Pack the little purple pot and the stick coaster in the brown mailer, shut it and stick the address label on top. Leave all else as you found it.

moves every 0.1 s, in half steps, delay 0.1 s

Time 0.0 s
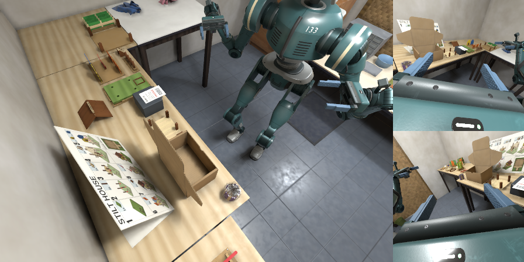C557 R530639476506509401401510495110e573692531 L620628374401507515515504599110e698686403

hold
R500494500 L500494500
R500480500e499482502 L500480500e501482498
R500464500e500464500 L500464500e500464500
R500454500e500454500 L500454500e500454500
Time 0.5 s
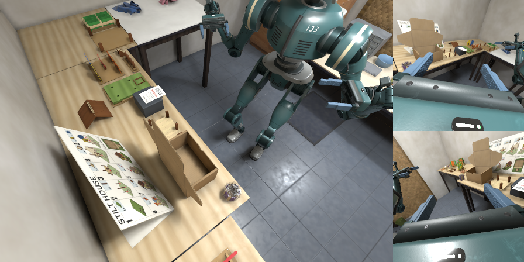C557 R530636476506509401401510495110e572691531 L620625374401506515515504599110e698684403

R500456500e498456499 L500456500e500456500
R500462500e504458498 L500462500e499460504
R500476500e508470496 L500476500e498472509
hold
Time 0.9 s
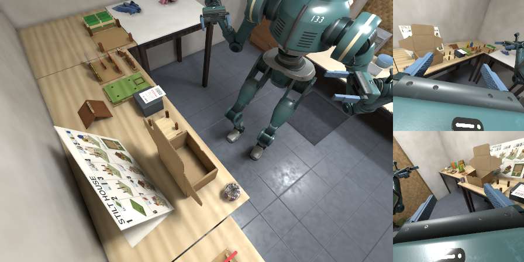C557 R530627476506510401401510495110e572682531 L620616374401507515515505599110e698675403

hold
hold
hold
hold
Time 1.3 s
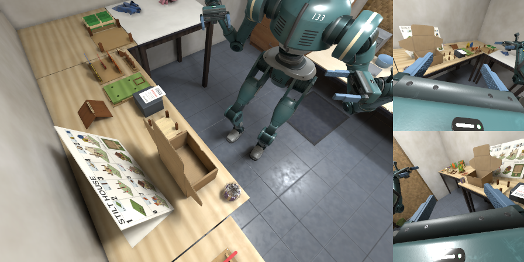C557 R530627476506509401401510495110e573680531 L620616374401507515515504599110e698673404

B502500500
B509500500
B519500500
B530499500
B540499500
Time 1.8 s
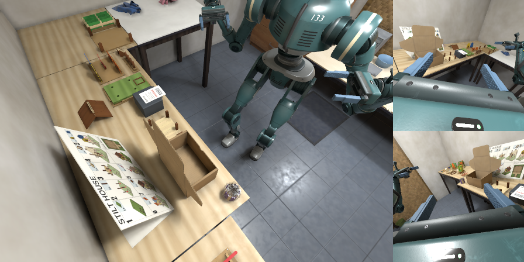C557 R528627474506509401401510495110e570680528 L618615372401506515515505599110e695673401

B548499500
B554499500
B560499500
B565499500
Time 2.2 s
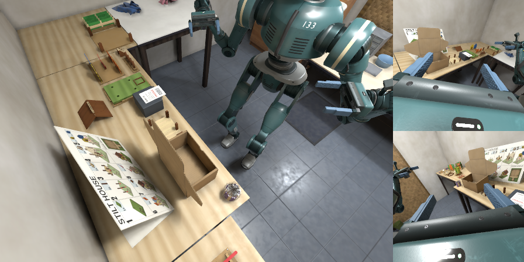C557 R514627459506509401401510495110e557680514 L604616358401506515515505599110e682673387

B569499499
B570499499
B569499500
B567499500
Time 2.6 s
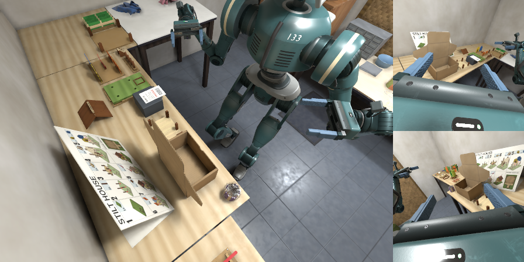C557 R494627438506510401401510495110e537680493 L584616336401507515515504599110e662673366

B564499500
B559499500
B552499500
B545499500
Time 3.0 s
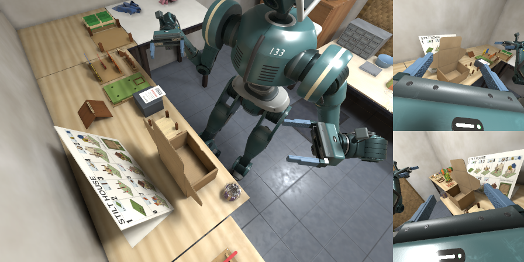C557 R475627418506510401401510495110e518680473 L565616316401507515515504599110e642673345

B537500500
B528500500
B517500500
B507500500
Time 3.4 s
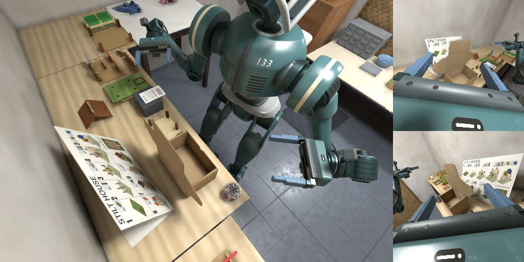C557 R463627406506510401401510495110e507680461 L553616304401507515516504599110e631673333

hold
hold
hold
hold
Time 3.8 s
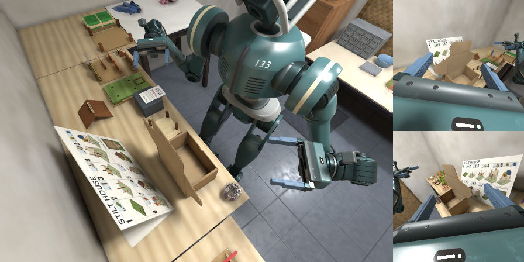C557 R463627405506509401401510495110e505680460 L553616303401506515516505599110e630673332

R479510495506500495500
R456520490516498489500
R427534484525496483500
R408544479531496478496
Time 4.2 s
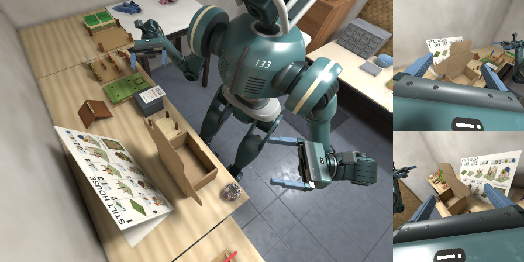C557 R458629404507514401401514495110e501679462 L553616303401506515515504599110e630673332

R395550477535500479500
R388552477536504482495
R386554476533508485500e414450511
R387556474533512489500e423452500
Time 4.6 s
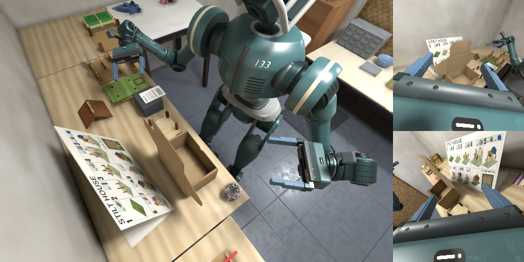C557 R437640399513537408405530499105e482669469 L552616303401507515515504599110e630673332

R386558473532518494500e430454493
R387560471531522495497
R391564469528526499500
R392568465528532503500
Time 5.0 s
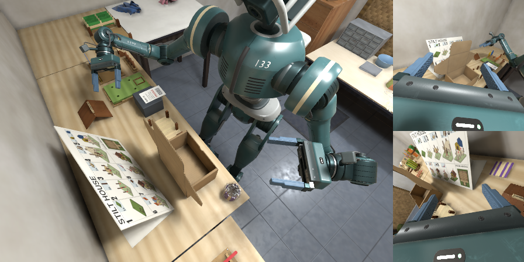C557 R413653393507557418407534516102e466659468 L552616303401507515515504599110e630673332

R396572458525538506500e464486461
R403576453524540508500e474498448
R414582444523544512500e481510441
R428586437523546517500e490520436
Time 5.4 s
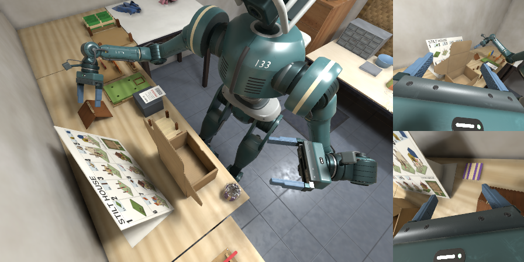C557 R392669385486572432414526544102e458655460 L552616303401507515515504599110e630673332

R448586432520546520500e502530430
R465576432517542520500e512532427
R483558443511532516500
R491540458507522510500
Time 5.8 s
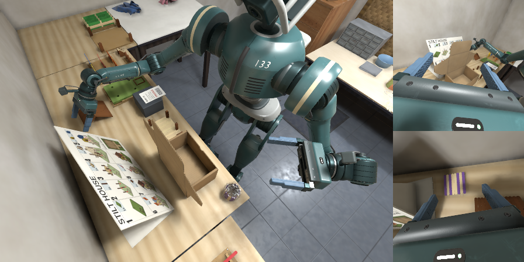C557 R380686371458578453430506571102e457660446 L552616303401507515515505599110e630673332

R497520478502512507500
R500506490500504503500
hold
hold
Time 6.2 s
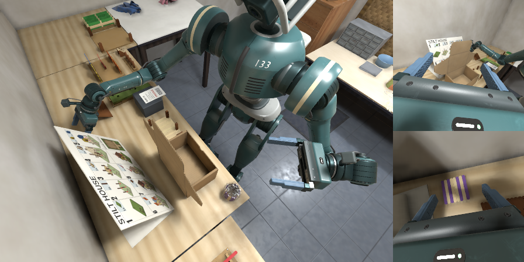C557 R379692366450577460438500578102e459662440 L552616303401507515515504599110e630673332

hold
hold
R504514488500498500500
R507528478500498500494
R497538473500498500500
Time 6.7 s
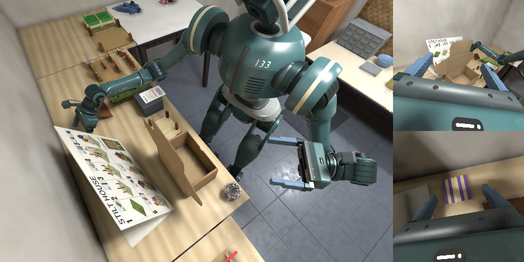C557 R380694364450577460437500578102e459662439 L552616303401507515515504599110e630673332

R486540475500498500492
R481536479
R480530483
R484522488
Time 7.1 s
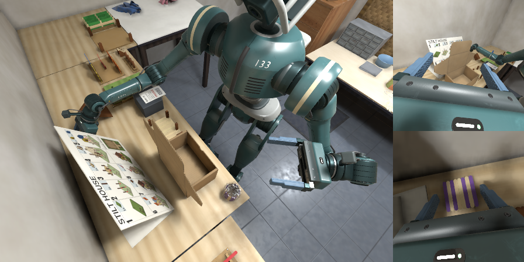C557 R377702359451577459436500577094e459662433 L552616303401507515515504599110e630673332

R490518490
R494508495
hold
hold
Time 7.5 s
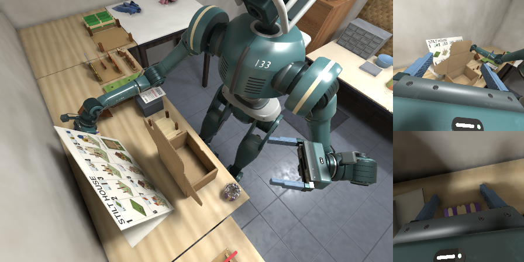C557 R375705357451577459436500577094e458661430 L552616303401507515515504599110e630673332

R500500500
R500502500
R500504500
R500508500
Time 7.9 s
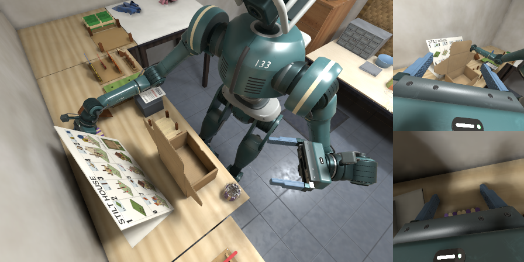C557 R375705357450577459436500577094e458661430 L552616303401507515515504599110e630673332

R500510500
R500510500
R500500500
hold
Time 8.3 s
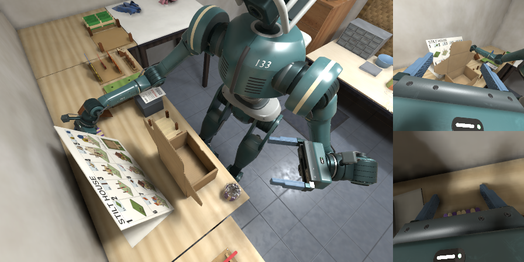C557 R375705358450576459436499577093e458661429 L553616303401506515515505599110e630673332

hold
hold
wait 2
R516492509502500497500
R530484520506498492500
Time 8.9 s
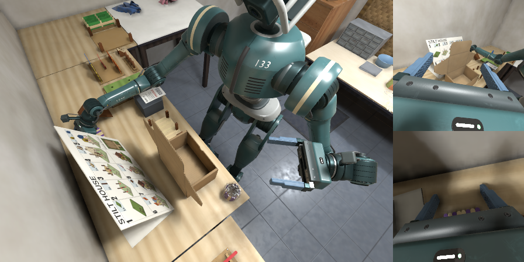C557 R375705358450577459436500577094e458661430 L552616303401507515515504599110e630673332

R540484530508496489500
R543490532508496489500
R542498534507498490500
R537504530506498492500
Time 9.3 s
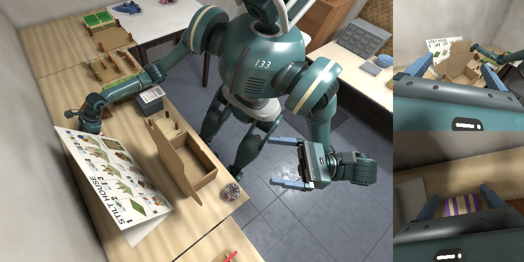C557 R383702363456582462435500576094e459662437 L552616303401507515516504599110e630673332

R526514522505498494500
R516522512
R506516505
hold
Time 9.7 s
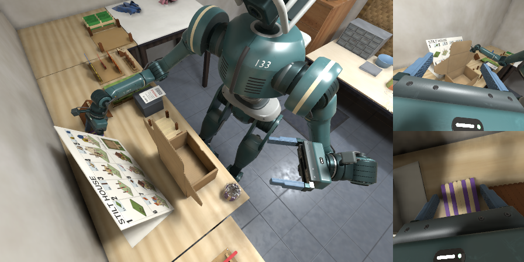C557 R389705368460585465434501575094e461664442 L552616303401507515515504599110e630673332

hold
R500502500
R500502500500500500496
hold
R500504500500500500496
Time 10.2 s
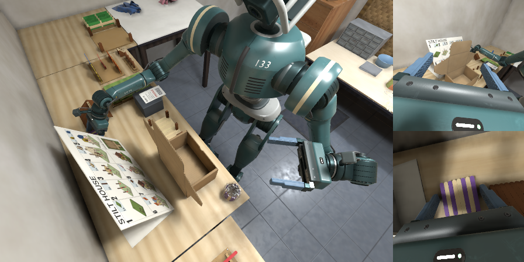C557 R389705368460585465434500575090e461664442 L552616303401507515515504599110e630673332

hold
R501502498500500500496
hold
R501502498500500497496
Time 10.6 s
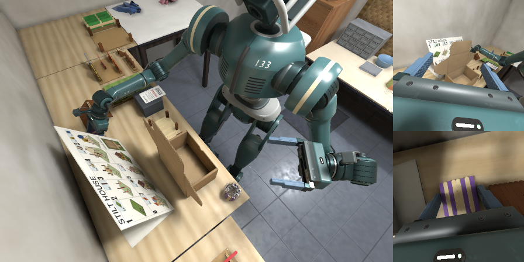C557 R389706369459585465434500575082e461664443 L552616303401507515515504599110e630673332

hold
R500502500500500500496
hold
R500498500 L500504500
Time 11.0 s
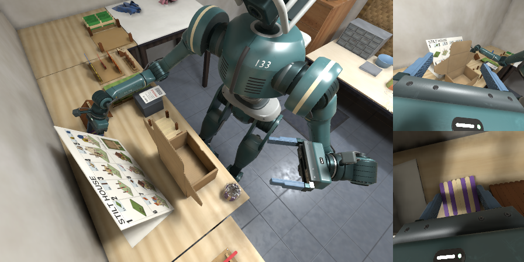C557 R389706368460585465434500575080e461664442 L552616303401507515515504599110e630673332

R502480501 L501520498499506494500
R503454502 L504540495500512490496
R505430504e490488507 L507568490499518484500
R510414507500498500500e486486509 L508590489498522479500
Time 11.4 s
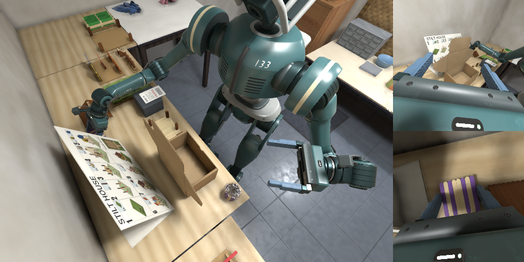C557 R389701369460585465434500575079e461663443 L553620303402510519520504598110e631673333

R521406518501486498500e482478524 L506604485500520480500
R537404530504472498500 L503610482501514481500
R560410537504458498500 L498614489503498480496
R579416531501448498500 L497614498502484477500
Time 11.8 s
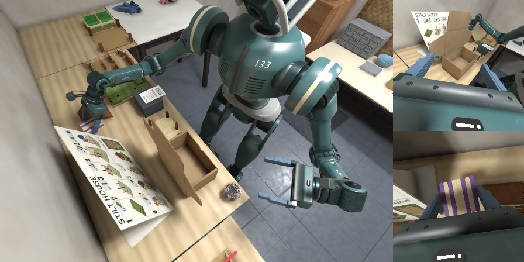C557 R394682372464585462427499569079e457659449 L554641299408523533534500594106e633673335

R593418509494444498500 L498616509498474466496
R598420488491442498500e496486522 L501616518493470455500
R595426478496444499500e488486499 L507604525488472452496
R588432475502448501500e480480487 L510592527487476453500
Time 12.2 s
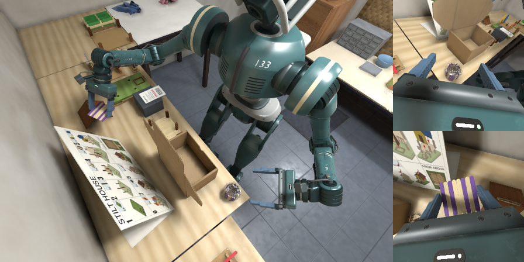C557 R412664375482584449407501536079e456654459 L553666301412545518518495598098e637674349

R567446483503462502500e479480485 L509568522489482464496
R547464490503476502500 L508546513493486475500
R525482496500488500500 L505522506497492488496
L502508504499498494500
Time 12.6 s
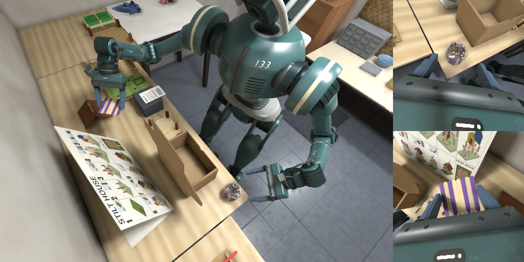C557 R426652372495585447400500509079e452650456 L555681305426567502502500600090e641672358

hold
hold
hold
hold
L489512494500500500497
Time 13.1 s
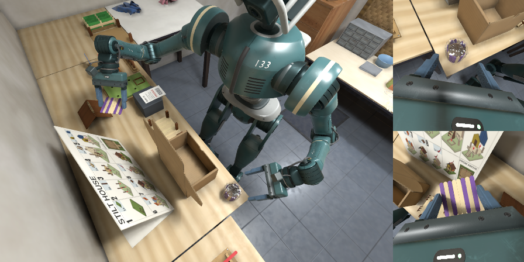C557 R427652372496584447400500507079e452650456 L555682306428569501501500600086e641671359

L477524491500500500496e479512495
L467532491e472516494
L463534490500500500496
L463536493
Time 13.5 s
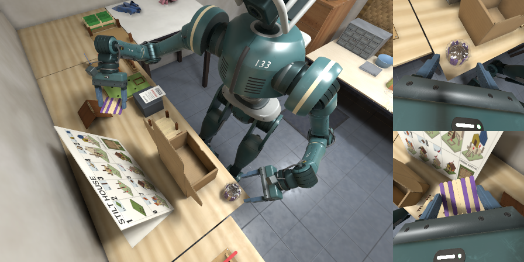C557 R427652372496584447400500507079e452650456 L551686304428569501501500600082e638674358

L467534498500500500496
L472528501
L477524501
L481518499
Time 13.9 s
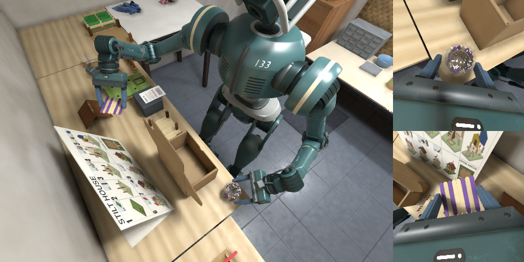C557 R427652372496584447400500507079e452650456 L543693304428569501501500600074e633676356

L486514499
hold
hold
L500500500
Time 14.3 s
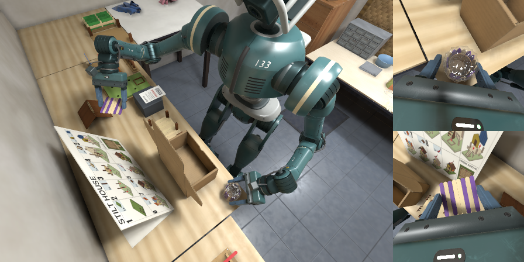C557 R427652372496584446400500507079e452650456 L540696304428569501502500600074e631677356

hold
L500500500500500500496
hold
hold
L500500500500500500496
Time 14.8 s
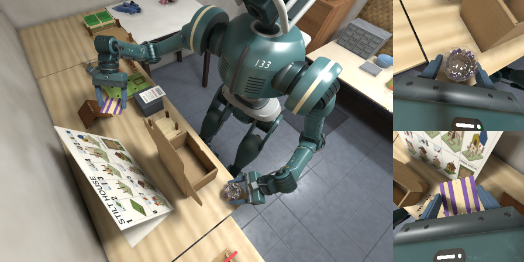C557 R427652372496584446400500507079e452650456 L540696304428569501502500600070e631677356

hold
L500500500500500500496
hold
L500500500500500500496
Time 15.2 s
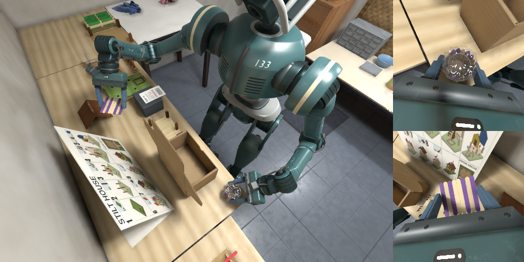C557 R427652372496584446400500507079e452650456 L540696304428569501502500600062e631677356

hold
L500500500500500500496
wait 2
L500498500
L503482500
L506462499
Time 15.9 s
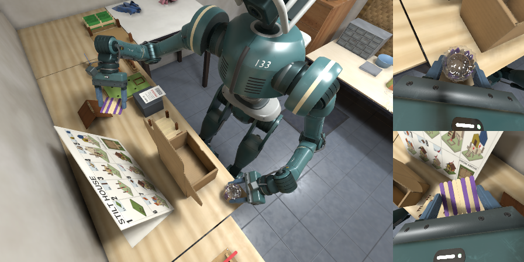C557 R427652372496584446400500507079e452650456 L540696304428569501502500600059e631677356

L510442500e500500483
L507426500502502501500
L490416493510510503500
L472414484516518505500
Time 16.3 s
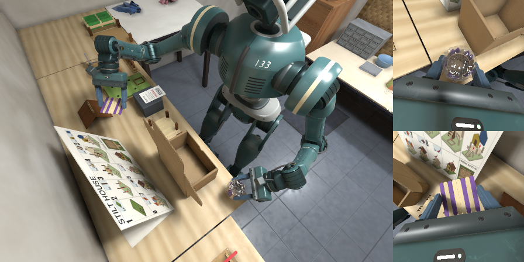C557 R427652372496584446400500507079e452650456 L542682304427569503503499600059e631677352

L454418471e442498393
L441422462497498500500e430496406
L443424463488488499500
L454428468487484498500
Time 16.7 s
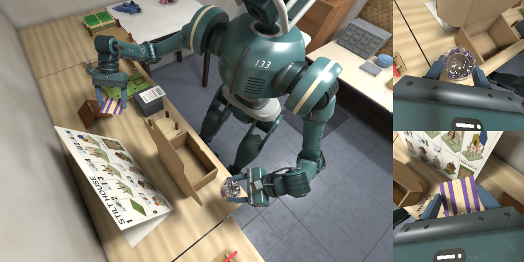C557 R427652372496584447400500507079e452650456 L531665297427568508507495600059e620676330

L469442477491486498500
L482460487
L492480494500498500500
hold
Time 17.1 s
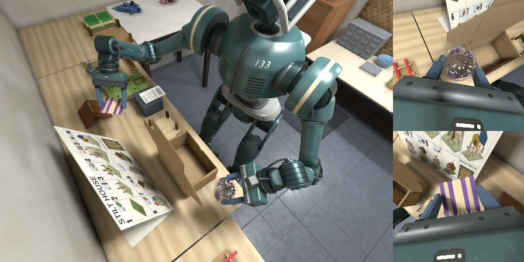C557 R427652372496584447400500507079e452650456 L526653293427569499499500600059e611673318

hold
hold
B498502498
B491507491
B481515482
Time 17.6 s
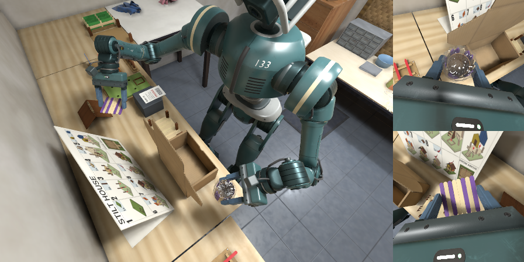C557 R427652372496584447400500507079e453650456 L526653293427569499499500600059e611672317

B472524472
B466530466
R503498499502500501500 B462533462
B461533461
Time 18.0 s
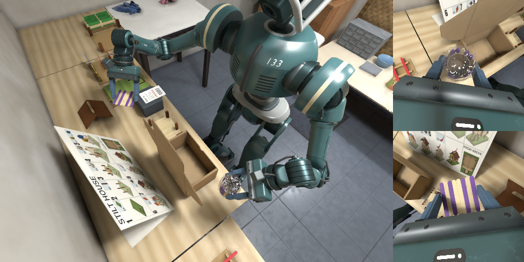C557 R439652384492584447401500514079e471650466 L531653298428569505507500600059e618672315

B463532463
B467528468
B474522474
B483514482
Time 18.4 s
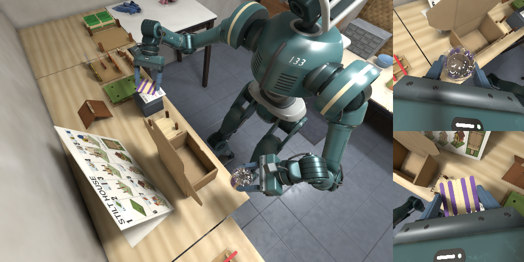C557 R459651399486585449403500525079e499650478 L541653304428569513517500598059e628672312

B493506492
hold
hold
hold
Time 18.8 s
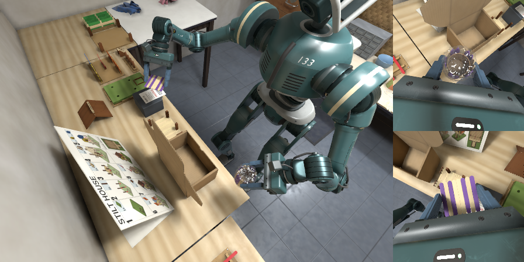C557 R465652404485585449404500528079e507650481 L543653306429569515521500598059e631672311

hold
R500500500
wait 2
R511504481500490500500
R521508459502480501500
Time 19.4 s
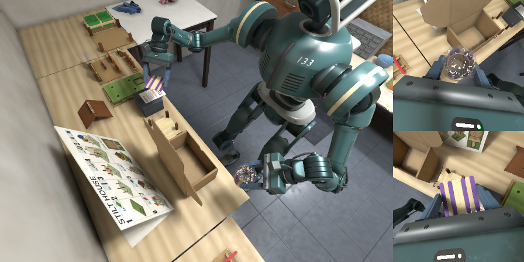C557 R464652404485585449404500528079e507650481 L543653306429569515521500598059e631672311

R532514433502470501500
R542518416503462503500e480512441
R549524404501458507500e483518429
R552528398502458510500e487518426
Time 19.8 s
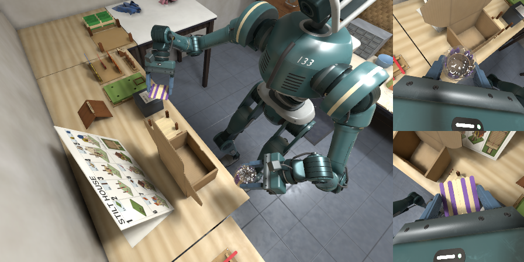C557 R471654391495585448400498508079e503651472 L543653306429569515521500598059e631672311

R549532399501460507500e489514425
R550534397501460503500e494512421
R548534397501462498500e496510415
R548534397500466496500e500506412
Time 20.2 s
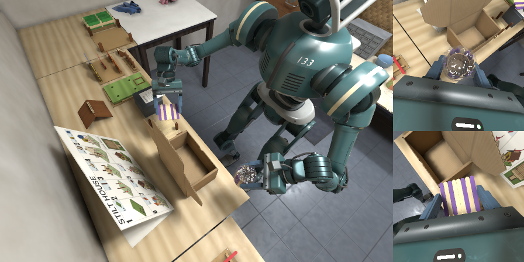C557 R482661369507586449403494477079e501654456 L543653306429569515521500598059e631672311

R545534398501470494500e504504412
R543532399501472494500e506498413
R541530402498476495500e510494415
R537526411498480495500e514492423
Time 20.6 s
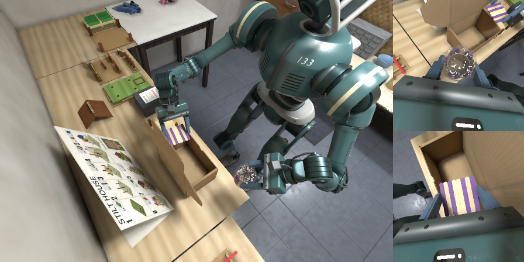C557 R492668347522586454411498454079e501654436 L543653306429569515521500598059e631672311

R530520432500484496500e512492439
R519514456499490497500e509494460
R509506480
hold
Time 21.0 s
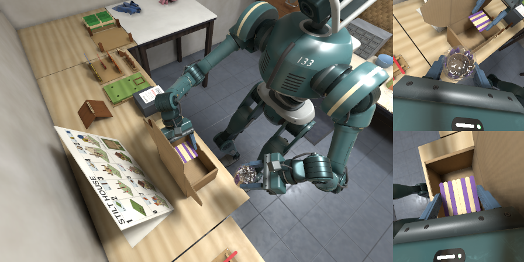C557 R499673332530585456417500444079e504653423 L543654305429569515521500598059e631672311

R500500500500500500500
hold
hold
R508514492
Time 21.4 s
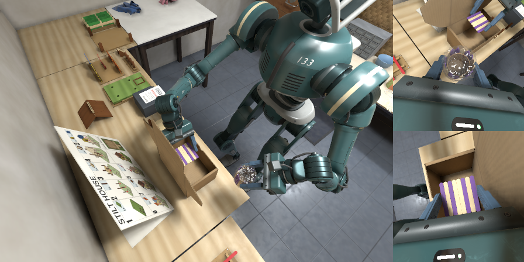C557 R499673331530585456418500443079e504653422 L543653305429569515521500598059e631672311

R516532483500498500500
R522552475500496500500
R523562473500496500500
R521572477
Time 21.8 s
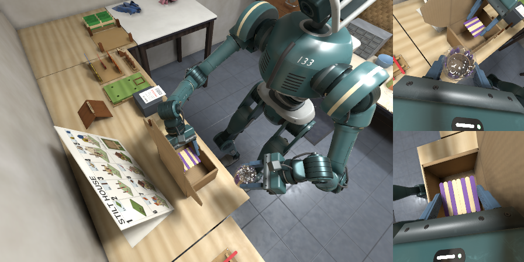C557 R502679328531585457419500442079e506654421 L543653306429569515521500598059e631672311

R514572484
R507568490
R503560493
R502546496
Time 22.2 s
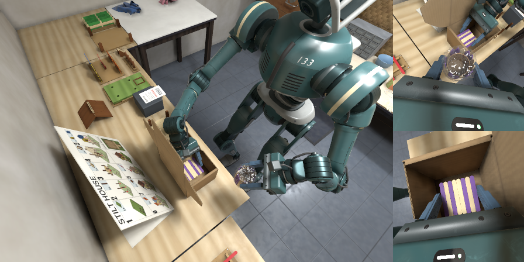C557 R506694324532585457419500441079e510658419 L543653306429569515521500598059e631672311

R503532499e512512497
R503524499
R501518498500500500514
R498510499
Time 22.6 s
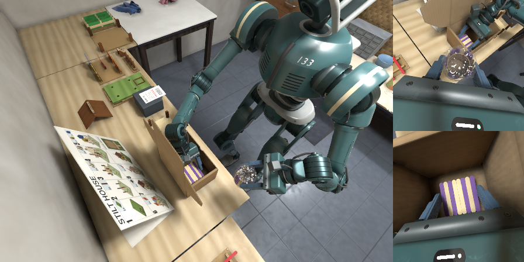C557 R506702324532585457419500441079e513660419 L543653306429569515521500598059e631672311

hold
hold
hold
R499500502
hold
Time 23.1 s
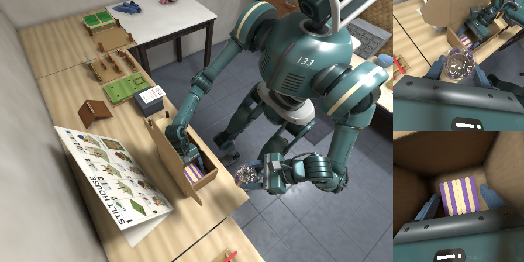C557 R506703324531585457419500441093e513660418 L543653306429569515521500598059e631672311

hold
hold
R499478502
R498452504
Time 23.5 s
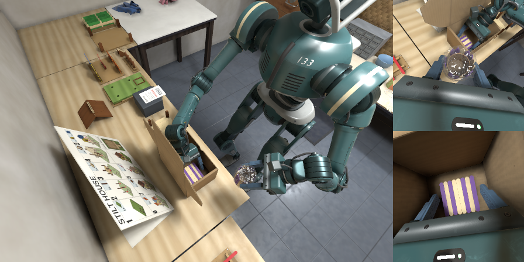C557 R506703324531585457419500441093e513660419 L543653305429569515521500598059e631672311

R495426506
R494414508497500501500
R491410509487502501500e486494518
R491416509473506501500
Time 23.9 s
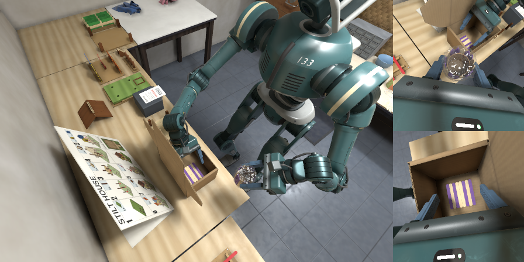C557 R505687325531584455419498442093e509657420 L543653305429569515521500598059e631672311

R492424514449514501500
R491424520428518501500 L497500503
R487418534417518500500e559572607 L482502512500506500500
R482412545415518499500e576566595 L463506525500512500500
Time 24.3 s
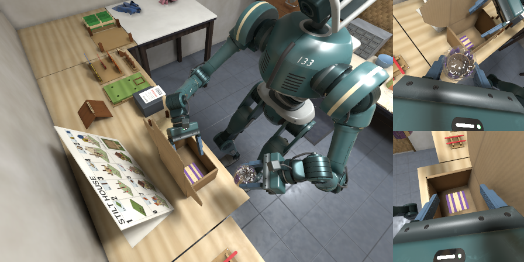C557 R503670329524558423413477456093e511664434 L543654306429569515521500598059e631672311

R477408556412518496500e586558582 L437512538502522501500
R472406562412516491500e589550555 L418516551501530503500
R461408568415516484500e595544518 L407518562499536502500
R450414572417516474496e596538477 L405518565498538499500
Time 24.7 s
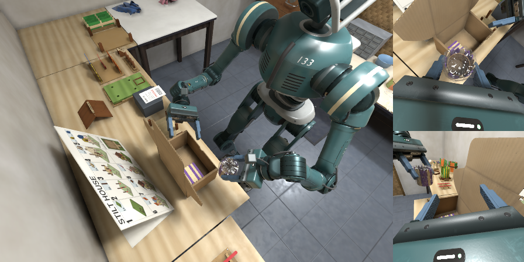C557 R498650341514500401408463487093e528677451 L528656315433569528539500592059e621672310

R440424572420514462500e589528448 L405518565498540499500
R431436568425514451500e577518429 L404520564500540500500
R423452560436514441500e566510426 L406522559502538501500
R421466550447514433500e550504446 L416520550502534501500
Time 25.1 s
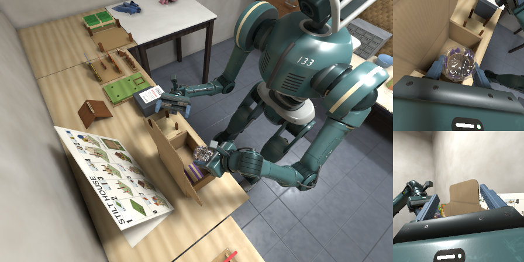C557 R484634355494447415401492512093e546683443 L508660329445570546564500577059e602668312

R419480539455514423496e534502478 L435516539501524503500
R422492529466514419500e521502498 L456510526501516503500
R430504519477512420496e507502514 L477506512
R438510512484510423500 L492502503
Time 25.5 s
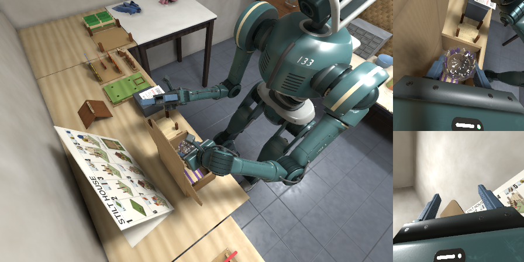C557 R468630363453440435415550516082e553684437 L495663337453569555576500565059e589663315

R448512508490508430496
R456512506494506434500
R458518505498506431496e402476564
R459524504502506426500e399466540
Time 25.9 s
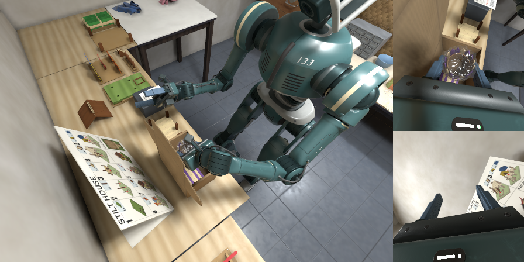C557 R457633364425468441451586515074e544682447 L495664337453569555576500565059e588662315

R463530499505502419496e402458513
R468532499507500416500e408454490
R475534498509496412496e415452469
R483532499511492411500e421448456 L500500500
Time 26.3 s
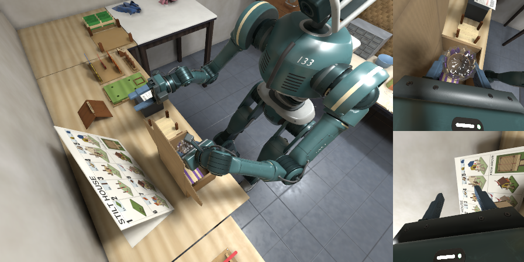C557 R450639364420518443508598519066e524674451 L495664337453569555576500565059e588662315

R492530499510488413496e428444450
R498528499510484413500e436442447
R505524498509480412496
R513518499505478415500
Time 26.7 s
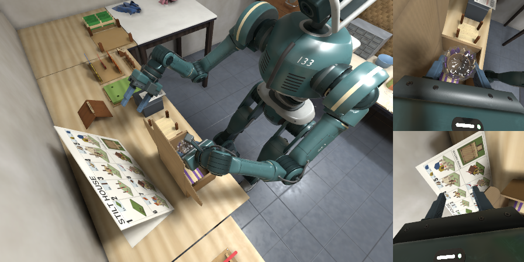C557 R448645364453565440562572530058e508663441 L495664337453569555576500565059e588662315

R520514500502474416496
R522508501501470419500e452426485
R521502503498470427496e450422509
R516500507497474437500e459430513
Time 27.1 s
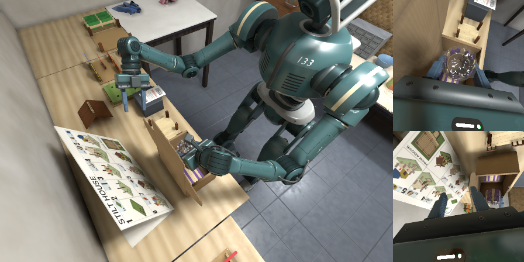C557 R452647364511578439585525547050e498648433 L495663337453569555576500565059e588662315

R514500504496480455496e472448505
R508498501496486470500e482462501
R504500502496492485500
R499500502498498495500
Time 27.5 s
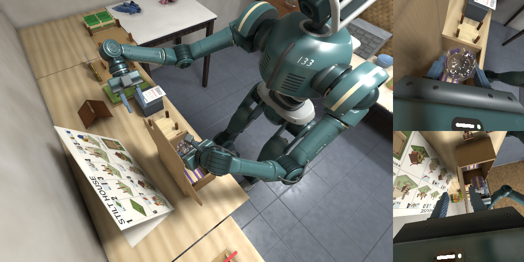C557 R454647365542569440582500558046e491636434 L495664337453569555576500565059e588662315

R500502500
hold
L499502502
L493516506
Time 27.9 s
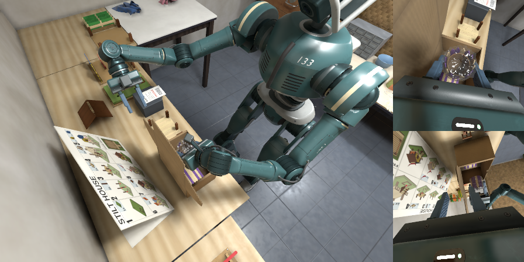C557 R454647365543568440582500558046e491636434 L495664337453569555576500565059e588662315

L486536511
L477556516
L477568518
L481576518e499516526
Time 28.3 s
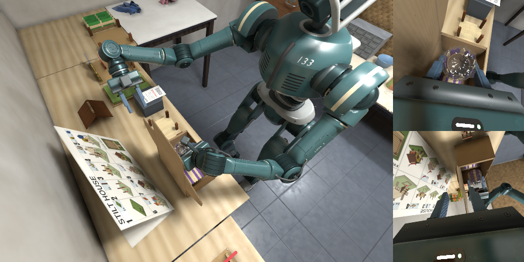C557 R454647365542568440582500558046e491636434 L491672340453569555576500565059e587663317

L485574515502500501500e501516527
L490568513e502512521
L493562510500500500500e504510515
L496546505e501508512
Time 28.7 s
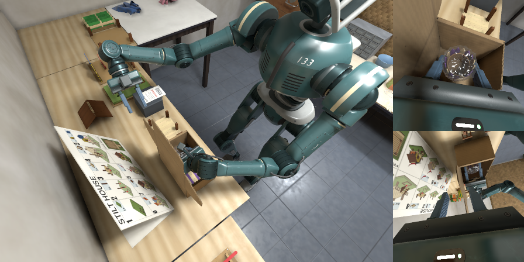C557 R454647365542568440582500558046e491636434 L488688343453569556577500564059e588666322

L498534504
L499524502
L500520500500500500514
hold
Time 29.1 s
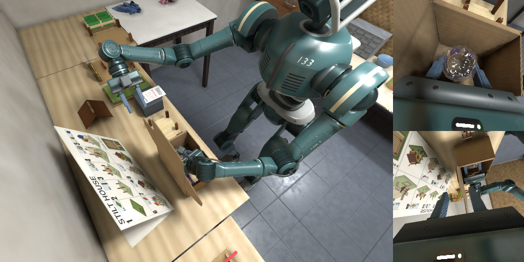C557 R454647365542568440582500558046e491636434 L488694344453569556577500564059e588668324

hold
hold
hold
L500500500
hold
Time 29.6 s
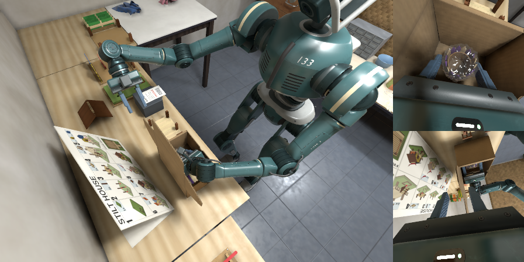C557 R454647365542568440582500558046e491636434 L488696343453569556577500564073e588668324

hold
L501478498
L504452495
L507428490
L510414487499500502500
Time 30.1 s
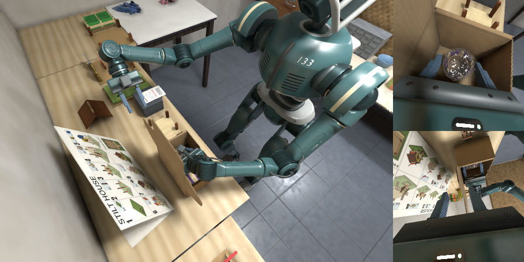C557 R454647365542568440582500558046e491636434 L488689343453569556577500564073e588667323

L509412484498496510500e506496485
L509416480496488524500e527512494
L515420476494478548500e563538506
L521418468493472569500e592556519
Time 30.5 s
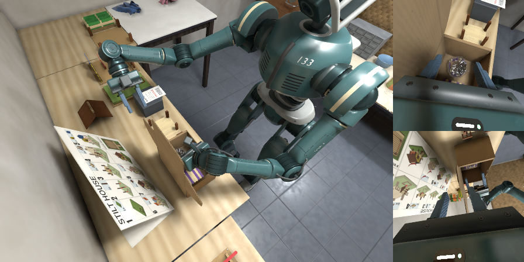C557 R454647365542568440582500558046e491636434 L490670339441563551571512569073e590667320

L534410458497472580500e604558533
L542402449503474582500
L548400441512480582500
L550404432522484580500e562526543
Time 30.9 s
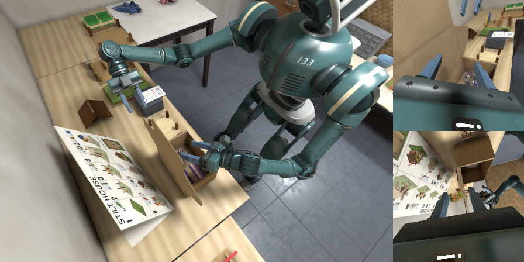C557 R454647365542568440582500558046e491636434 L498651330409518536540544580073e611678325

L546412426534488572500e528520556
L541424422545492566496e489516569
L537434418559496559500e460510576
L531448420565498551500e454504565
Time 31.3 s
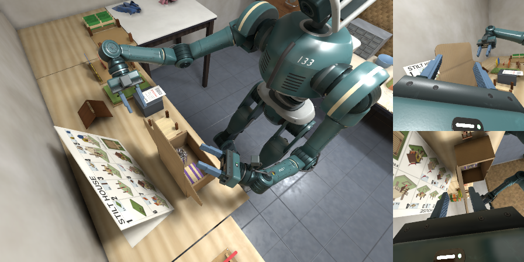C557 R454647365542568440582500558046e491636434 L508633315411462527514534593069e618682336

L517470451543500530500e478500525
L504490482517500512500e507500490
L499498493507500503497e517500477
L502492470533500510500e502500501
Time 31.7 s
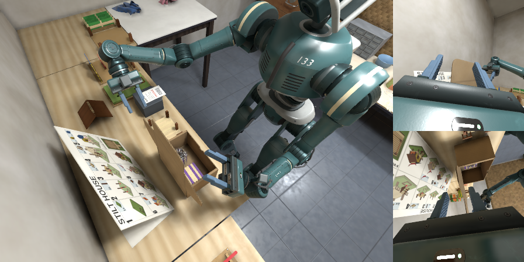C557 R454647365542568440582500558046e491636434 L511627306421441515510511599066e613683342

L508482442564500518497e479500532
L508484429580500518500e478500539
L502492431585502511500e492500523
L495502437586502503500e500502511
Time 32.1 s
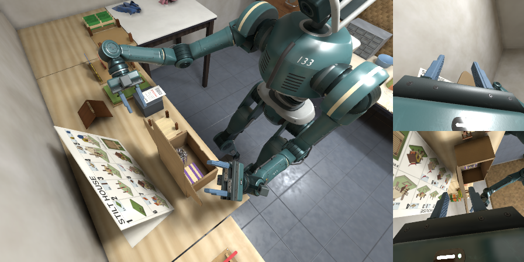C557 R454647365542568440582500558046e491636434 L512623295428432486512467594063e611683345

L492508444583502495496e502500501
L489512451577502490500
L491516457570502485497
R500500500 L489522460570502481500
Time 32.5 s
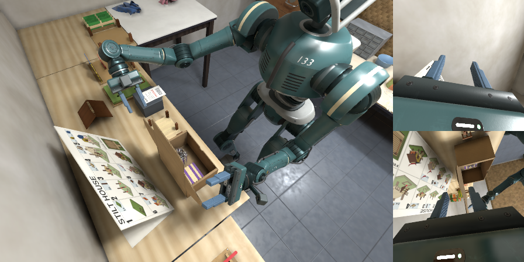C557 R454647365542568440582500558046e491636434 L511625283425454453512420559056e612682345

L488526464571504477500
L488532468575506470500e475478428
L488536473577510464495e458470431
L489538480578512462500
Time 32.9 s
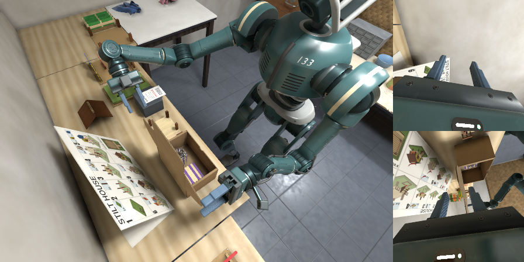C557 R454647365542568440582500558046e491636434 L508630275418498443496400509052e610680331

L492538488577514460497
L499538493578518458500
L503536499576520457500e433436444
L506534505573524458500e436430452
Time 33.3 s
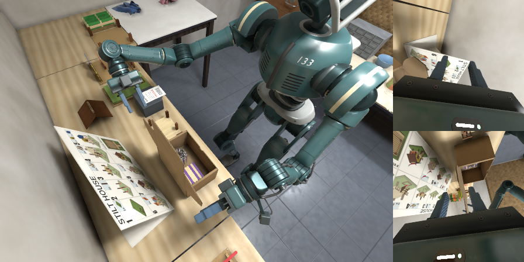C557 R454647365542568440582500558046e491636434 L507638272419549466467416457048e598669317

L510532513572528460496e443428455
L514528517574530461500e458426453
L519524522573534464500e480424441
L523516523566534470500e502430437
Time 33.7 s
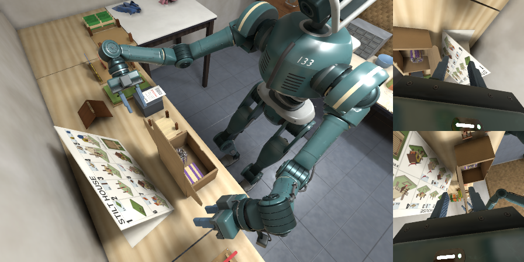C557 R454647365542568440582500558046e491636434 L508644275437575517436461434044e586655307

L524512519559530476500e509438445
L518508514544524485500e506450461
L511506509530516491500e504466476
L506504505515508496500
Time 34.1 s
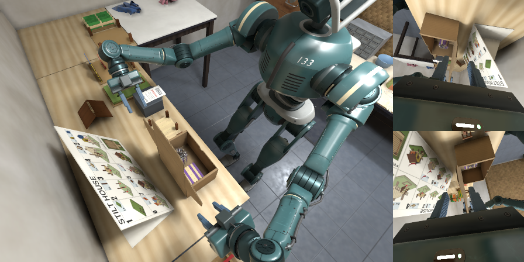C557 R454647365542568440582500558046e491636434 L512647279456570556419497441044e587641296

hold
hold
hold
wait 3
L498502499
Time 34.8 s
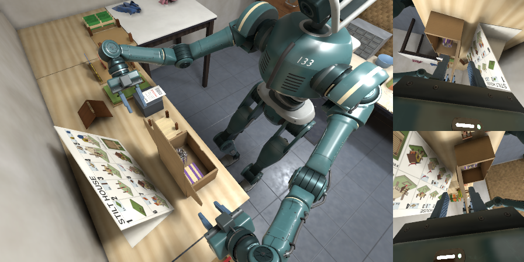C557 R454647365542568440582500558046e491636434 L513647279458568560418500443044e587639295

hold
hold
hold
R507514490e502504505 L492506512e504504500
R513526480500500500493e503510508 L484514526500500500494e508510501
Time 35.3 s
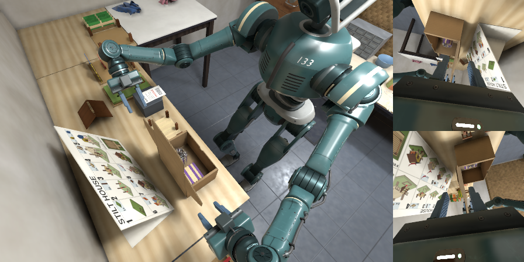C557 R454647365542568440582500558046e491636434 L513647279458568560418500443044e587639295

R518536475e507518503 L480522530e507516503
R522538470500500500486 L478528530500498500486e506518505
R521538468 L478530530e503518508
R520536470500500500492 L480532530500500500493
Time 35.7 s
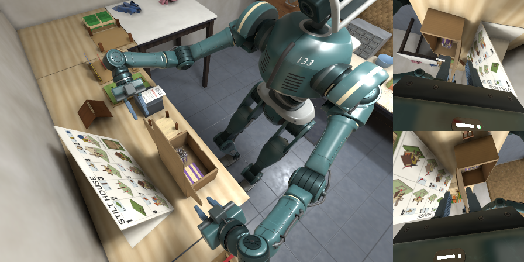C557 R458654360542568440582500558030e492639435 L509652285458568560418500443029e588642295

R518530473 L484528526
R516526479 L487522520
R508514488 L492514512
hold
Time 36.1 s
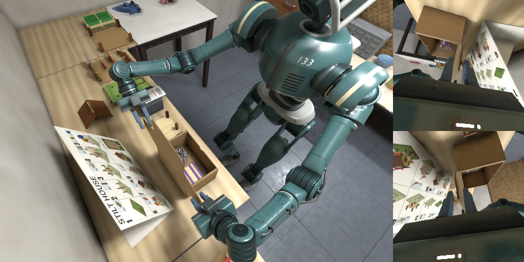C557 R462661355542568440582500558022e495643433 L505658290458568560418500443022e588645298

hold
R500500500500500500478 L501498498500500500478
hold
hold
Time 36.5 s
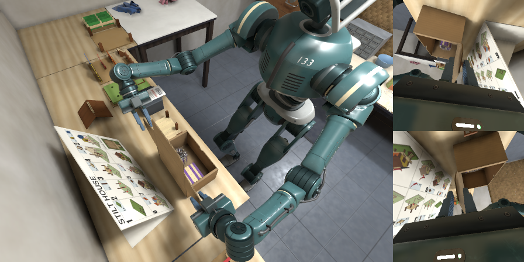C557 R462661354542568440582500558021e495644432 L505658291458568560418500443016e588646298

L500500500
hold
hold
R500500500499502502500 L500500500501498498500
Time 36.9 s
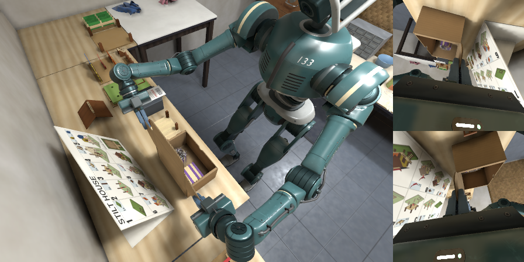C557 R462661354543568440582499558002e495643432 L505658291458568559418500443002e588646298

R505500502499512502500 L505500504500488500500
R510500507499524502500 L509502509500478500500
R516500509499532502500 L514502513501470498500
R516500509500534500500 L515502515501466498500
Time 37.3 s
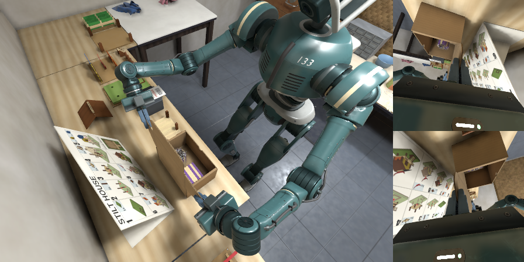C557 R464661355535568436588500548002e497648436 L506658292451568554425499434002e591650299

R516500507500536500500 L514502517499462497500
R519500506499538502500 L512502518499462497500
R520502504499538502500 L510504517499464497500
R521502503499536502500 L510504517499464497500
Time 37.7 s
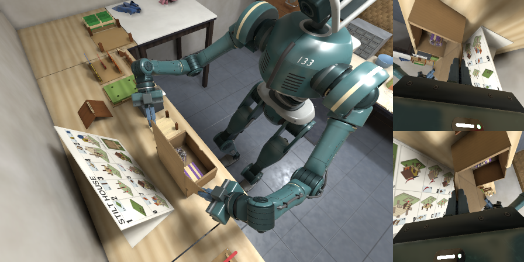C557 R468661357516568428598501522002e502657445 L509658295437567539446499416002e600660303

R520502500500536500500 L509504519499464497500
R520502500500536500500 L506504520499464497500
R521502498500536500500 L504504519501464498500
R521504498500536500500 L504504521501464498500
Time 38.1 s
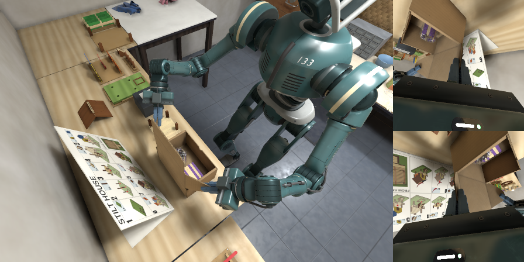C557 R472661357495567426600501494002e509663450 L511658299428567520472498404002e606667309

R519504496500534500500 L502506521501464498500e502524536
R520504494500534500500 L502506521501464498500
R518506493498534499500 L500506520501464498500
R519506491498536499500 L497506521501464498500
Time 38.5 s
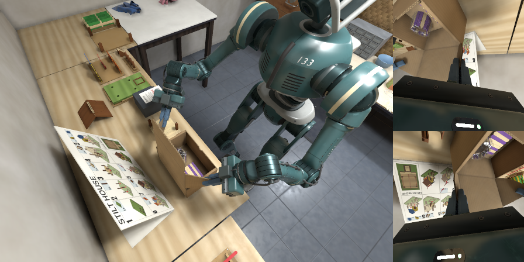C557 R476661356474567430594502467002e514668450 L512658303425566500499498400002e608673316

R517506490498536499500 L496506520502464496500
R518506488499534497500 L494506519502464496500
R516508488499534497500 L494506519501464498500
R517508486498536499500 L493508516501464498500
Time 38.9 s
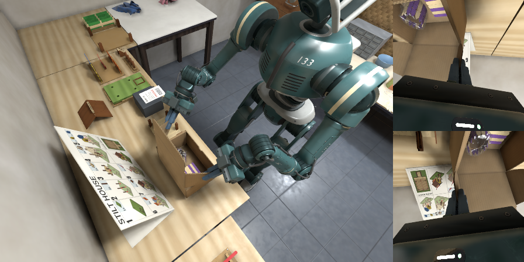C557 R480661355456566439582501442002e520672444 L511658307427565479526499404002e606676324

R517510486498536499500 L493508516500464500500
R515510485497534501500 L492508518500464500500
R515512485495532502500 L494510519498464504500
R517516486491530505500 L494514519496466509500
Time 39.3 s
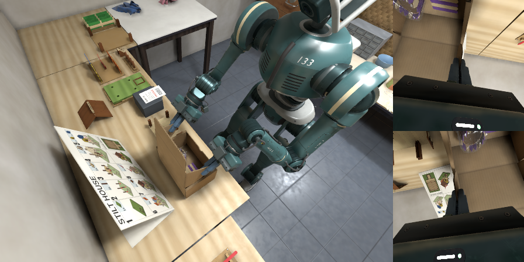C557 R483661352439563451563501422002e526675436 L510658312433563460551500414002e602677332

R519522491487524514500 L498520519491474516500
R519528496485514519500 L503524517486484522500
R520530500481506524500 L509526515482494525500
R516532503482500527500 L511528514482498527500
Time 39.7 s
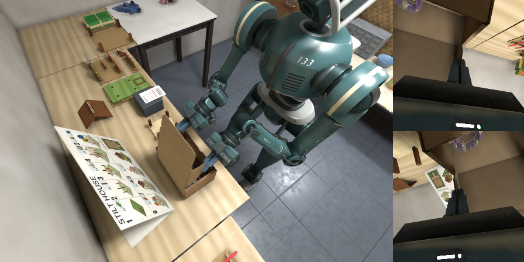C557 R487664351424547456549498413002e535679436 L510662315433548444565503424002e606681340

R515534506483496528500 L513528510479502528500
R512534508483494529500 L512528508477504527500
R509534510486492531500 L512528503476508524500
R503534512488488532500e506494566 L513528499476510524500
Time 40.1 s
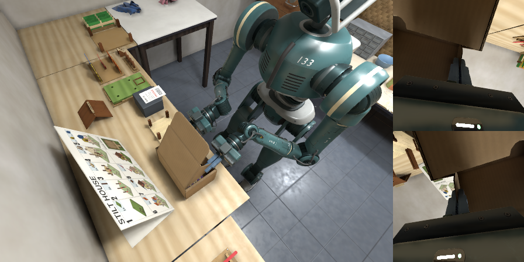C557 R490670353417523449551495414002e542682450 L513668317425523439564504423002e623684342

R501532512491490529500e501492553 L512524497478510521500
R500526509494494524500 L510520498482506516500
R500518504497498512500 L505510498490502509500
hold
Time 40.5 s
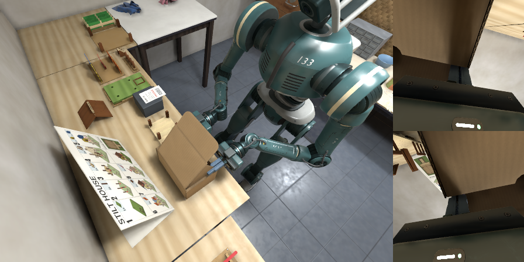C557 R491675355418503443557499418002e543681460 L515673317419504442558501419002e635683340

R497506501
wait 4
L501496498
hold
hold
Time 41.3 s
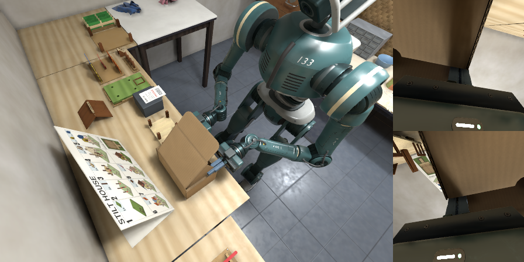C557 R491675355418502443557498418002e544681461 L515673317419503442558500419002e635683340

hold
L500500500502500501518
hold
hold
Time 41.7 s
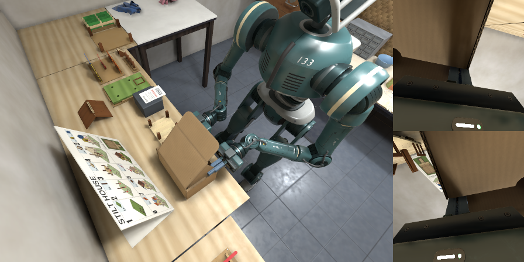C557 R491675355418502443557499418002e543681461 L515672317419503442558500419007e635683340

hold
L510500507
L527500518
L546498534e543496511
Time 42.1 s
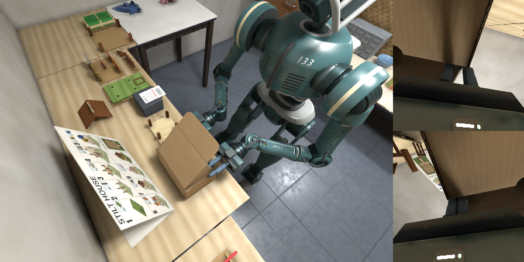C557 R491675355418502443557499418002e544681461 L516672317419503442558501419020e636683340

L561498545e555490498
L556498542495510491500e556484477
L533500530486528472500
L512496516480542456500
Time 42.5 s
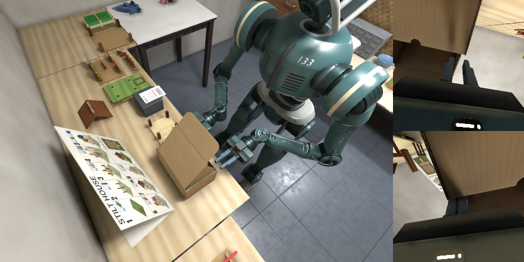C557 R491675355418502443557499418002e544681461 L527672325417504444556498417020e647681340

L502490505474548449500
L500486496473550448500e479434346
L498480486471550448500e462414343
L494472473468548449503e451402358
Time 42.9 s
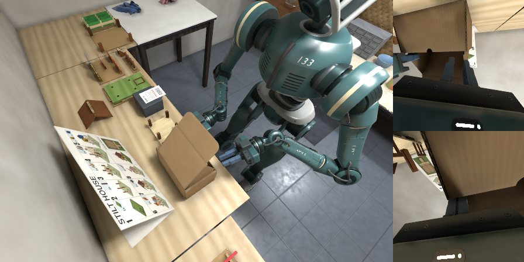C557 R491675355418502443557499418002e544681461 L529670327409527469522469408020e648672315

L490462463469544451500e447396382
L483452451470540454510
L473440438471538457500
L463432431479530462513
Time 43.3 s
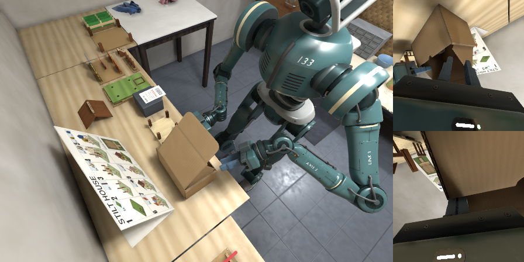C557 R491675355418502443557499418002e544681461 L527662319417554487478447418032e637650289

L452424431488522468500
L442428448500516471519
L433436473513512471500
L428448505523512469523
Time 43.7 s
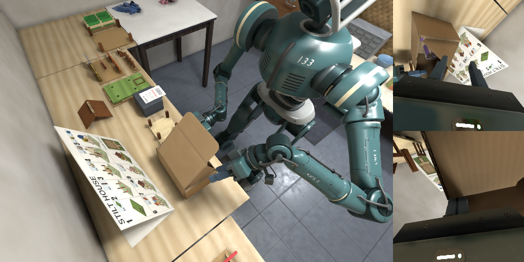C557 R491675355418502443557499418002e544681461 L517647305431572493452448430054e621635281

L426462537526516466500
L426470563527520468523
L428472579528524471500
L437474583528524475519
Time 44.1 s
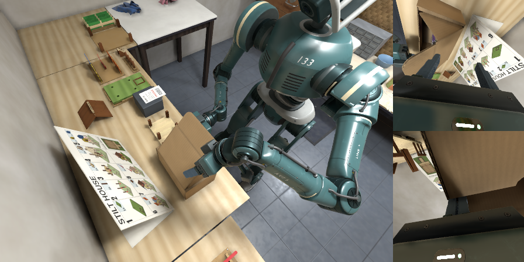C557 R491675355418502443557499418002e544681461 L502638311451586515433474430085e594627285

L451478581526524481500
L476490564520518489500
L505508544513510495500
L523520528507504499500
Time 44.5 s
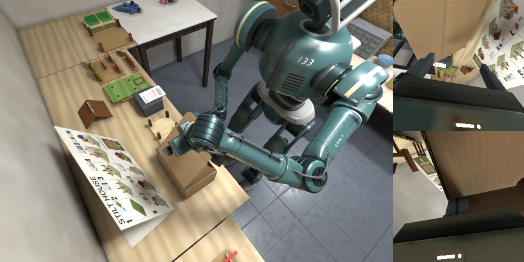C557 R491675355418502443557499418002e544681461 L492634328469588538420498440104e576621297

L528526521
L526528516500500500500
L522532514
L517536512
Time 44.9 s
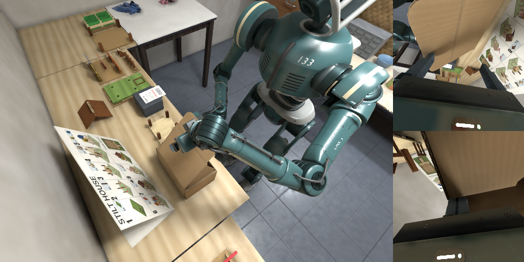C557 R491675355418502443557499418002e544681461 L497638333470586541419500442104e579627295

L514540508
L510544507498500499496
L505546502498500499500
L500546500500500500490
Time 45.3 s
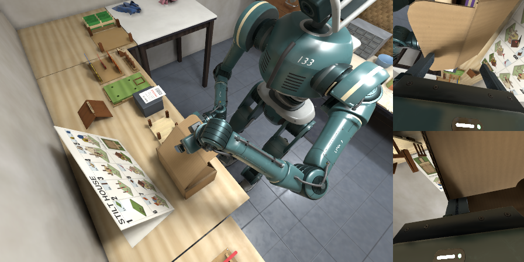C557 R491675355418502443557499418002e544681461 L500646336471586541419500442105e582632295

L497546497
L494546495497500503487
L492544492494500504500
L490534493491498509480
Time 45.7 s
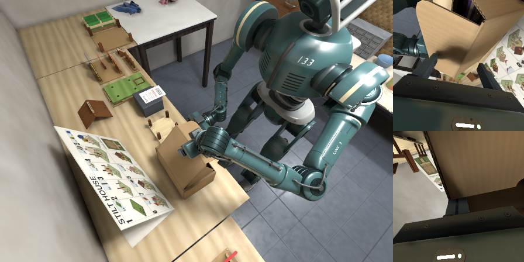C557 R490676355418502443557500418002e544681461 L500654336471586541418501442086e585636295

L490526493487498518500
L492516494483500523480
L494514495484500521500e523506488
L497512497489500515500
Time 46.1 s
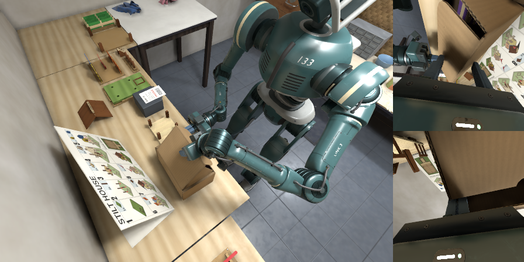C557 R490676355417502444556500417002e544681461 L499659334461586534419486442059e588639294

hold
hold
hold
R500500500500498500516 L499508497499500497490
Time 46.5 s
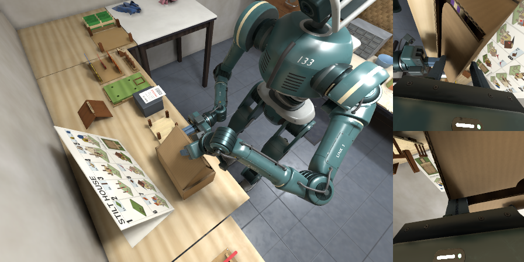C557 R490676355417502444556500417002e544681461 L498659334455584530421478443055e590640293

hold
hold
R503500499499500497500 L500506500500500500494
hold
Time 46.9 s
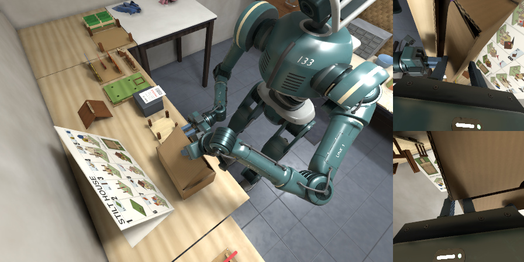C557 R490676355418502443557500418018e543681461 L498660334456584530420478443047e590640293

hold
R510498507 L498506499
R529496519
R553494534 L498506499499498497508
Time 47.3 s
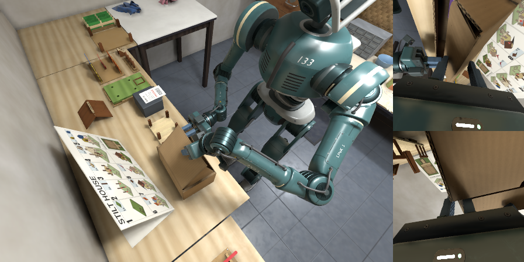C557 R491676356418503443557499418018e544681461 L498660334455584530420478444046e591640293

R574494546499498502500
R573492548501488512500e517482571 L498512499495498506500
R553494539507470529500 L506518505488500517500
R527494534509456543503 L510522507483502523490
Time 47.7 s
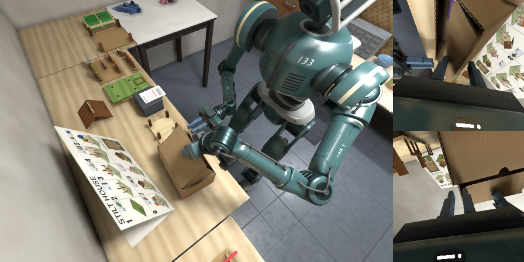C557 R504674365419501441559501419018e550679472 L499660334454584529421476444045e591640293

R511496540510450551500 L511526509482502525490
R496500553514448552504 L510530507482502525510
R483504569518450554500 L510534507482502525509
R469508585522456554500 L507532503487502520513
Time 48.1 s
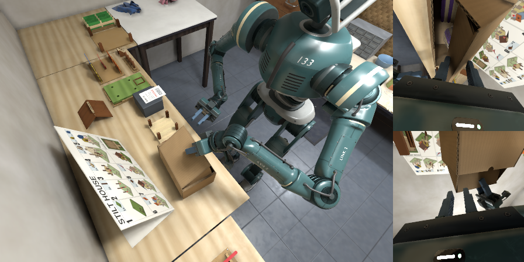C557 R507674374448483416578531445023e533663492 L501664336439577519427455449038e599645291

R457510597527464552500 L504528500492502514500
R449510604534476546504 L503522499499502497509
R446512607541490540500 L501512498511500481500
R443512608548506539503 L502504501517500471507
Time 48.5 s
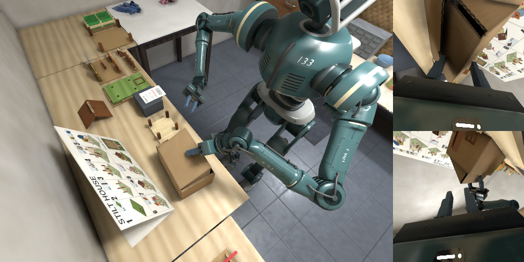C557 R499676394478488403571567476027e518633504 L502670337433572516430446453057e604649292

R442512610553518539500 L505504502521502468500
R444510606551528538500 L509504504520502470510
R446510603548538539500 L510506507521500468500
R441510598540544542500 L512506508521500468509
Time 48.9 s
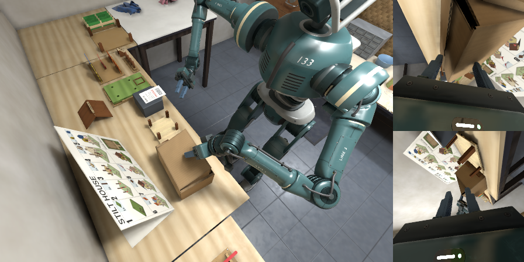C557 R487679418468517407547588500030e515605509 L503670337449582527421468448074e598646292

R435510592532546541500 L512506508521502468500
R437510577524542535503 L510508507518502473500
R448510558516532527500 L508512506513500482500
R468506534508520517500 L506516505508500488500
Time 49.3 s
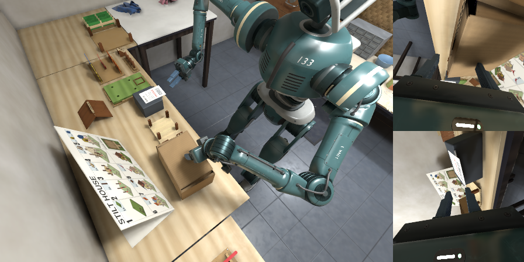C557 R474681437436525428523596513033e516598508 L505671338468586539416494445083e593644294

R485504515 L503520503
R497502503 L502520501501500498503
L500520500
L500516500
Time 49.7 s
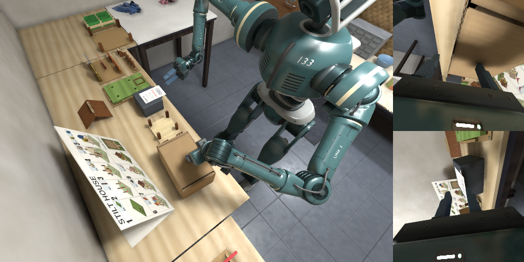C557 R470682442428523434517597516033e516600508 L506675339472586542416500445086e593645295

L498510499
hold
hold
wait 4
R496500498
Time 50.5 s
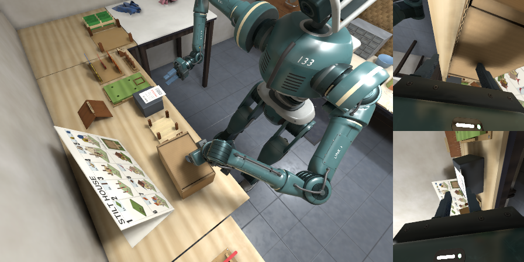C557 R470682442428523434517597515033e516600508 L506676339472586542416499445085e593646295

hold
hold
hold
R493514497 L499488497
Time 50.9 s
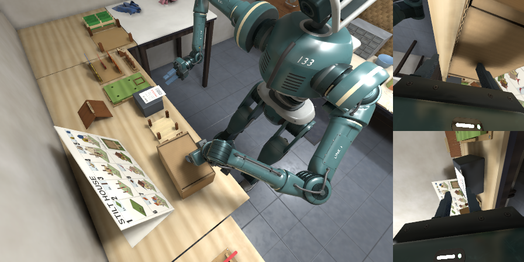C557 R470682442428523434517597515033e516600508 L506676339472586542416499445085e593646295

R486526492500500500494 L496470494501496498489
R477524483 L491458485502490501500
R471514476500500500496 L491464476503486503478
R468510473 L489474465504480506500
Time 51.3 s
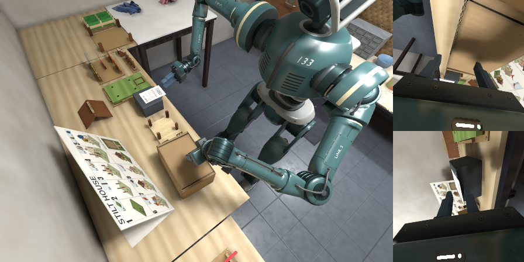C557 R466686439428523434517597515024e516605509 L505670337470586541419500441070e592644294

R472508474 L486482457506474507477
R478506481 L484484453508472508500
R484504486 L484484453508474508477
L484486453506472507500
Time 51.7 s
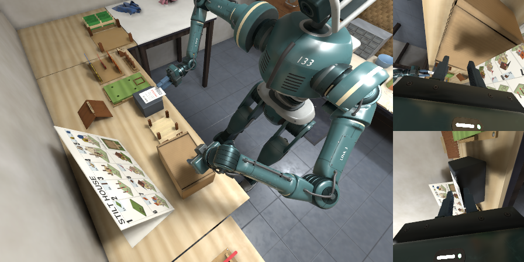C557 R460687434428523434517597515024e516611509 L502665328458582539431499428039e596643291

R498502499 L484486453506472507478
R500500500 L485484454505472509500
L486484452505474509481
L487486455506476507500
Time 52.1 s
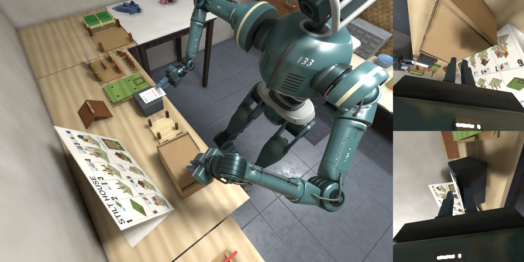C557 R460688433428523434517597515024e516612509 L499662318446577533447499415008e600643290

L488490464506478507500
L492494479503486503500
hold
hold
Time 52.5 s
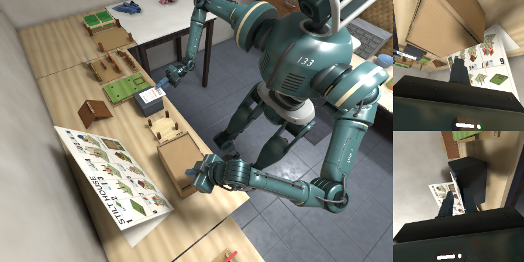C557 R460688433428523434517597515024e516612509 L497660311439574528458500409000e603644289

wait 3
R502500501 L501502503
hold
L500502500
hold
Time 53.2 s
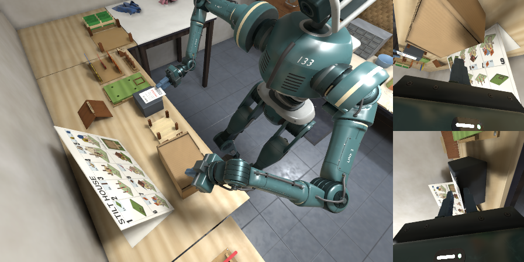C557 R460688433428523434517597515024e516612509 L497660312439574528458500409000e603644289

hold
R500500500500500500476
hold
hold
hold
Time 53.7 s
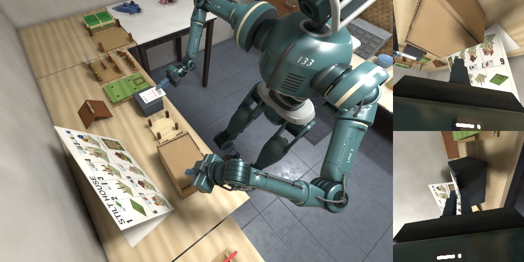C557 R460688433428523434517597515006e516612509 L497660312439574528458500409000e603644289

hold
hold
R500504500
R500492500
R500476500
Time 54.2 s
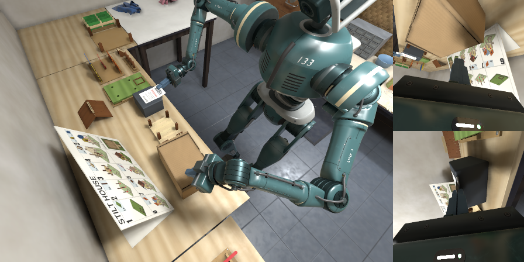C557 R460687433428522434516598515000e516612509 L497660312439574528458500409000e603644289

R500460500
R502456501
R504444502
R507434499
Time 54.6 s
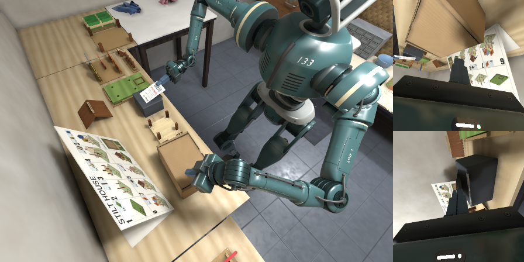C557 R460680433428523434517597515000e516604509 L497660312439574528458500409000e603644289

R515434481
R521444457
R525466430499500502500
R524486412498502504500
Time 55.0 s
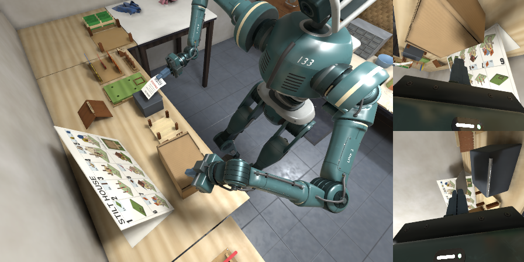C557 R463667429428523434517597515000e517593508 L497660312439574528458500409000e603644289

R525498404498502504500
R527504405498502505500
R529504406497502507500
R531504405494504508500
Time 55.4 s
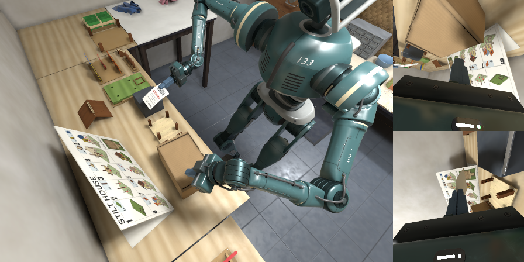C557 R468665410426520435515598514000e515612508 L497660312439574528458500409000e603644289

R534502408493504510500e495630447
R539498408495504511500
R542488411496504509500
R547482414496504505500
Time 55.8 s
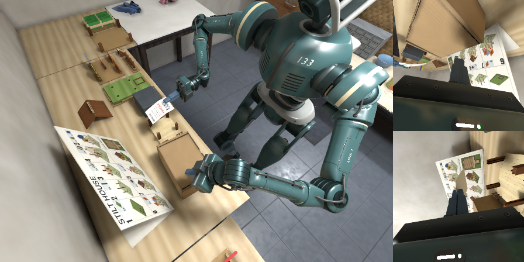C557 R475665389423512437508599509000e514641497 L497660312439574528458500409000e603644289

R548476416497504501500
R548474416
R548474416499500497500
R547476414500500496500e503552390
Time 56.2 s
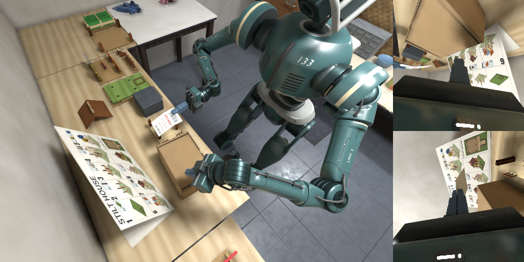C557 R486660371422509439506600507000e515660479 L497660312439574528458500409000e603644289

R543480412502500495500e505540386
R542484409502500495500e511532382
R540496410502500495500
R537506416503500493500
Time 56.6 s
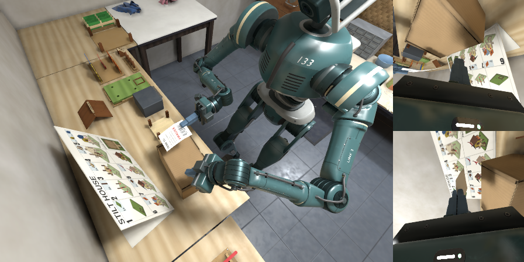C557 R495656352422513439510599508000e517669455 L497660312439574528458500409000e603644289

R525518439502500495500
R516526463502500496500
R506520485
R502508496501500498500
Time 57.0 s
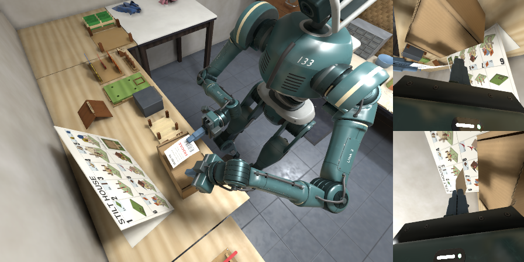C557 R501659338422517440513599510000e521673439 L497660312439574528458500409000e603644289

hold
hold
R500516500
R498534499 L498500504
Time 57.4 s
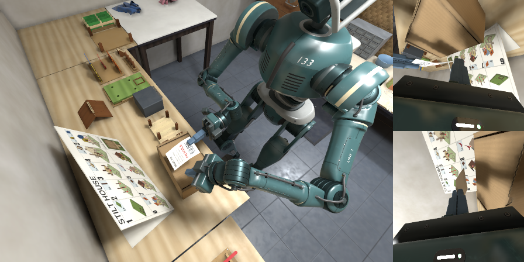C557 R502660338422517440514598511000e522673439 L497660312439574528458500409000e603644289

R500544500 L488506517500502500500
R503544499 L475514531500504500500
R505538502 L463520543500504500500
R507534503 L460524550500504500500
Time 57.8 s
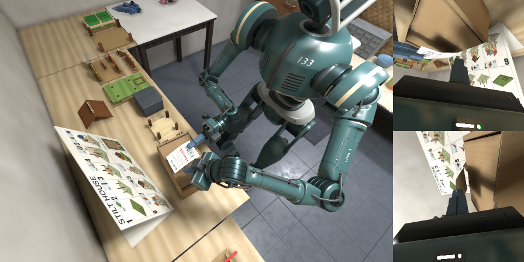C557 R502668337422517440514598510000e524674441 L495661315440574529457500410000e600644290

R508530506e502502510 L463526549500504500500
R508526506 L469530541500504500500
R505516502 L478536530
L488540521e494510513
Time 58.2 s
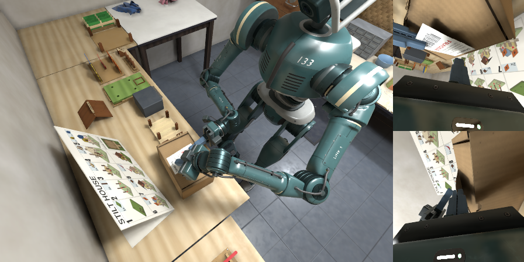C557 R504674338422517440514599511000e525675443 L487667325441575531454500411000e592647296

L494534513
L498524505
L499520502
L500518500
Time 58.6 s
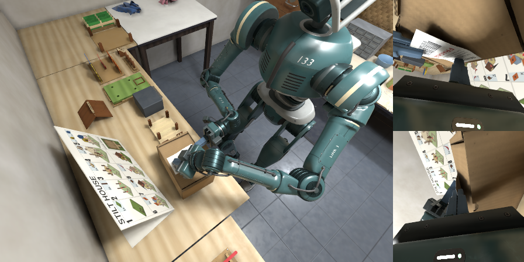C557 R504675338422517440514598511000e525675444 L485674328441575531454500411000e591649298

hold
L501518498
hold
hold
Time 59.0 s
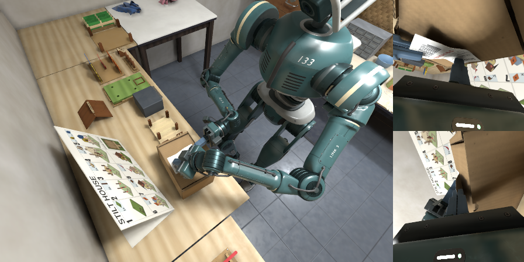C557 R504675338422517440514598510000e525675443 L485674328440574531454499411000e592649298

R500500500500500500513
hold
R500500500
hold
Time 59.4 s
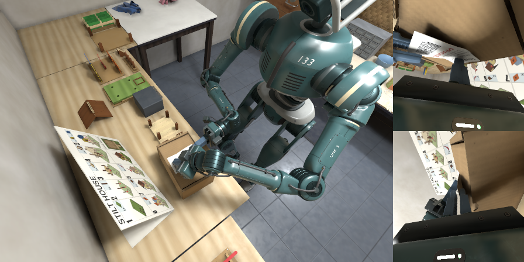C557 R504675339422517440514599510012e525675443 L485674328440574531454499411000e592649298

R505498504
R515494511
R527490523
R536488533
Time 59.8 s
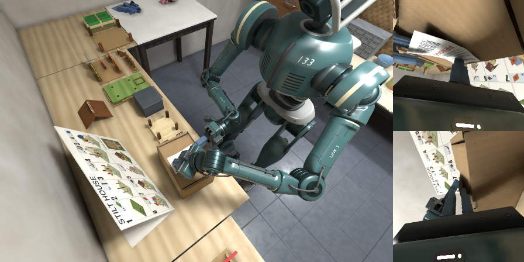C557 R506674340422517440514598510013e526675444 L485674328440573531454500411000e592649298

R531488542500498500510
R512488551
R488484561500500500524
R473482567e473480565
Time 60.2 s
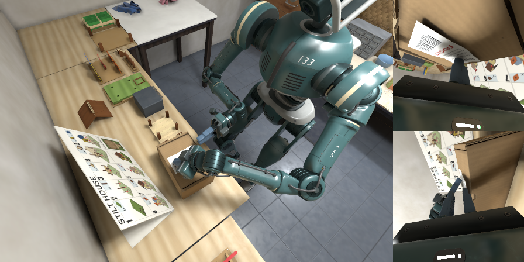C557 R511671349423517439514598510023e527676452 L485674328440573531454499411000e592649298

R465482570500500500521e468470571 L503510499
R462480571e471462575 L507494503
R469482561500500500513 L519486511
R476486549 L535482520
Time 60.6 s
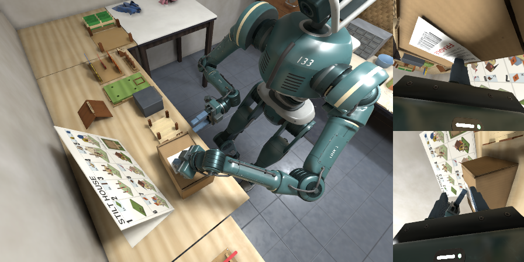C557 R505667364423518439514598511053e521670467 L485674328441574531454500411000e592649298

R484492530 L540496522
R492496512 L530516516
L517524510
L507524503
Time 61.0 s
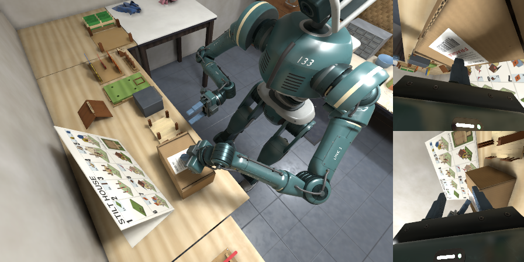C557 R501665371423518439514598511060e519665475 L492673332441574531454500411000e597651296

L503518503
R500502500
hold
hold
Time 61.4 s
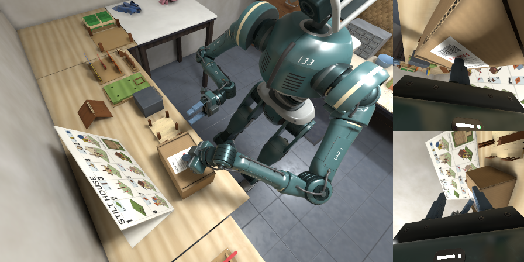C557 R501665371423518439514598510060e519665475 L493675333439573531454499411000e598652297

L505510504
L508496506
L520486513
L534482522
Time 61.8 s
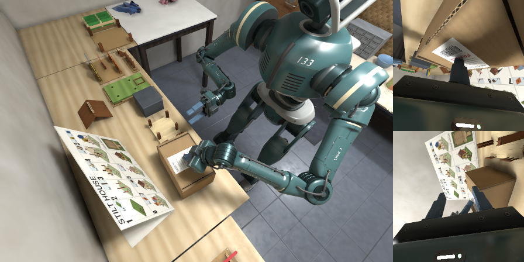C557 R501666371423518439514598511060e519665475 L494674334441574531454500411000e598652296

L539496522
L528514515
L515524511
L506524505
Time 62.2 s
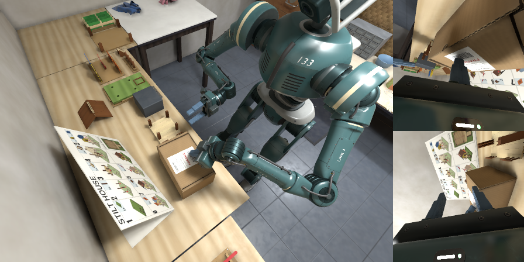C557 R501665371423518439514598511060e519665475 L501674337441574531454500411000e603653295

L502516501
L502518501
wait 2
L502508501
L503490499
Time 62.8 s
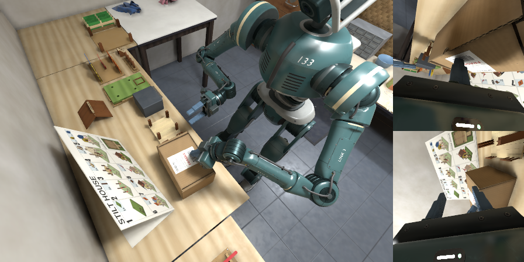C557 R501665371423518439514598511060e519665475 L501675338439573531454499411000e604654295

L509468495499500497510
L515450485500500500509
L528452475500500500522
L540464465
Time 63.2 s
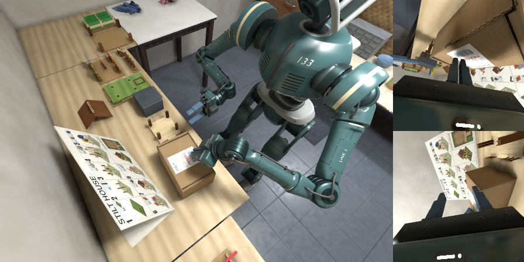C557 R501665371423518439514598511060e519665475 L503669336440574531454500411008e604652293

L546468461500502500529
L548470460
L548472460501500498525
L549472458
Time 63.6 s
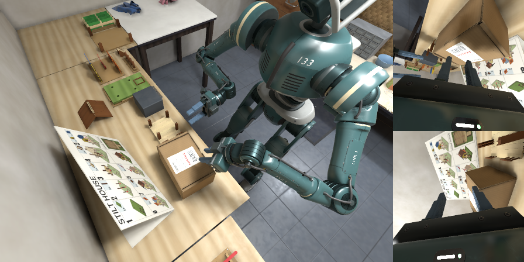C557 R501665371423518439514598511060e519665475 L513662328440574531454500411035e613647288

L545476463500500500515
L535480470
L522486481
L510494493
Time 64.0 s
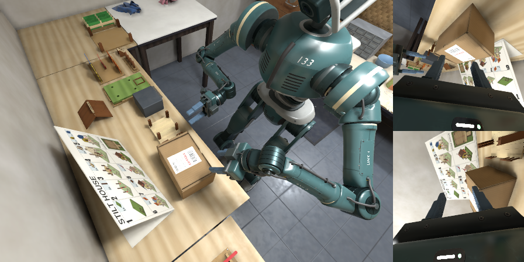C557 R501665371423518439514598511060e519665475 L522657320440574531454500411059e623643284

L503500499
hold
hold
hold
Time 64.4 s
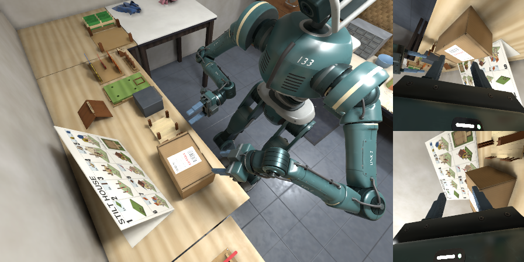C557 R501665371423518439514598511060e519665475 L523656319441574531454500411059e625642283

hold
hold
hold
hold
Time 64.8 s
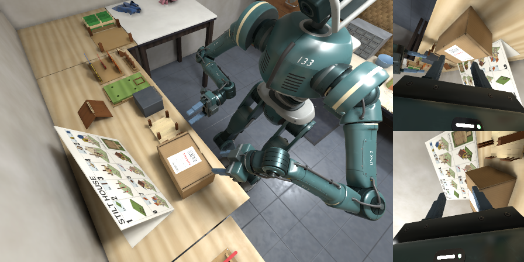C557 R501665371423518439514598511060e519665475 L523656319441574531454500411059e625642284

hold
hold
hold
hold
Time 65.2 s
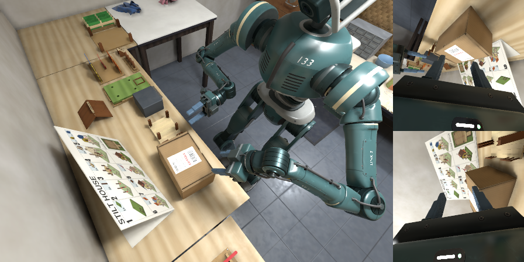C557 R501665371423518439514598511060e519665475 L523656319441574531454500411059e625642284

done
